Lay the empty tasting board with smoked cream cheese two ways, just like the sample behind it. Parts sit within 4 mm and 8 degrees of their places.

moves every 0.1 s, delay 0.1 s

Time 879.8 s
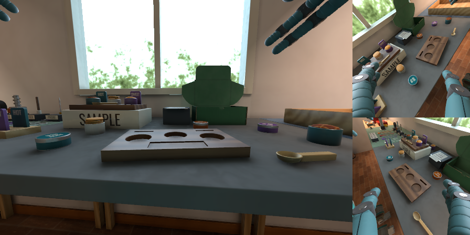C508 R539473296433558547555496583126t500425646i512574647m488574647e623498262 L428464297552561559554530421126t500575645i512426647m488426647e359484233 E507507

hold
R500497500e505493495 L500497500
R500490499501500500500e513478485 L500490499e502499511
R500482499e517465478 L500482498501500500500e503495518
R500475499501500500500e515458478 L500475499e503488518
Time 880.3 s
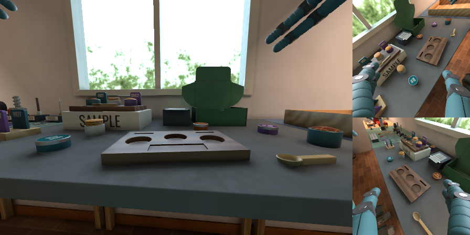C508 R539472296433558547555496583126t500425646i512574647m488574647e625497259 L428463296552561560554531421126t500575645i512426647m488426647e359486234 E507507

R500473499e511459481 L500474499501500500500e503482513
R500475499e507464483 L500475499e502481508
R500477499501500500500e505467483 L500477499e502480504
R500479499e504470483 L500479499e502481501
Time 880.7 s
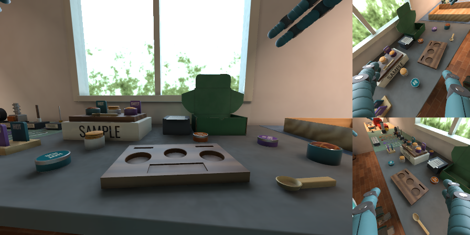C508 R539471294433558547555495583126t500425646i512574647m488574647e630489250 L428462295552560561554532422126t500575645i512426647m488426647e360489239 E507507

R501480500e503471484 L500480499e502482500
R501480500e502472484 L500481499e502482499
R500481500e501471484 L500481500e502482500
R500486501499500500500e500474483 L500484502e503484499
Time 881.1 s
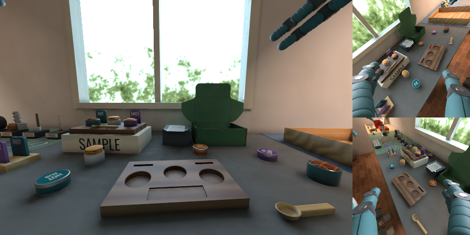C508 R539473292433557548555494583126t500425646i512574647m488574647e631488241 L428465293553560560554532422126t500575645i512426647m488426647e360493238 E507507

R501494503498500500500e499479482 L500492503499500500500e503489496
R501502503e500489488 L500501504498500500500e503497499
Re501498496 Le503501501
R500503501499501500500
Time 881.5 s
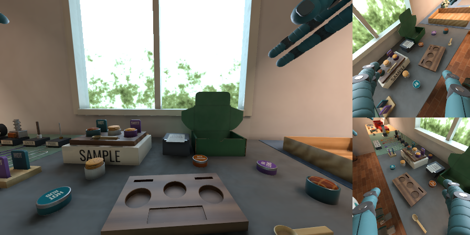C508 R539481293433558546555496584126t500425646i512574647m488574647e631488234 L428472293553562559553530421126t500575645i512426647m488426647e361497237 E507507

L500496499
hold
E501503
E508521
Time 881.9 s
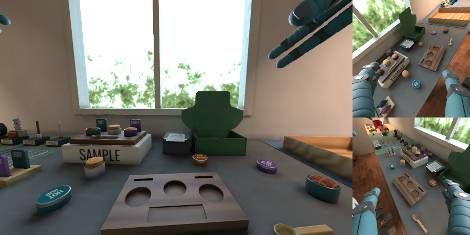C508 R539481293434558547555497583126t500425646i512574647m488574647e631488234 L428471293553561559553530421126t500575645i512426647m488426647e362497237 E507507

E519548
E528571
E530577
R500499500 E522559
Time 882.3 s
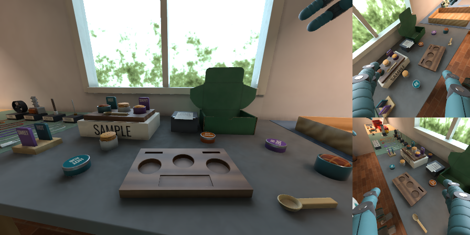C517 R543477290437558551560496580126t500425646i512574647m488574647e631484225 L432467297556561556549530418126t500575645i512426647m488426647e362493245 E511516

hold
hold
hold
hold
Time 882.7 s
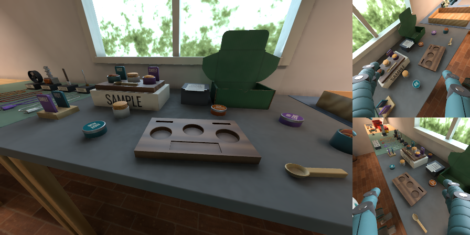C528 R547472287441558555566496575126t500425646i512574647m488574647e631479216 L437463303560561551542530415126t500575645i512426647m488426647e364489256 E515528

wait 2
R509509503498505498500t500501500i500499500m500499500 L489508504498492503500t500498500i500502500m500502500
R519520506495510495500t500510500i500490500m500490500 L477516509495483505500t500490500i500510500m500510500
R527529508492514493500t500512500i500488500m500488500 L469523511492477506500t500488500i500512500m500512500
R532534510490517493500t500511499i500489499m500489499 L464526514491473507500t500489500i500511500m500511500e491492480
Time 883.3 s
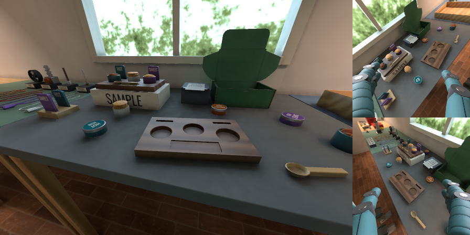C528 R551476288447562558572497570125t500428646i512570647m488570647e632478213 L432466305551565556551529419125t500572646i512430647m488430647e363489254 E515528

R534537511489518493500t500508499i500490499m500490499 L461529516489471507500t500492500i500511500m500511500e488486476
R534536511489518493500t500506500i500489500m500489500 L461529516489471505500t500494500i500511500m500511500e493487484
R534537512488519494500t500506500i500488500m500488500 L461530517488470504500t500495500i500511500m500511500e496492493
R534535512488519495500t500506500i500488500m500488500 L463528518487469503500t500494500i500511500m500511500e497489499
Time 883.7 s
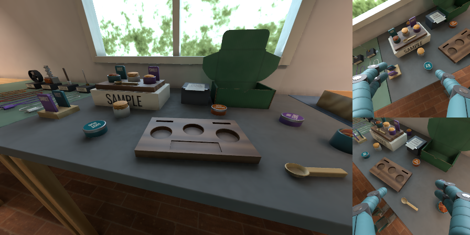C528 R566492293469576557587498550097t500441645i512556646m488556646e632477210 L415479311520578560578524442097t500559646i512445647m488445647e360485246 E515528

R534536512488518496500t500507500i500488500m500488500 L465530520486466501500t500493500i500511500m500511500
R534537512488518496500t500508500i500495500m500495500 L468530522487464500500t500492500i500511500m500511500
R534537512487518497500t500509500i500495500m500495500 L472528523487463498500t500492500i500511500m500511500
R533535511488518498500t500509500 L477526523488464496500t500491500i500512500m500512500
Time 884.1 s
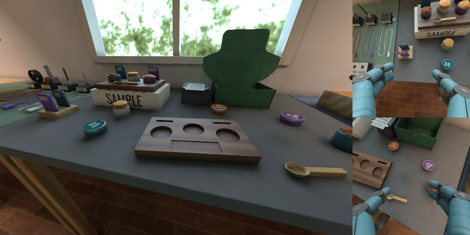C528 R581508298488587548597499524077t500449646i512543647m488543647e632479213 L399492319492589545597518483077t500551646i512458647m488458647e359477247 E515528

R528530509490515499500t500501500i500496500m500496500 L484521520491469495500t500491500i500512500m500512500
R522523507492511499500t500512499i500487499m500487499 L490515516494476496500t500491500i500512500m500512500
R519519507493510500500t500503500i500499500m500499500 L492513514495479496500t500489500i500513500m500513500e508474513
R516518506494509500500i500503500m500503500 L493512513496479495500t500488500i500513500m500513500e508485515
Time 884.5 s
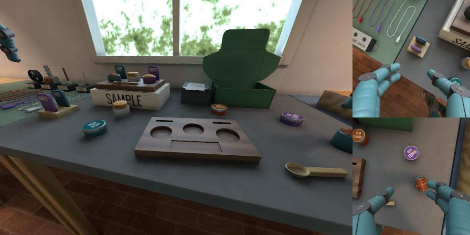C528 R594521302499594535600500503063t500457646i512537646m488537646e630483217 L392502327481595525596513525052t500541646i512471647m488471647e362462252 E515528

R510516504496506500500t500498500e498504504 L494512514496478495500t500488500i500506500m500506500e507510520
R507514502498503500500e498505502 L495513515496478495500t500487499i500506499m500506499e508528525
R505513502498503500500e498506501 L497515516496477494500t500487499e510531526
R503508501 L497516519496472492500t500492497i500509497m500509497e513527526
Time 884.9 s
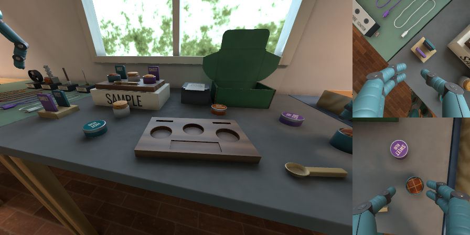C528 R599529303502596529600500493063t500459645i512539646m488539646e629485219 L389507333482597513583509555027t500526646i512482647m488482647e365464261 E515528

L496518523497466491500t500497500i500501500m500501500e516525527
R500501500 L496521524498463490500t500495498i500503499m500503499
L495519523499465490500t500486495i500508497m500508497
L496520517500474493500t500500501i500499500m500499500
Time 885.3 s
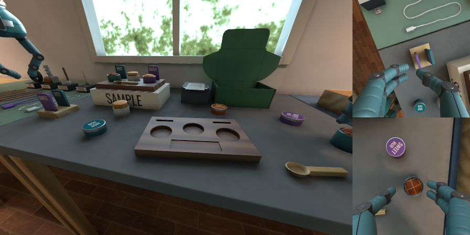C528 R600531304502596527600500491064t500459645i512540646m488540646e628486220 L388514342492600501549503587014t500518645i512487646m488487646e372475272 E515528

L498519511501483496500t500495499i500504499m500504499
L499512505501492498500t500506504i500494503m500494503
L500504501i500495502m500495502
Lt500504502
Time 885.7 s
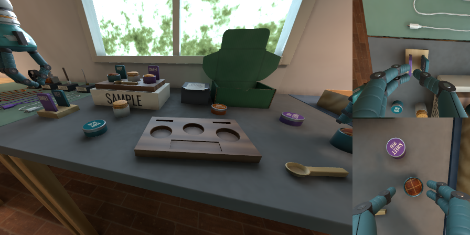C528 R600531304502596527600500491064t500459645i512540646m488540646e628486220 L387522347499600500523500597005t500512643i512490645m488490645e375480276 E515528

hold
hold
hold
R502508500
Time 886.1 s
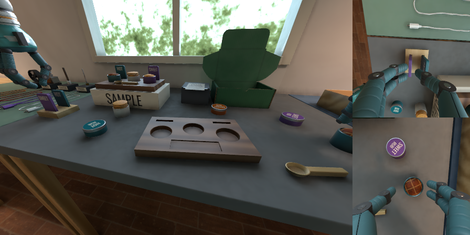C528 R600531304502596527600500491064t500459645i512540646m488540646e628486220 L387522347500600500523500597014t500516646i512485646m488485646e375480275 E515528

R504517499
R503521499
R501519500t500504500i500496500m500496500
R500516500t500505500i500495500m500495500
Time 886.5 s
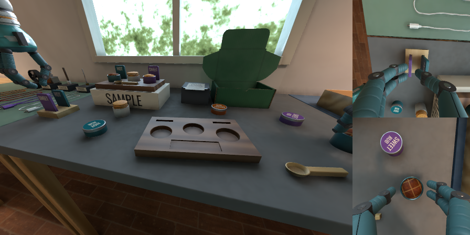C528 R601536303502596527600500491064t500459645i512540646m488540646e628489219 L387522347500600500523500597014t500516646i512485647m488485647e375480275 E515528

R500512500t500505500i500495500m500495500
R500506500t500505500i500495500m500495500
R500502500t500505500i500495500m500495500
Rt500505500i500495500m500495500
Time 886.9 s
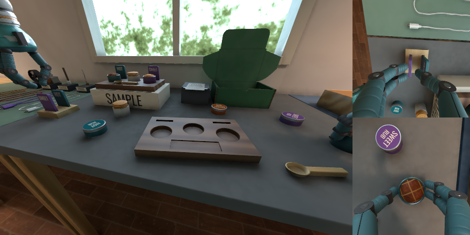C528 R601542304502596527600500491053t500464645i512535646m488535646e628491218 L387522347500600500523500597014t500516646i512485647m488485647e375479275 E515528

Rt500505500i500495500m500499500
Rt500503500i500498500m500498500
Rt500508498i500495499m500494499
Rt500511497i500492498m500491498
hold
Rt500511497i500491498m500490498
hold
Rm500491499
hold
L500501500
L503507498
L506515497e497499495
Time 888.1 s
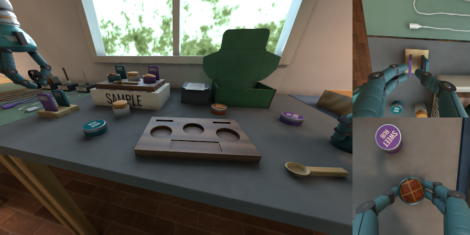C528 R601542303502596527600500491047t500468645i512532646m488532647e628491218 L387522347500600500523500597014t500516646i512485647m488485647e375480275 E515528

L505518498
L501517499t500495500i500504500m500504500
L501517499i500505500m500505500
L500512500t500495500i500505500m500505500
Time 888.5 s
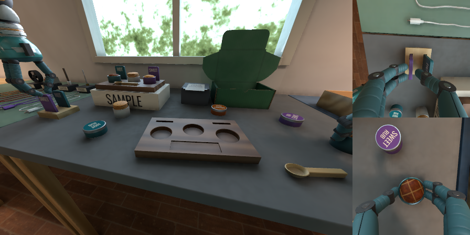C528 R601542304502596527600500491047t500468645i512532646m488532647e628492218 L388530346500600500523500597013t500515646i512485647m488485647e374481274 E515528

Lt500495500i500505500m500505500
L500502500t500499500i500501500m500502500
Lt500496498i500503499m500503499
Lt500492496i500506497m500506497
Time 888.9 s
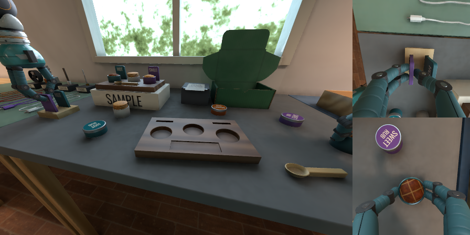C528 R601542303502596527600500491047t500468645i512532646m488532647e628492218 L388533346500600500523500597005t500512646i512489647m488489647e374482274 E515528

Lt500488494i500508496m500508496
Lt500489495
Li500508497m500508497
hold
R500498500 L500498500
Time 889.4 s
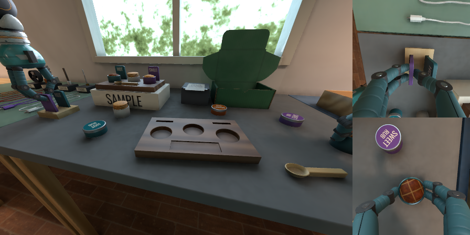C528 R601542303502596527600500491047t500468645i512532646m488532647e628492218 L388533346500600500523500597003t500510645i512490646m488490646e374482274 E515528

R500487500 L502487500
R500473500 L506475499
R500460500 L520473497500499500500
R500456500 L535478494e503491506
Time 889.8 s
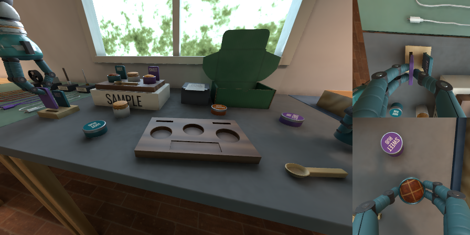C528 R601535303502596527600500491047t500468645i512532646m488532647e628489218 L390526346499600500523500597003t500510645i512490646m488490646e374480274 E515528

R500460500 L545482493500498499500e505489508
R500470500 L548483492e507487510
R500481500 L550482492500499500500e510486513
L550486492499498500500e513488516
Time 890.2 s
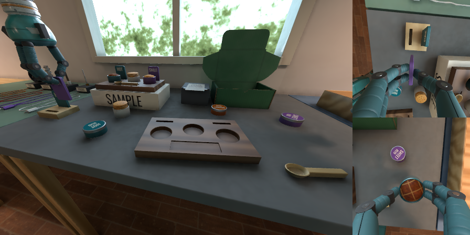C528 R601520303502596528600500491047t500468645i512532646m488532647e629482220 L407518343500600501521499598003t500510645i512490646m488490646e376475277 E515528

L550486493e515489517
L551487492500499499500e517488517
L552492491500498499500e520492519
L551493492e522493520
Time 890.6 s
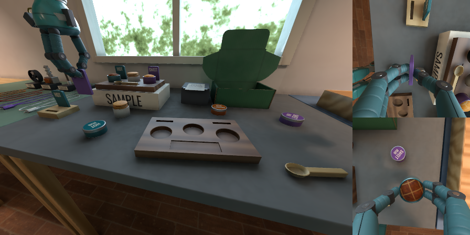C528 R601519303502596527600500491047t500468645i512532646m488532647e629481221 L432512339500600500518500598003t500510645i512490646m488490646e382470284 E515528

L552496492499499500500e526495521
L552496492499498500500e529497521
L552497492500498499500e530494520
L552501492500498499500e532496519
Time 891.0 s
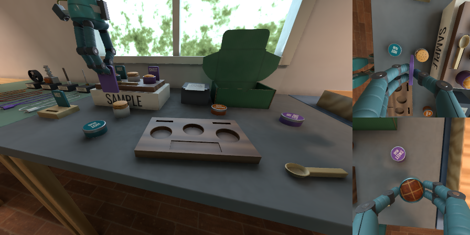C528 R601519303502596527600500491047t500468645i512532646m488532647e629481221 L454510336499600500516500599003t500510645i512490646m488490646e393468293 E515528

L552500492
L553499492500498499500e538497517
L552503492e539494516
L552503493500498500500e541496514
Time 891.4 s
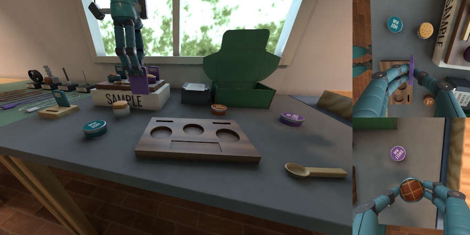C528 R601519303502596527600500491047t500468645i512532646m488532647e629481221 L477510332500600500513500599003t500510645i512490646m488490646e409467301 E515528

L551506492
L551508492500499499500
L550512492500498499500
L551513492
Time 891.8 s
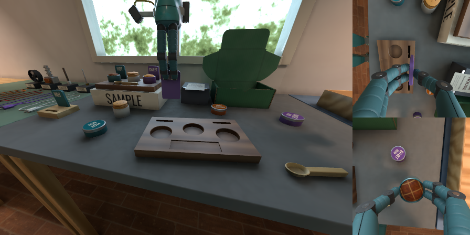C528 R601518303502596527600500491047t500468645i512532646m488532647e629481221 L499513329500600499511501599003t500510645i512490646m488490646e427466306 E515528

L550514493501499500500
L550515493501499500500
L549515492500498500500
L546515493
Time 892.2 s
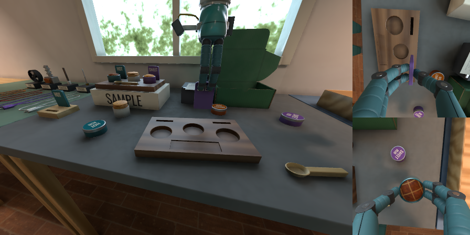C528 R601519303502596527600500491047t500468645i512532646m488532647e629481221 L521520325500600500509500600003t500510645i512490646m488490646e447469307 E515528

L533517495
L519518497501500499500
L507511499
hold
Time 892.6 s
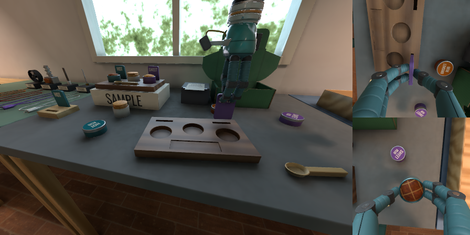C528 R601519303502596527600500491047t500468645i512532646m488532647e629481221 L534527323500600500508500600003t500510645i512490646m488490646e462472304 E515528

hold
L500500500
hold
hold
Rt500511498m500490498
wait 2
L499502502498500501500
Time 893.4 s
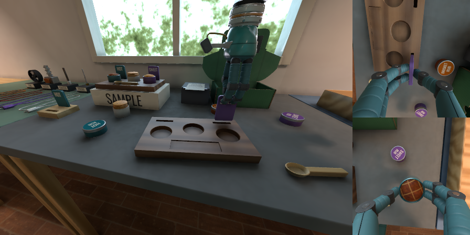C528 R601519303502596527600500491047t500468645i512531646m488532647e629481221 L534527323500600500508500600003t500510645i512490646m488490646e462472304 E515528

L499505503497500502500
L500508502
L500509501
L500510500
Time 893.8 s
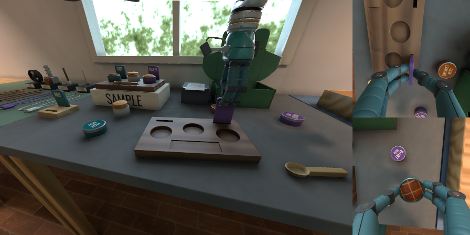C528 R601519303502596527600500491047t500468645i512531646m488532647e629481221 L534529324498600497508503600003t500510645i512490646m488490646e463473303 E515528

L500509500
L500506500
hold
hold
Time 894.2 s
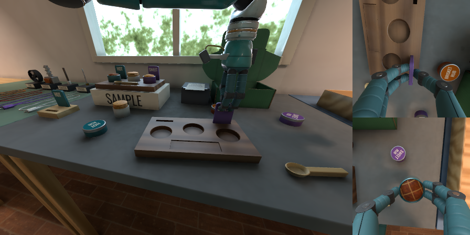C528 R601519303502596527600500491047t500468645i512531646m488532647e629481221 L534532324498600497508503600003t500510645i512490646m488490646e464475303 E515528

Lt500493497i500507497m500507497
Lt500497499i500502499m500502499
Lt500501500i500499500m500499500
Lt500502500i500498500m500498500
Lt500503500i500497500m500497500
Lt500504500i500496500m500496500
Li500497500m500497500
hold
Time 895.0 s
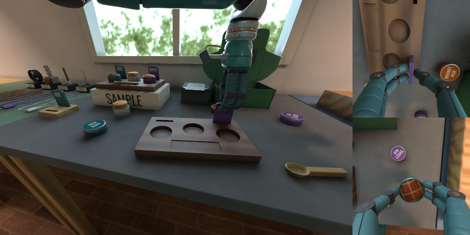C528 R601519303502596527600500491047t500468645i512531646m488532647e629481221 L534532324499600497508503600010t500514645i512487647m488487647e463475303 E515528

Lt500501500
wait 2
R486501502500498500500 L497488500
R470503503500495500500 L491477502499501500500
R458504504500492500500 L474480506
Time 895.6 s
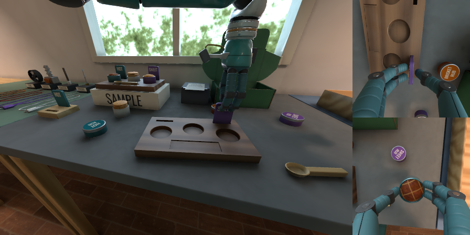C528 R599519304502596527600500493047t500468645i512531646m488532647e628482222 L533531324498600497508503600014t500516646i512485647m488485647e463474303 E515528

R452505504500491500500 L458491509500501500500
R449505505500491500500e485507526 L449497511
R448505505500491500500e483507528 L447497512500502500500
R448505505500491500500e480508529 L446497512500502500500
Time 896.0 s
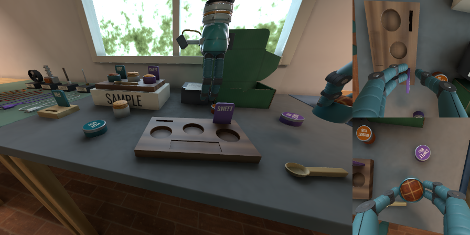C528 R579521305499596527600500505047t500468645i512531646m488532647e623486232 L518525328499600497509503600014t500516646i512485647m488485647e448472307 E515528

R448506504500490500500e478510530 L446499511500502500500
R448504506501490500500e476508529 L446497512
R449506505500491501500e474507529 L447499512500501500500
R449504505500491501500 L447497512500502500500
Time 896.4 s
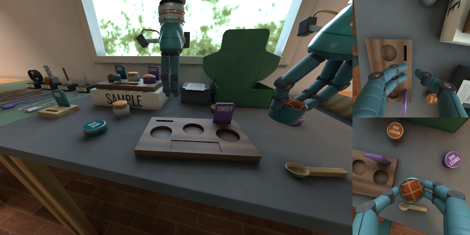C528 R557523307495596527598500519047t500468645i512531646m488532647e614489245 L495524333499600498512502599014t500516646i512485647m488485647e426471306 E515528

R449505504500490500500 L447499511
R448505505500490500500 L447497512500502501500
R449505505500491500500 L447498512
R449505505500491500500 L447498512500501500500
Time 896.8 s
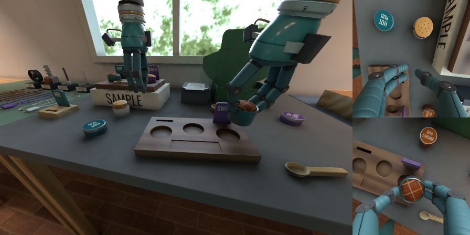C528 R534525309491596526594500533047t500468645i512531646m488532647e600492257 L472523338499600498514502599014t500516646i512485647m488485647e408469301 E515528

R449505505500491501500 L447497512501502500500
R448505504500490501500 L446497512501502500500
R450505504501491500500e462497516 L447498512
R450505505501491500500e461495515 L447498512500501500500
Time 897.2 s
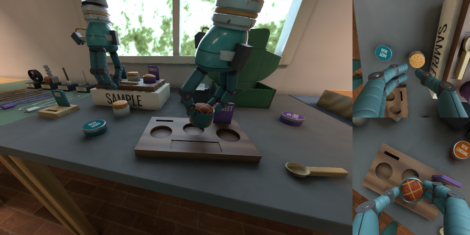C528 R512528311487596524589500546047t500468645i512531646m488532647e584493266 L449522343499600499517501599014t500516646i512485647m488485647e394467294 E515528

R453506505500491500500 L447498512500502500500
R465511503500493500500 L446499512500502500500
R480512502 L447497512501501500500
R493509501500499501500 L448498511501501500500
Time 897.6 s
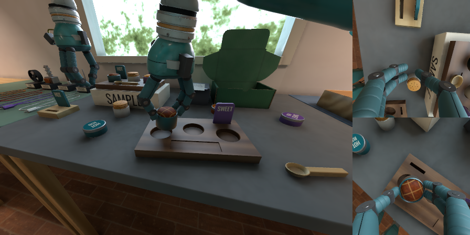C528 R494531313485596523583500556047t500468645i512531646m488532647e569492271 L428521348499600499519502598014t500516646i512485647m488485647e385465287 E515528

R498503500 L448497512501502500500
L448498512
L451499511501501501500
L462504508501501501500
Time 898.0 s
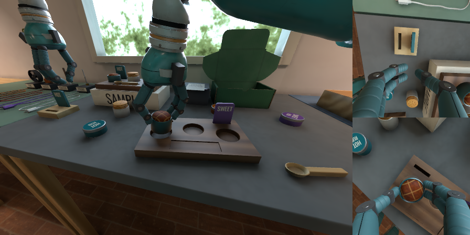C528 R490534313484596523582500557047t500468645i512531646m488532647e567493271 L402520354500600500521500598014t500516646i512485647m488485647e381464283 E515528

L476509505
L489508503500501500500
hold
hold
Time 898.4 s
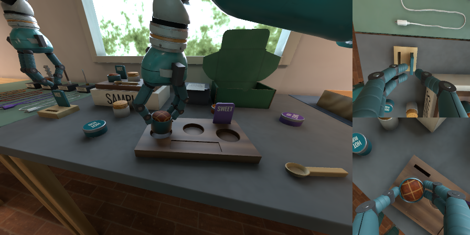C528 R490534313484596523582500557047t500468645i512531646m488532647e567494271 L391523356500600500522500598014t500516646i512485647m488485647e381465283 E515528

hold
R498502497
R497505496
R497507497
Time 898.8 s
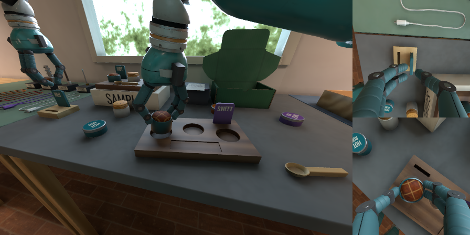C528 R490534313484596523582500557047t500468645i512531646m488532647e567494271 L391523357500600500523500597014t500516646i512485647m488485647e381465283 E515528

R499508499
R500509500
R500510500
hold
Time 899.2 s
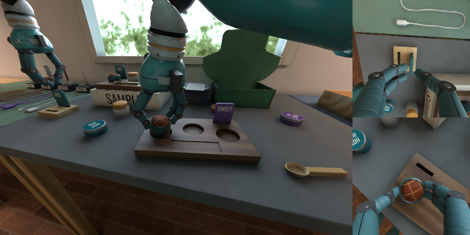C528 R489537312484596523582500557046t500468645i512532646m488532647e567495270 L391523357500600500523500597014t500516646i512485647m488485647e380465283 E515528

hold
Rt500510498i500492499m500489497
hold
hold
R499499500500500499500
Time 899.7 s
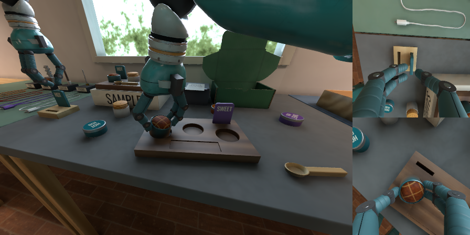C528 R490538312484596523582500557046t500468645i512531646m488532646e567496270 L391523357500600500523500597014t500516646i512485647m488485647e380465283 E515528

R500495500499500498500
R499494501497500496500
R499495501495500495500
R498496501494500493500
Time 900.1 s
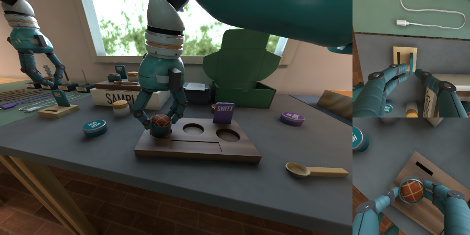C528 R490536312488597520582499557046t500468645i512531646m488532646e565494271 L391523357500600500523500597014t500516646i512485647m488485647e381465283 E515528

R498497502493500492500
R497497502492500491500
R498498502493500492500
R499498501494500493500
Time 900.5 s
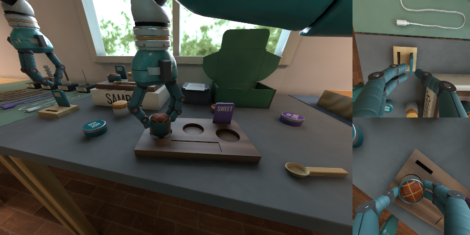C528 R489535313499600509582495557046t500468645i512531646m488532646e556489273 L391523357500600500523500597014t500516646i512485647m488485647e381465283 E515528

R500498501496500495500
R499498500498500498500
hold
R500500500500500500500
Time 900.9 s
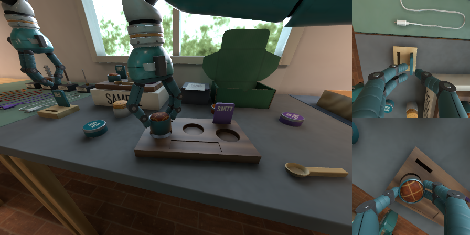C528 R489535313505600504581494558046t500468645i512531646m488532646e551486274 L391523357500600500523500597014t500516646i512485647m488485647e381465283 E515528

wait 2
R500504500
R500508501
R500511501
R500510500
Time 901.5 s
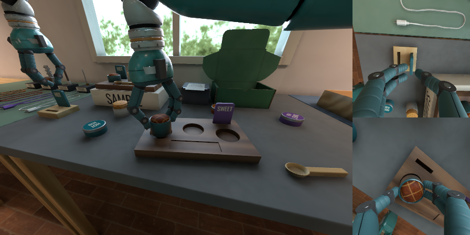C528 R489536313505600504581493558046t500468645i512531646m488532646e551487274 L391523357500600500523500597014t500516646i512485647m488485647e381465283 E515528

hold
R500501500
hold
hold
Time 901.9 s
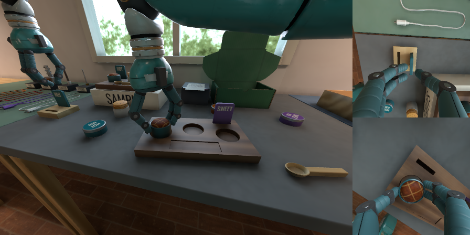C528 R489539313505600504581493558046t500468645i512531646m488532646e550489274 L391523357500600500523500597014t500516646i512485647m488485647e381465283 E515528

Rt500508499i500494500m500492499
Rt500503500i500498500m500497500
Rt500499500i500501500m500501500
Rt500498500i500502500m500502500
R500501500t500497500i500503500m500503500
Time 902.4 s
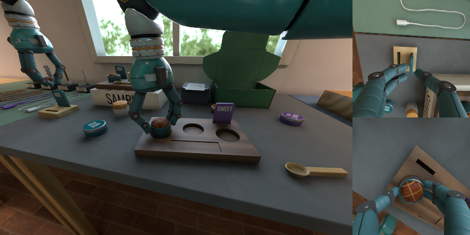C528 R489539313505600504581494558048t500467646i512532647m488533646e550489274 L391523357500600500523500597014t500516646i512485647m488485647e381465283 E515528

Rt500496500i500504500m500504500
Rt500495500i500505500m500505500
Rm500503500
hold
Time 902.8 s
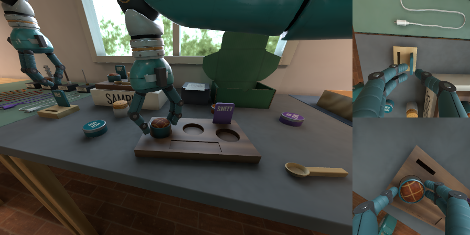C528 R489539313505600504581493558056t500463646i512536647m488537646e550489274 L391523357500600500523500597014t500516646i512485647m488485647e381465283 E515528

hold
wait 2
L501512500
L501523501t500496500i500504500m500504500
L500524501t500495500i500505500m500505500
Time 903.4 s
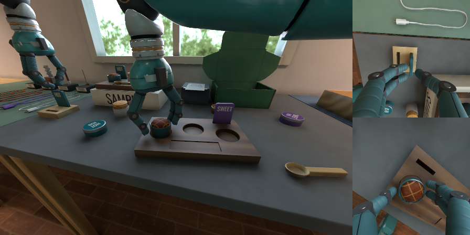C528 R489539313505600504581493558060t500461646i512538647m488538646e550489274 L391524357500600500523500597014t500516646i512485647m488485647e380465283 E515528

L499517500t500495500i500505500m500505500
L500509500t500495500i500505500m500505500
Lt500499500i500502500m500501500
Lt500496498i500503499m500503499
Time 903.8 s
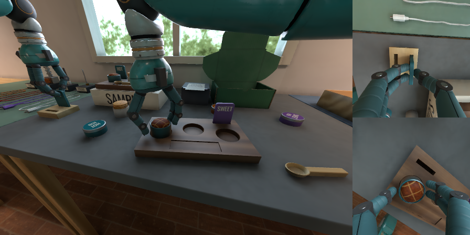C528 R489539313505600504581493558060t500461646i512538647m488538646e550489274 L391532357500600500523500597005t500512646i512489647m488489647e381469283 E515528

R500500500 L500501500t500492496i500506497m500506497
Lt500489494i500508496m500508496
hold
Lt500489496i500508497m500508497
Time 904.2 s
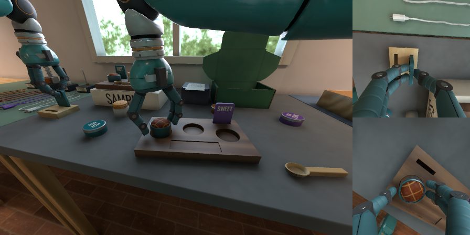C528 R489539313505600504581493558060t500461646i512538647m488538646e550489274 L391532357500600500523500597003t500511645i512490646m488490646e381469283 E515528

hold
R500498500 L501497500
R500487500e501490502 L502486499
R503475499500499500500t500504500i500496500m500496500 L506475498
R516474494500494500500t500512500i500488500m500488500e520485503 L519471494500499500500
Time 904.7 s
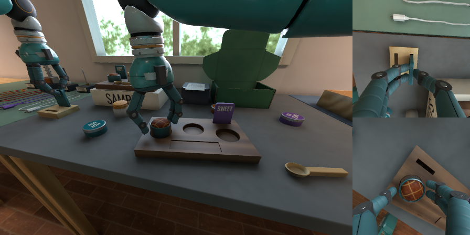C528 R489537313505600504581494558060t500461646i512538647m488538646e551487274 L391530357500600500523500597003t500510645i512490647m488490647e381468283 E515528

R531483489499488501500t500512500i500488500e538486502 L534474489500498500500
R543491486499484501500t500512500i500488500m500488500e550490498 L544476487500498500500
R549496484499482501500t500505500i500496500m500496500e556488493 L548476486499498500500
R551500482498481501500t500505499i500497499m500497500e556492488 L549480485499498500500
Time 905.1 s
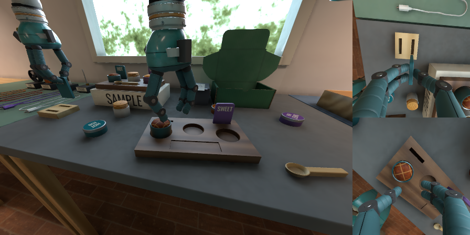C528 R500529309504600505571494570037t500473646i512526647m488527646e565481274 L404518353500600501521499598003t500510645i512490647m488490647e380463282 E515528

R550499483498481500500t500504500i500497500m500497500e552496483 L549484485500497499500
R551500483498481500500t500505500i500495500m500496500e549500479 L551489485500497499500
R551500483498481500500m500496500 L552492485499498500500
R551501482498481500500t500503499i500498499 L552495485499498500500
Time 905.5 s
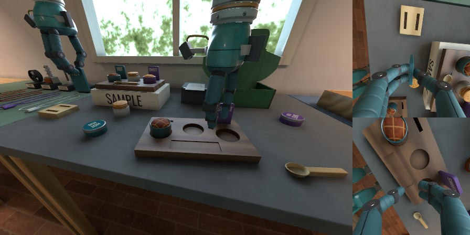C528 R519529302502600504552496585028t500478645i512523646m488523646e588479267 L423512347500600501517499599003t500510645i512490647m488490647e383461285 E515528

R551501482498481500500t500507498i500495499m500494499 L552498485499497499500
R550503483498483500500t500499500i500499500m500499500 L551500484500497499500
R550506483498485500500t500498501 L552503484500498500500e524502517
R549508484498487500500 L551508485500498500500
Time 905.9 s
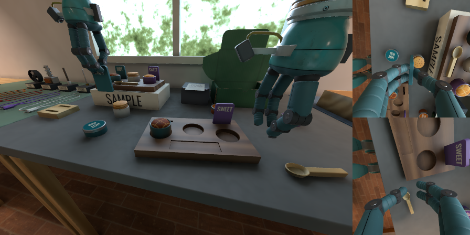C528 R544529294501600502523498597018t500483644i512518646m488518646e608479254 L448510340500600500513500599003t500510645i512490647m488490647e392463292 E515528

R548509484499488500500 L552511485499498499500
R536513488499491500500 L550515485499497499500
R521514493499495500500 L548518486500497500500
R509509497 L547521487500498500500
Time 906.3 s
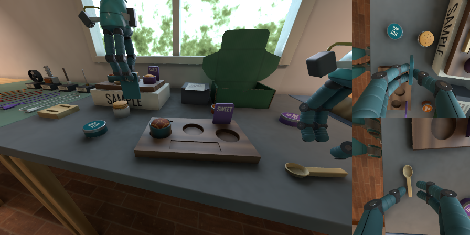C528 R563534287500600501506499600022t500480646i512519646m488519646e621478239 L470515333500600500510500600003t500510645i512490647m488490647e404466299 E515528

R502503500500499499500 L544521487500498500500
L532521490
R499500500500500500500 L519520494
L508513498
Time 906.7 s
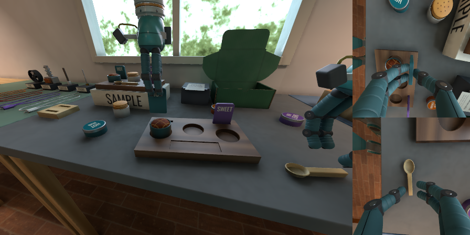C528 R566536287501600500504500600022t500480646i512519646m488519646e622479237 L488524327499600500507500600003t500510645i512490647m488490647e418471304 E515528

L502505500
hold
hold
hold
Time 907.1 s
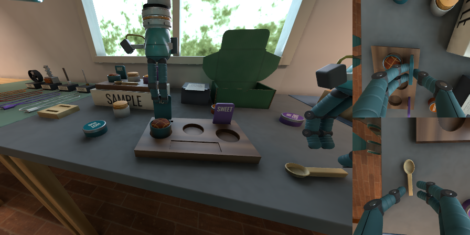C528 R566536287500600500504500600022t500480646i512519646m488519646e622479237 L490527327500600500507500600003t500510645i512490647m488490647e419473305 E515528

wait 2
L502502501
L504504502499501500500
L503507502
L501509501
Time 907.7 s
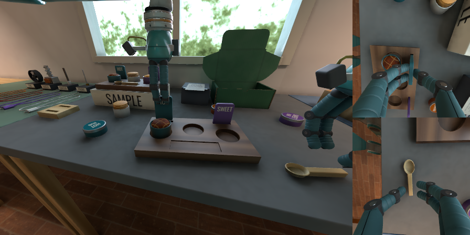C528 R566536287500600500504500600022t500480646i512519646m488519646e622479237 L491528327500600499507501600003t500510645i512490647m488490647e420474305 E515528

L500509500
L500508500
L500505500
hold
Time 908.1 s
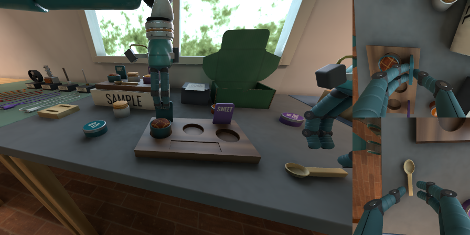C528 R566536287500600500504500600022t500480646i512519646m488519646e622479237 L491532328500600499508501600003t500510645i512490647m488490647e421476305 E515528

hold
Lt500493496i500507497m500507497
Lt500498499i500502499m500502499
Lt500501500i500499500m500499500
L500500500t500502500i500498500m500498500
Lt500503500i500497500m500497500
Lt500504500i500496500m500496500
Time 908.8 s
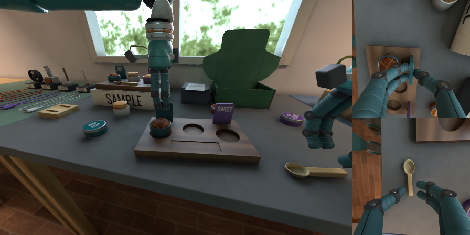C528 R566536287500600500504500600022t500480646i512519646m488519646e622479237 L491532328500600499508501600007t500512646i512488647m488488647e420476305 E515528

hold
hold
Lt500501500
hold
hold
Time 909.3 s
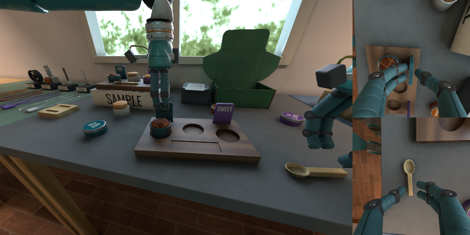C528 R566536287500600500504500600022t500480646i512519646m488519646e622479237 L491532328500600499508501600014t500516646i512484647m488484647e420476305 E515528

R499508499
R498516499
R499520499
R500518500t500504500i500497500m500497500
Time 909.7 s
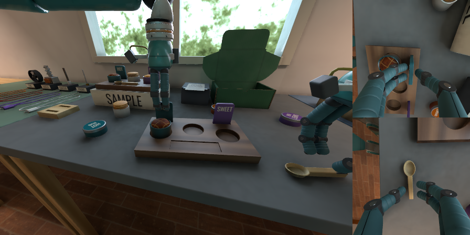C528 R565541286500600500504500600022t500480646i512519646m488519646e621481237 L491532328500600499508501600015t500516646i512484647m488484647e420476305 E515528

R500515500t500505500i500496500m500496500
R500512500t500505500i500496500m500496500
Rt500505500i500496500m500496500
Rt500505500i500496500m500496500
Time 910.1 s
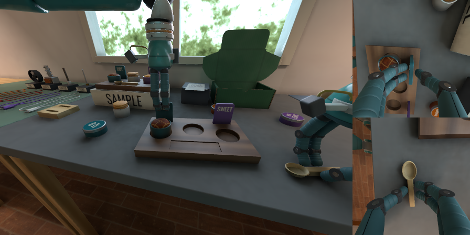C528 R565546286500600500504500600013t500485646i512515646m488516646e621484236 L491532327500600499508501600015t500516646i512484647m488484647e420476305 E515528

R500500500t500505500i500496500m500496500
Rt500501500i500500501m500501500
Rt500505498i500497499m500497499
Rt500509495i500494497m500494497
Rt500511495i500491496m500491497
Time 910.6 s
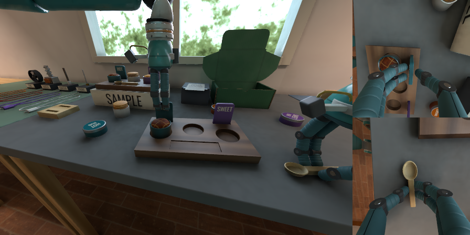C528 R565546286500600500504500600010t500487646i512514647m488514647e621485236 L491532328500600499508501600015t500516646i512484647m488484647e421476305 E515528

hold
hold
R498487500 L499488500500501500500
R494474502e499485506 L496477502500503501500t500504500i500497500m500497500
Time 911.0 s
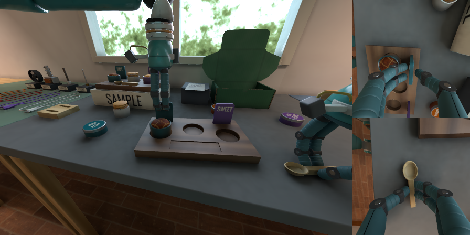C528 R565547286500600500504500600007t500489645i512513646m488513646e621485236 L491532327500600499508501600015t500516646i512484647m488484647e420476305 E515528

R482468505e492485516 L488475506500508503500t500512500i500488500m500488500
R468470508500501500500e483490527 L480481509500514505500t500520500i500480500m500480500
R459474511 L474486513502519506500t500521500i500479500m500479500
R455478513500501500500 L471489514503521507500
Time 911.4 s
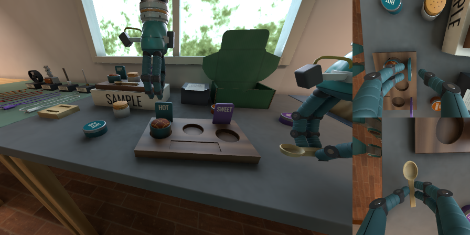C528 R558535288500600500504500600007t500489645i512513646m488513646e617479243 L486523330496600499519501598035t500527646i512475647m488475647e419470305 E515528

R452486513500502500500 L467492516504524508500
R450494513 L464495518504528508500
R449501513500501501500 L460502519506531508500
R450506513 L459508519507532508500
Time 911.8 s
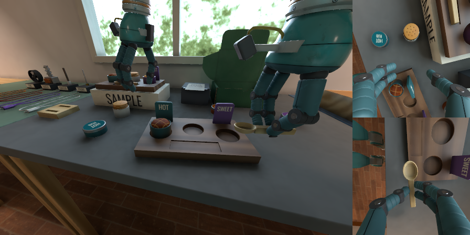C528 R537528294501600500507500600007t500489645i512513646m488513646e603479258 L472519337486599508553500585063t500541646i512461647m488461647e412466303 E515528

R452511513500501500500 L460515518508532508500
R457515512501501500500 L464519516508529506500
R469519508 L475521511506521504500
R482519505 L486519506504512502500
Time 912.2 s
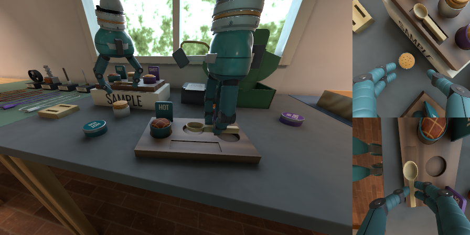C528 R519531299500600499508500600007t500489645i512513646m488513646e585482268 L457524344484596524583500556064t500541646i512460647m488460647e398466296 E515528

R494512502 L496511503502505501500
L499504501
hold
hold
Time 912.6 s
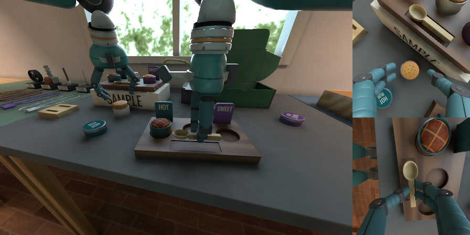C528 R512537300500600500508500600007t500489645i512513646m488513646e580485270 L452530347485594531591500542064t500541646i512460647m488460647e394468294 E515528

hold
hold
R500500500
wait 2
R499504498500501500500
R498507496500502500500e500501500
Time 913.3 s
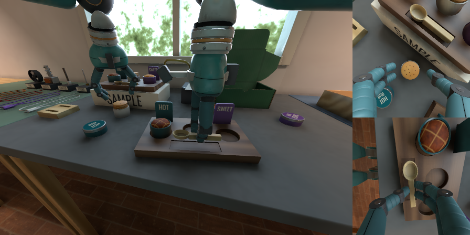C528 R512538300500600501508499600007t500489645i512513646m488513646e581485270 L452530347485594531591500542064t500541646i512460647m488460647e394468294 E515528

R498509496
R500509499
R500507500
R500502500
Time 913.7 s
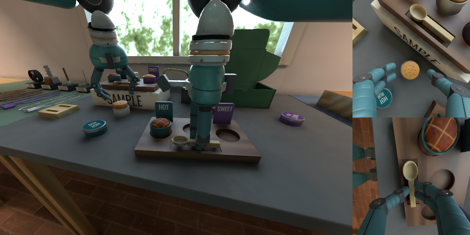C528 R511541299500600500510500600007t500489645i512513646m488513646e581486269 L452530347485594531591500542064t500541646i512460647m488460647e394468294 E515528

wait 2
Rt500505498i500495498m500496498
Rt500501500i500499500m500499500
Rt500498500i500502500m500502500
Rt500497500i500503500m500503500
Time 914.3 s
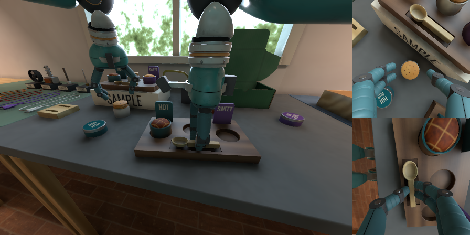C528 R511542299500600500510500600008t500488645i512513646m488514646e581486269 L452530347485594531591500542064t500541646i512460647m488460647e394468294 E515528

Rt500497500i500503500m500503500
hold
Rt500497500i500501500m500501500
hold
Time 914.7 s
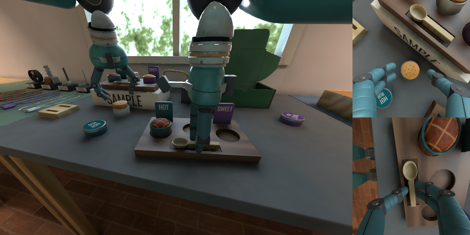C528 R511541299500600500510500600016t500484646i512517647m488517647e581486269 L452530347485594531591500542064t500541646i512460647m488460647e394468294 E515528

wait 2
L500510500
L500520500500501499500
L500525500
L500524500t500496500i500504500m500504500e502508501
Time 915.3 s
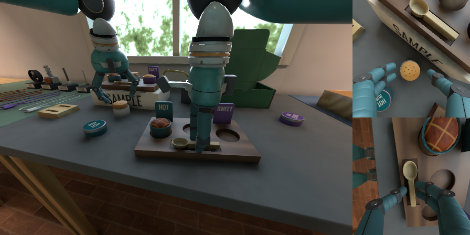C528 R511542299500600500510500600017t500483646i512516647m488517647e581486269 L452534347486594531591500542064t500541646i512460647m488460647e394470294 E515528

L501520500t500495500i500505500m500505500
L501514500t500495500i500505500m500505500
L500508499t500495500i500505500m500505500
Lt500495500i500505500m500505500
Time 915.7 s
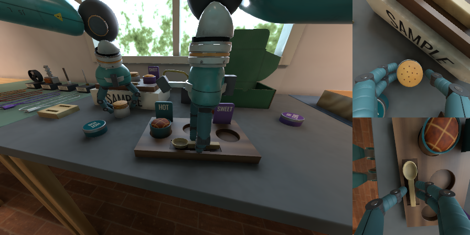C528 R511541299500600500510500600017t500483646i512516647m488517647e581486269 L452543347486594531591500542056t500537646i512464647m488464647e395473294 E515528

Rt500499500 L500500500t500495500i500505500m500505500
Lt500499500i500506500m500506500
Lt500497499i500502499m500502499
Lt500492498i500505499m500505499
Lt500487497i500507498m500507498
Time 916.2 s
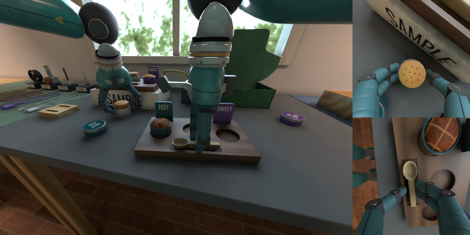C528 R511542299500600500510500600018t500482646i512516647m488517647e581486269 L452543347486594531591499542049t500534646i512468647m488468647e395473294 E515528

Lt500487497i500508498m500508498
Li500509498m500509498
hold
hold
R501486500 L501487499
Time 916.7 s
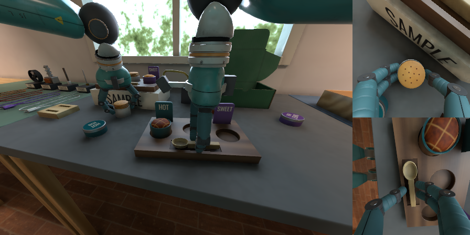C528 R511542299500600500510500600018t500482646i512516647m488517646e581486269 L452543347486594531591499542047t500533645i512468647m488469647e395473294 E515528

R504472499 L504473498500503500500
R514463496 L512463494500509500500
R525463492 L520462488500514501500
R532460492e528475490 L526459485500518501500
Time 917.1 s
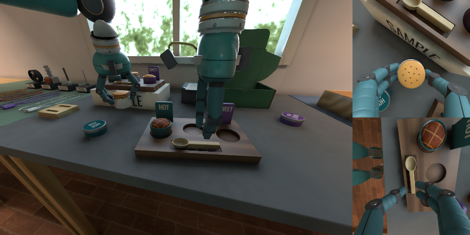C528 R514532298500600501510499600018t500482646i512516647m488517646e583481269 L454534346488594532593499536047t500533645i512468647m488469647e395469294 E515528

R535461491e531465487 L529461484500520500500
R535460490e531465485 L532465482500522500500
R533462490e528467483 L536473479500524500500
R528468493e522468483 L540479477500525500500
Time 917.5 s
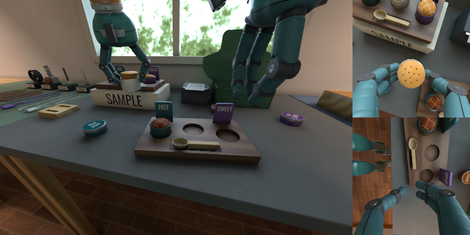C528 R531512294500600501509499600018t500482646i512516647m488517646e596468264 L469516338499594534600500503047t500533645i512468647m488469647e397462295 E515528

R521475495e515477486 L542484475500525500500
R511488497e507491493 L542492474499526500500
L543497474499526500500
L544501475500526500500
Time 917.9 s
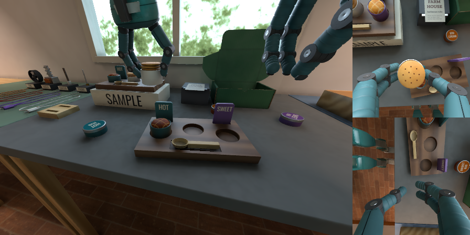C528 R538504292500600501509499600018t500482646i512516647m488517646e604459258 L487510327512594532594500465047t500533645i512468647m488469647e404460299 E515528

R500500500 L544505476500525500500
L541514478500522500500e527508510
L536525482500519500500
L523538492500512499500
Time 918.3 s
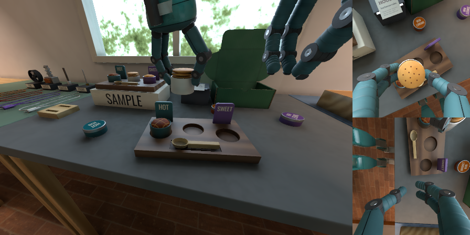C528 R538504292500600500510500600018t500482646i512516647m488517646e604459258 L505514317522594526576500435047t500533645i512468647m488469647e417463304 E515528

L511545500500505499500
L504540503
L501529501
L500515500
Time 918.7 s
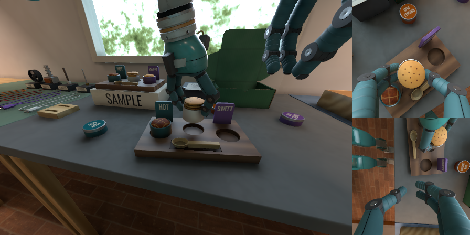C528 R538504292500600500510500600018t500482646i512516647m488517646e604459258 L511530316525594524570500429047t500533645i512468647m488469647e422473305 E515528

R500500500 L500505500
hold
hold
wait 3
L501505501
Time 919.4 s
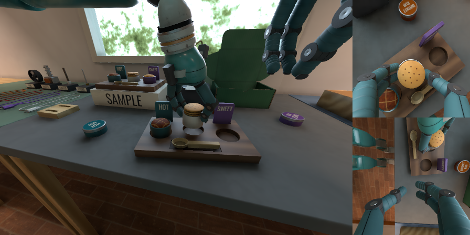C528 R538504292500600500510499600018t500482646i512516647m488517646e604459258 L511534316525594524570500429047t500533645i512468647m488469647e422475305 E515528

L502509501
L502511500
L501511500
L500511500
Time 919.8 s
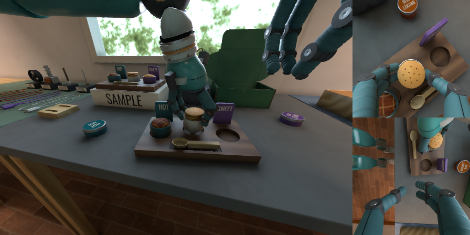C528 R538504292500600500510500600018t500482646i512516647m488517646e604459258 L511538316525594524571500429047t500533645i512468647m488469647e422477305 E515528

L500510500
hold
L500502500
hold
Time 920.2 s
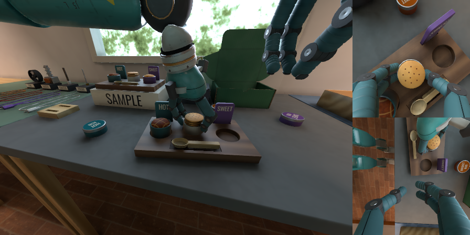C528 R538504292500600500510499600018t500482646i512516647m488517646e604459258 L511541316525594524570500429047t500533645i512468647m488469647e422479305 E515528

hold
Lt500494499i500505499m500505499
Lt500499500i500501500m500500501
Lt500502500i500498500m500498500
Lt500503500i500497500m500497500
Lt500503500i500496500m500496500
Lt500505500i500495500m500494500
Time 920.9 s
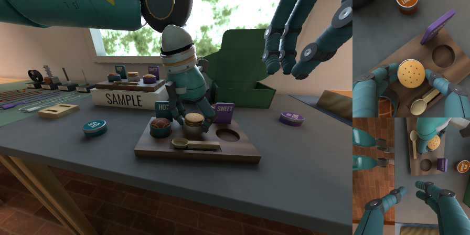C528 R538504292500600500510499600018t500482646i512516647m488517646e604459258 L511541316525594524571500429052t500535645i512466647m488466647e422479305 E515528

Lt500504500m500496500
Lm500497500
hold
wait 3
L500485500
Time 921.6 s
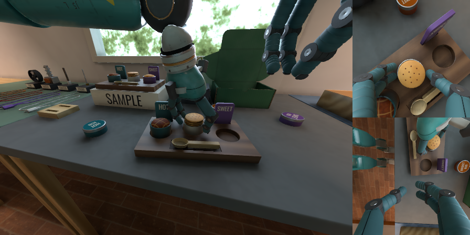C528 R538504292500600500510499600018t500482646i512516647m488517646e604459258 L511541316525594524571500429061t500539645i512462647m488462647e422479305 E515528

L499468500
L494457503500497500500
L485456508500493501500t500502500i500498500m500498500
L473462516499489501500
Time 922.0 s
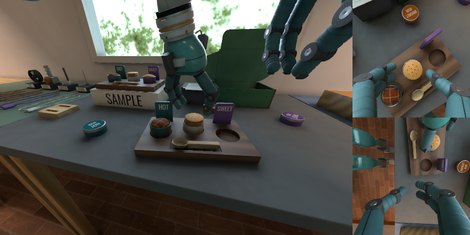C528 R538504292500600501510499600018t500482646i512516647m488517646e603459258 L509527317524594525573500431061t500540645i512462647m488462647e421473305 E515528

L464470522499485500500e473477492
L458477525499482500500
L456481525499481501500
L455484526499481501500
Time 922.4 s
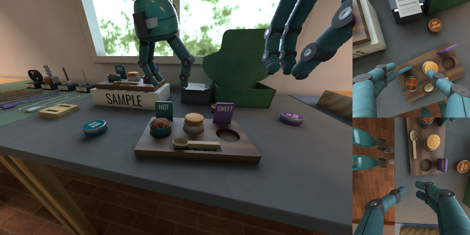C528 R538504292500600500510500600018t500482646i512516647m488517646e604459258 L493515327517594529587500450064t500541645i512460647m488460647e411463302 E515528

L455485527499481500500
L455486527499480500500
L456486527500480501500
L455486527500481501500
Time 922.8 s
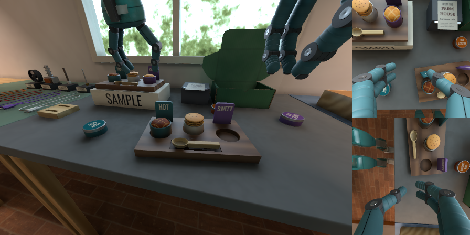C528 R538504292500600500510499600018t500482646i512516647m488517646e604459258 L474508338508595531597499477064t500541645i512460647m488460647e400459297 E515528

L456487527499481500500
L455487527499480500500
L455486527499481500500
L455486527499481501500
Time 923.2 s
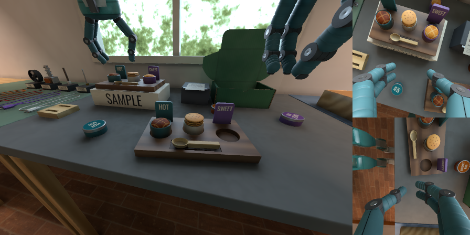C528 R538504292500600501510499600018t500482646i512516647m488517646e604459258 L454503350499595530600500506064t500541645i512460647m488460647e393456292 E515528

L456486527500481501500
L455486527500481500500e499493498
L455486527500481500500e502492500
L455487527500481500500
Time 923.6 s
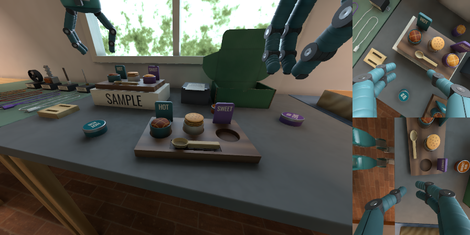C528 R538504292500600501510499600018t500482646i512516647m488517646e604459258 L434497362490596527594500534064t500541645i512460647m488460647e391454290 E515528

L456487527499481500500
L456487527499481500500
L457487526500481500500
L464489522500484500500
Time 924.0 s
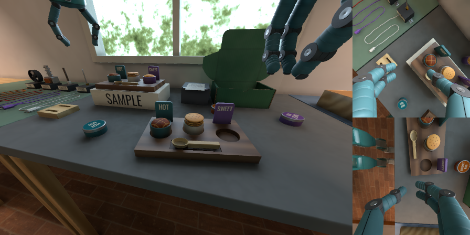C528 R538504292500600501510499600018t500482646i512516647m488517646e604459258 L417492372484596523582500557064t500541645i512460647m488460647e395452293 E515528

L473492516500489500500
L486496509501494501500
hold
hold
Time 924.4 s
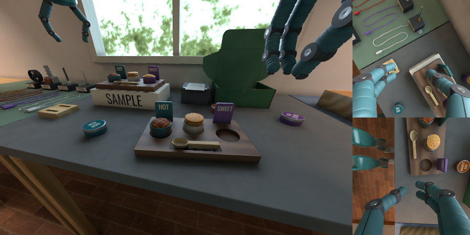C528 R538504292500600500510499600018t500482646i512516647m488517646e604459258 L405488379481596519571500571064t500541645i512460647m488460647e403450297 E515528

L500500500
B500500499
B501503492
B504509480
B506517465
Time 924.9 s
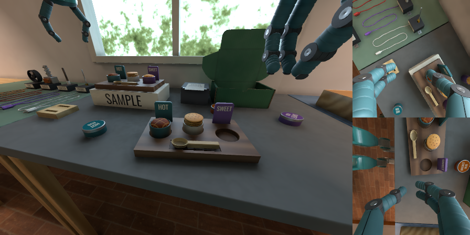C528 R538504292500600501510499600018t500482646i512516647m488517646e603459258 L405488379480596520571500570064t500541645i512460647m488460647e402451297 E515528

B509523452
B511527442
B513530434
B514532428
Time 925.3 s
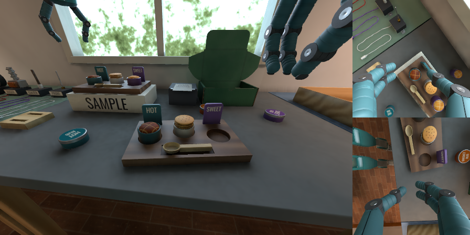C528 R538504292500600501510499600018t500482646i512516647m488517646e604459258 L405488379480596520571500570064t500541645i512460647m488460647e403451297 E515528

B514533426
B514532429
B513530433
B511527440
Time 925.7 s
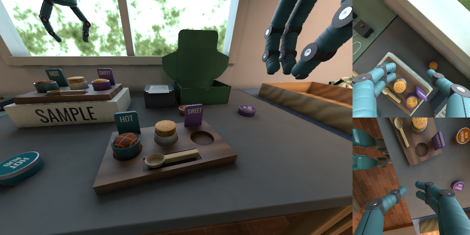C528 R538504292500600501510499600018t500482646i512516647m488517646e604459258 L405488379480596520571500570064t500541645i512460647m488460647e403450297 E515528

B509522450
L500499499 B507516464
B504510478
hold
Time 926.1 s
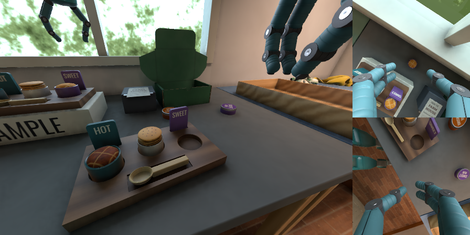C528 R538504292500600500510499600018t500482646i512516647m488517646e604459258 L405488379480596520571500570064t500541645i512460647m488460647e403450297 E515528

hold
L501501499 B500500500
L501513500500498500500
L500527502501497501500
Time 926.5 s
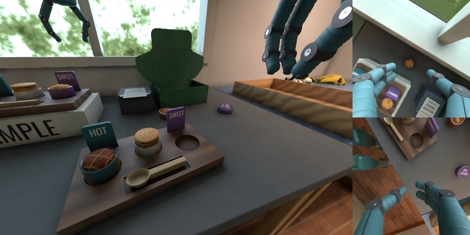C528 R538504292500600501510499600018t500482646i512516647m488517646e603459258 L405488379480596520571500570064t500541645i512460647m488460647e402451297 E515528

L499539502501495501500
L500545501502494501500
L501548501502494502500
L501548501501494502500
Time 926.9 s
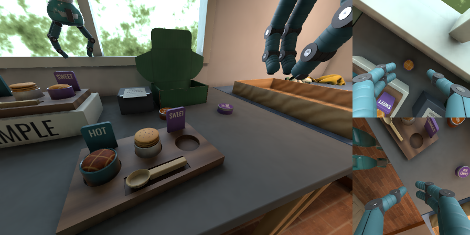C528 R538504292500600500510500600018t500482646i512516647m488517646e604459258 L405504380477595520566500575064t500541645i512460647m488460647e399457296 E515528

L501549502501494501500
L501546501502494501500
L501537501
L500527500501498501500
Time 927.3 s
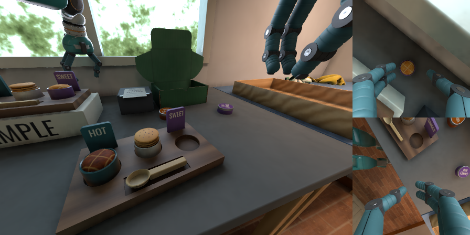C528 R538504292500600500510500600018t500482646i512516647m488517646e604459258 L405524380473594520559500581064t500541645i512460647m488460647e399466297 E515528

L499514500
L500505500
hold
hold
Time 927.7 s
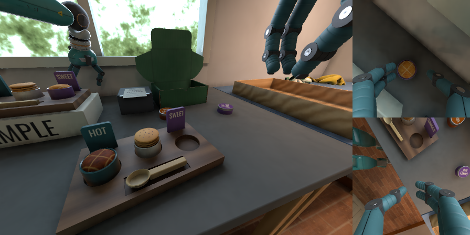C528 R538504292500600500510499600018t500482646i512516647m488517646e604459258 L405532380472594520557500582064t500541645i512460647m488460647e400470297 E515528

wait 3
L498508497
L495517495499500500500
L495521496
L498521499t500496500i500504500m500504500
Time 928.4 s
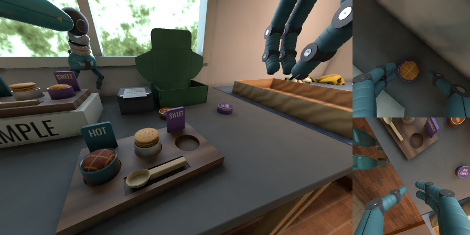C528 R538504292500600500510500600018t500482646i512516647m488517646e604459258 L404536379472594519557500582064t500541645i512460647m488460647e399471297 E515528

L500518500t500495500i500505500m500505500
L501513500t500495500i500505500m500505500
L500507500t500495500i500505500m500505500
Lt500495500i500505500m500505500
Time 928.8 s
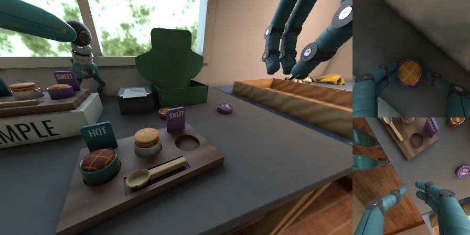C528 R538504292500600500510500600018t500482646i512516647m488517646e604459258 L404543378472594519557500582056t500537645i512464647m488464647e399475297 E515528

L500500500t500495500i500505500m500505500
Lt500495500i500505500m500506500
Lt500497499i500502499m500502499
Lt500493499i500505499m500505499
Lt500489497i500508498m500508498
Lt500488497
Li500509498m500509498
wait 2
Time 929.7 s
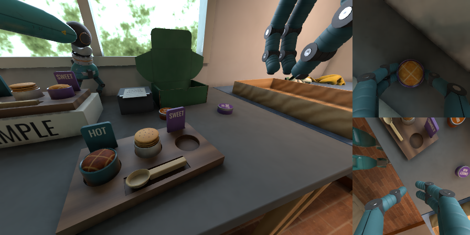C528 R538504292500600500510500600018t500482646i512516647m488517646e604459258 L404543378472594519557500582047t500532645i512468646m488468647e399475297 E515528

R500489500 L501485499
R500478500 L503470498
R500469500e497474497 L507456495
R500467499e497470495 L513453491
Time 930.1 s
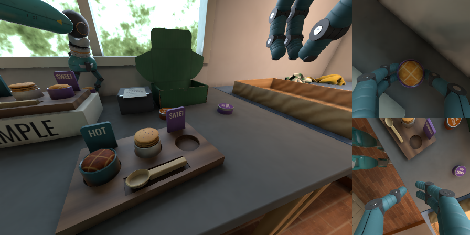C528 R538498292500600501509499600018t500482646i512516647m488517646e603456258 L405535378472594519557500582047t500532645i512468646m488468647e398472296 E515528

R500470500e497476496 L516448489
R500478500e497482497 L518449487500501500500
R500489500e499489498 L524455483499504500500
R500495500 L530460478499508500500
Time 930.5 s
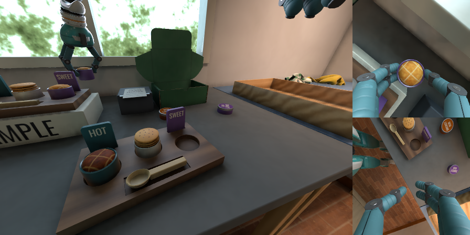C528 R538487292500600500510500600018t500482646i512516647m488517646e602446256 L411516374472594520558500582047t500532645i512468646m488468647e395462295 E515528

L536471473500512500500
L540477469500515500500
L543484467499517500500
L544490467499518500500
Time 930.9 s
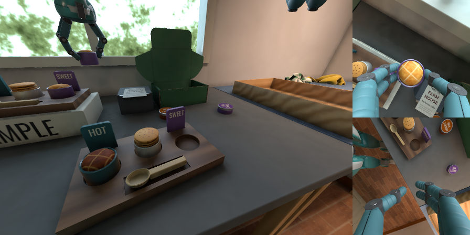C528 R538486292500600500510500600018t500482646i512516647m488517646e602444256 L428501361476594525573500568047t500532645i512468646m488468647e392456292 E515528

L544494467499518500500
L544496467499519499500
L545498467500519499500e506496503
L545500467500519500500e509496505
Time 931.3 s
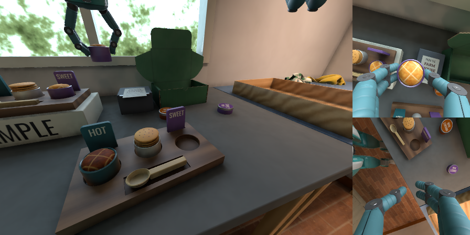C528 R538486292500600500510500600018t500482646i512516647m488517646e602444256 L447498347484594530589500545047t500532645i512468646m488468647e392454291 E515528

L544500466499520500500
L544501466499520500500
L544500467499519499500
L545500467499519499500
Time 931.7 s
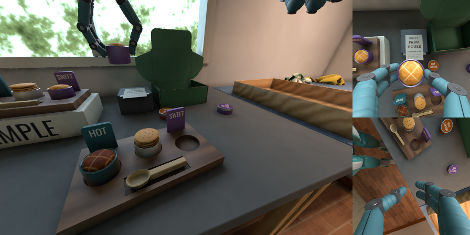C528 R538486292500600500510500600018t500482646i512516647m488517646e602444256 L467499332494594534598500518047t500532645i512468646m488468647e397453294 E515528

L544500467500520500500
L544500467500520500500
L544500467500520500500e531498513
L544502467500519500500e533498512
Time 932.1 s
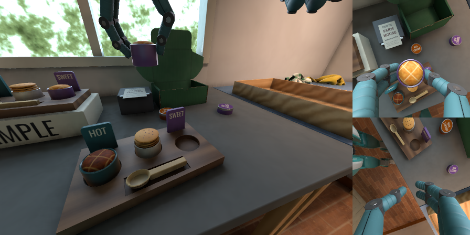C528 R538486292500600500510500600018t500482646i512516647m488517646e602444256 L486499317504594534599500488047t500532645i512468646m488468647e408454300 E515528

L542511468499518500500
L539520471499517500500
L528536479500513500500
L518547487500508499500
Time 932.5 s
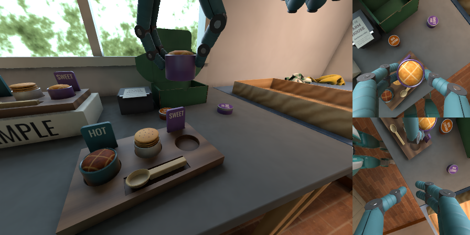C528 R538486292500600500510500600018t500482646i512516647m488517646e601444256 L504505304512594531593501462047t500532645i512468646m488468646e423456305 E515528

L508552494500504499500
L502553498
L499544500
L499533500
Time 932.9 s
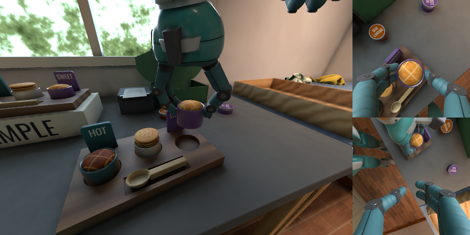C528 R538486292500600500510500600018t500482646i512516647m488517646e602444256 L507527302514594531591500458047t500532645i512468646m488468646e428469306 E515528

L500517500
hold
hold
hold
hold
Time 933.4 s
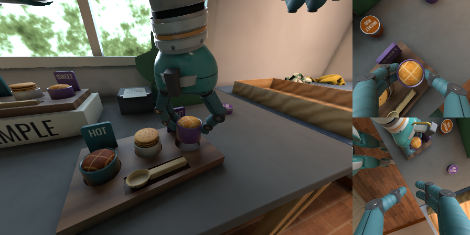C528 R538486292500600500510500600018t500482646i512516647m488517646e602444256 L507534302515594531591500458047t500532645i512468646m488468646e427475306 E515528

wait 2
L501503497
L502506494
L502509494
L501509497
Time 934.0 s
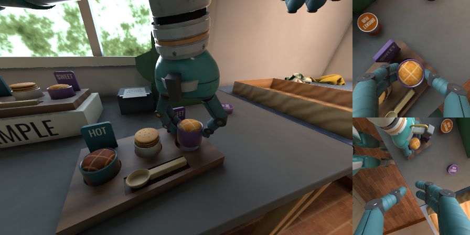C528 R538486292500600500510500600018t500482646i512516647m488517646e602444256 L507535301515594531591500458047t500532645i512468646m488468646e428476306 E515528

L500510499
L500509500
L500510500
L499513500
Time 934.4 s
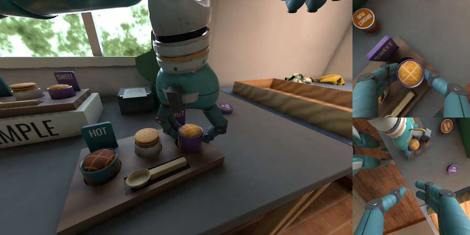C528 R538486292500600501509499600018t500482646i512516647m488517646e602444256 L508539300515594531591500458047t500532645i512468646m488468646e429478306 E515528

L500511499
hold
Li500512499m500510499
hold
L500504499
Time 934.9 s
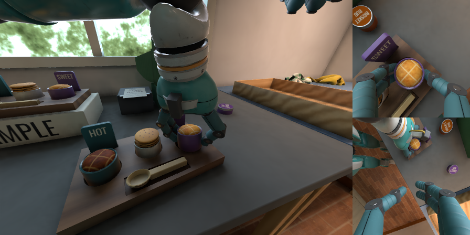C528 R538486292500600500510500600018t500482646i512516647m488517646e602444256 L508541300515594531591500458047t500531644i512466646m488467646e428480306 E515528

L500500498500500501500
L501496498502500502500e507494502
L503497496504500503500e514494502
L505498494506500503500
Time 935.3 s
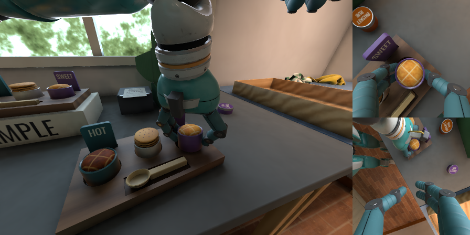C528 R538486292500600500510500600018t500482646i512516647m488517646e602444256 L508540300513593533591502458047t500532645i512468647m488468647e430478306 E515528

L505499493506500503500
L504499494505500503500
L503501496504500503500
L501503498
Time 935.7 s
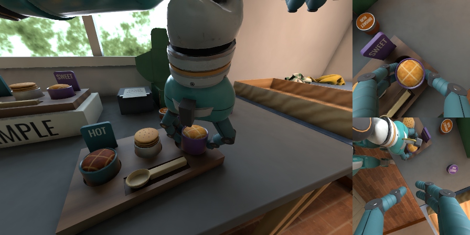C528 R538486292500600500510499600018t500482646i512516647m488517646e602444256 L510539297509591540590510458047t500532645i512468647m488469647e437478307 E515528

L500503499
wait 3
Lt500494499i500505499m500504499
Lt500501500i500501500m500501500
Lt500502500i500499500m500499500
Lt500503500i500497500m500497500
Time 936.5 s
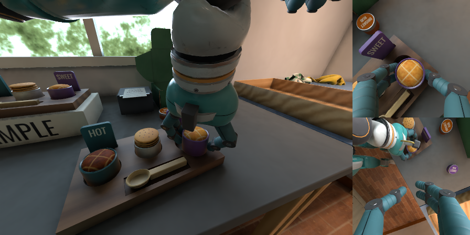C528 R538486292500600500510500600018t500482646i512516647m488517646e602444256 L510540297508591542590511458049t500534645i512467647m488468647e439478307 E515528

Lt500503500i500496500m500496500
Lt500505500i500495500m500494500
Lt500504500
hold
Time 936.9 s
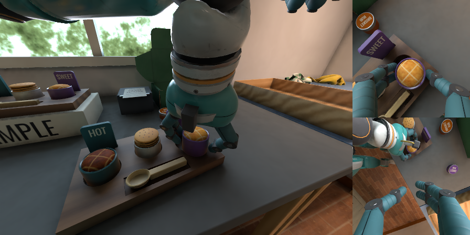C528 R538486292500600500510500600018t500482646i512516647m488517646e602444256 L510540297508591541590511458058t500538645i512463647m488463647e439479307 E515528

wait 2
L500499500
L500497501497500498500
L500496501495499497500
L500495501494499497500
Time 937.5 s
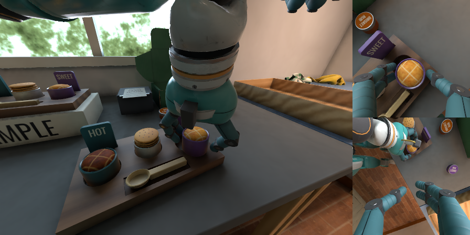C528 R538486292500600500510499600018t500482646i512516647m488517646e601444256 L510539297510592539590508458061t500539645i512461647m488462647e438478307 E515528

L500495501494500497500
L500496501495500497500
L500498500497500498500
L500499500
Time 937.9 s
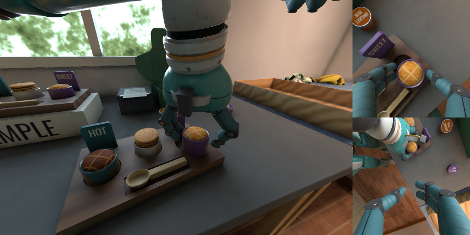C528 R538486292500600500510500600018t500482646i512516647m488517646e602444256 L510538297513594532591502458061t500539645i512461647m488462647e433478307 E515528

hold
hold
Lt500495501i500505500m500505500
L500500500
Lt500495500i500505499m500505500
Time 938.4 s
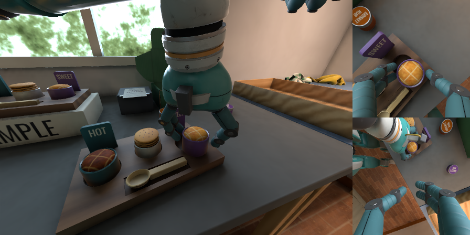C528 R538486292500600500510500600018t500482646i512516647m488517646e602444256 L510538297514594531591501458057t500537645i512463647m488463647e433478306 E515528

Lt500495500i500506500m500505500
Lt500495500i500505500m500505500
Lt500499500i500501500m500501500
Lt500496499i500503499m500503499
Lt500491498i500506499m500506499
Lt500488497i500509498m500509498
hold
Lt500488497i500510498m500510498
hold
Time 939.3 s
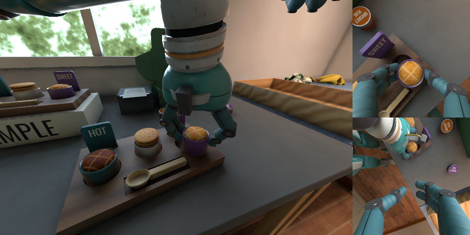C528 R538486292500600500510500600018t500482646i512516647m488517646e602444256 L510538297514594531591501458047t500532645i512468646m488468646e433478306 E515528

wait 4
L499497502
L497495504
L495497506
L494499508
L494500509
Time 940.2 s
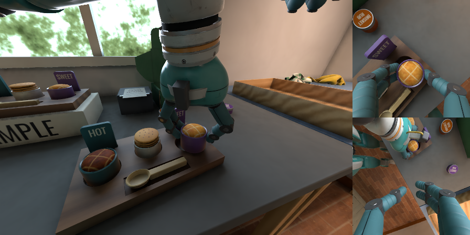C528 R538486292500600500510500600018t500482646i512516647m488517646e602444256 L509537298514594531591501458047t500532645i512468646m488468646e431477306 E515528

L494499509
hold
L499500501
hold
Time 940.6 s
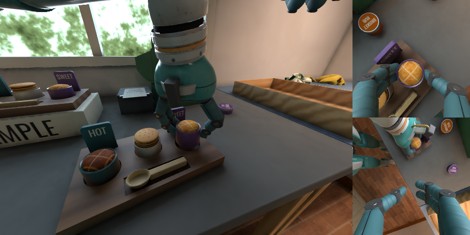C528 R538486292500600500510500600018t500482646i512516647m488517646e602444256 L507536302514594531591501458047t500532645i512468646m488468646e428476306 E515528

L500500500
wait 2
L500503500
L500508500
L500510500
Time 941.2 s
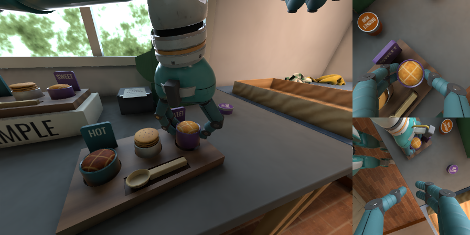C528 R538486292500600500510500600018t500482646i512516647m488517646e602444256 L507537302514594531591501458047t500532645i512468646m488468646e427476306 E515528

L500509500
L500505500
hold
hold
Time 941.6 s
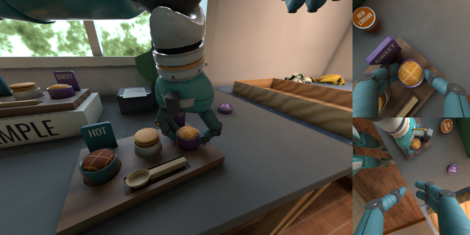C528 R538486292500600500510500600018t500482646i512516647m488517646e602444256 L507541302514594531591501458047t500532645i512468646m488468646e428479306 E515528

Lt500494499i500505499m500505499
Lt500501500i500501500m500501500
Lt500502500i500498500m500498500
Lt500502500i500497500m500497500
Lt500503500i500496500m500496500
Lt500505500i500495500m500495500
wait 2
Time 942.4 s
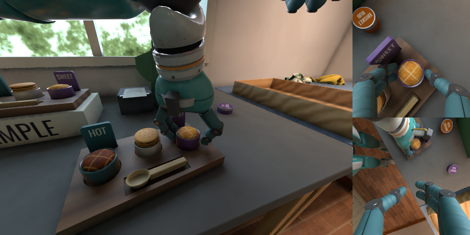C528 R538486292500600500510500600018t500482646i512516647m488517646e602444256 L507541302514594531591501458057t500538645i512463647m488463646e427479306 E515528

L500501500
hold
hold
hold
L500487499
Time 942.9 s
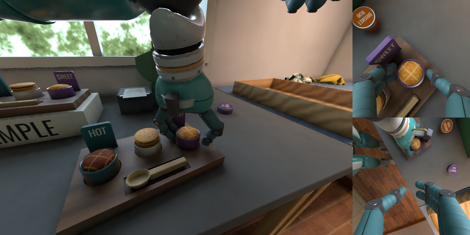C528 R538486292500600500510500600018t500482646i512516647m488517646e602444256 L507541302514594531591501458060t500539645i512462647m488462646e427479306 E515528

L499475498
L495467496
L491465492499500500500
L487460488
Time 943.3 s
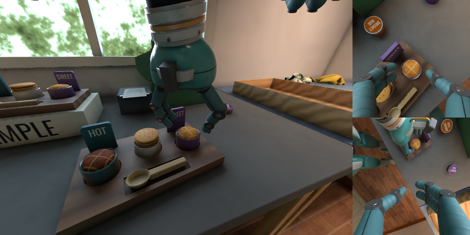C528 R538486292500600500510500600018t500482646i512516647m488517646e602444256 L506532301514594531591501458060t500539645i512462647m488462646e427474306 E515528

L485458486
L485458485500500500500e489469496
L485460486e489470495
L488467488
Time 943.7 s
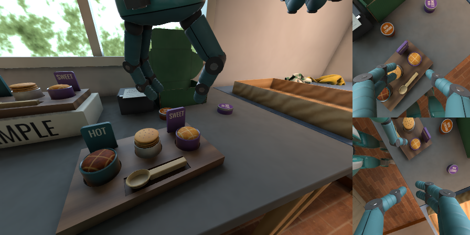C528 R538486292500600500510499600018t500482646i512516647m488517646e602444256 L499512295514594531591500458060t500539645i512462647m488462646e422462305 E515528

L491477491
L495487496
hold
L500500500
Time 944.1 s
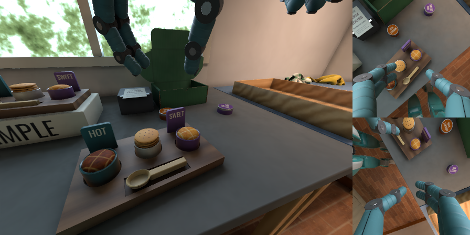C528 R538486292500600500510500600018t500482646i512516647m488517646e601444256 L495504292514594531591500458060t500539645i512462647m488462646e419455304 E515528

hold
hold
hold
hold
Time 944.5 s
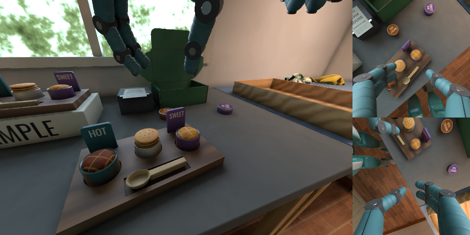C528 R538486292500600500510500600018t500482646i512516647m488517646e601444256 L495504292514594531591500458060t500539645i512462647m488462646e419455304 E515528

hold
hold
hold
hold
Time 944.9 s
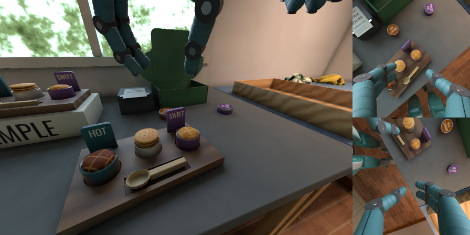C528 R538486292500600500510500600018t500482646i512516647m488517646e602444256 L496504292514594531591500458060t500539645i512462647m488462646e419455304 E515528

done
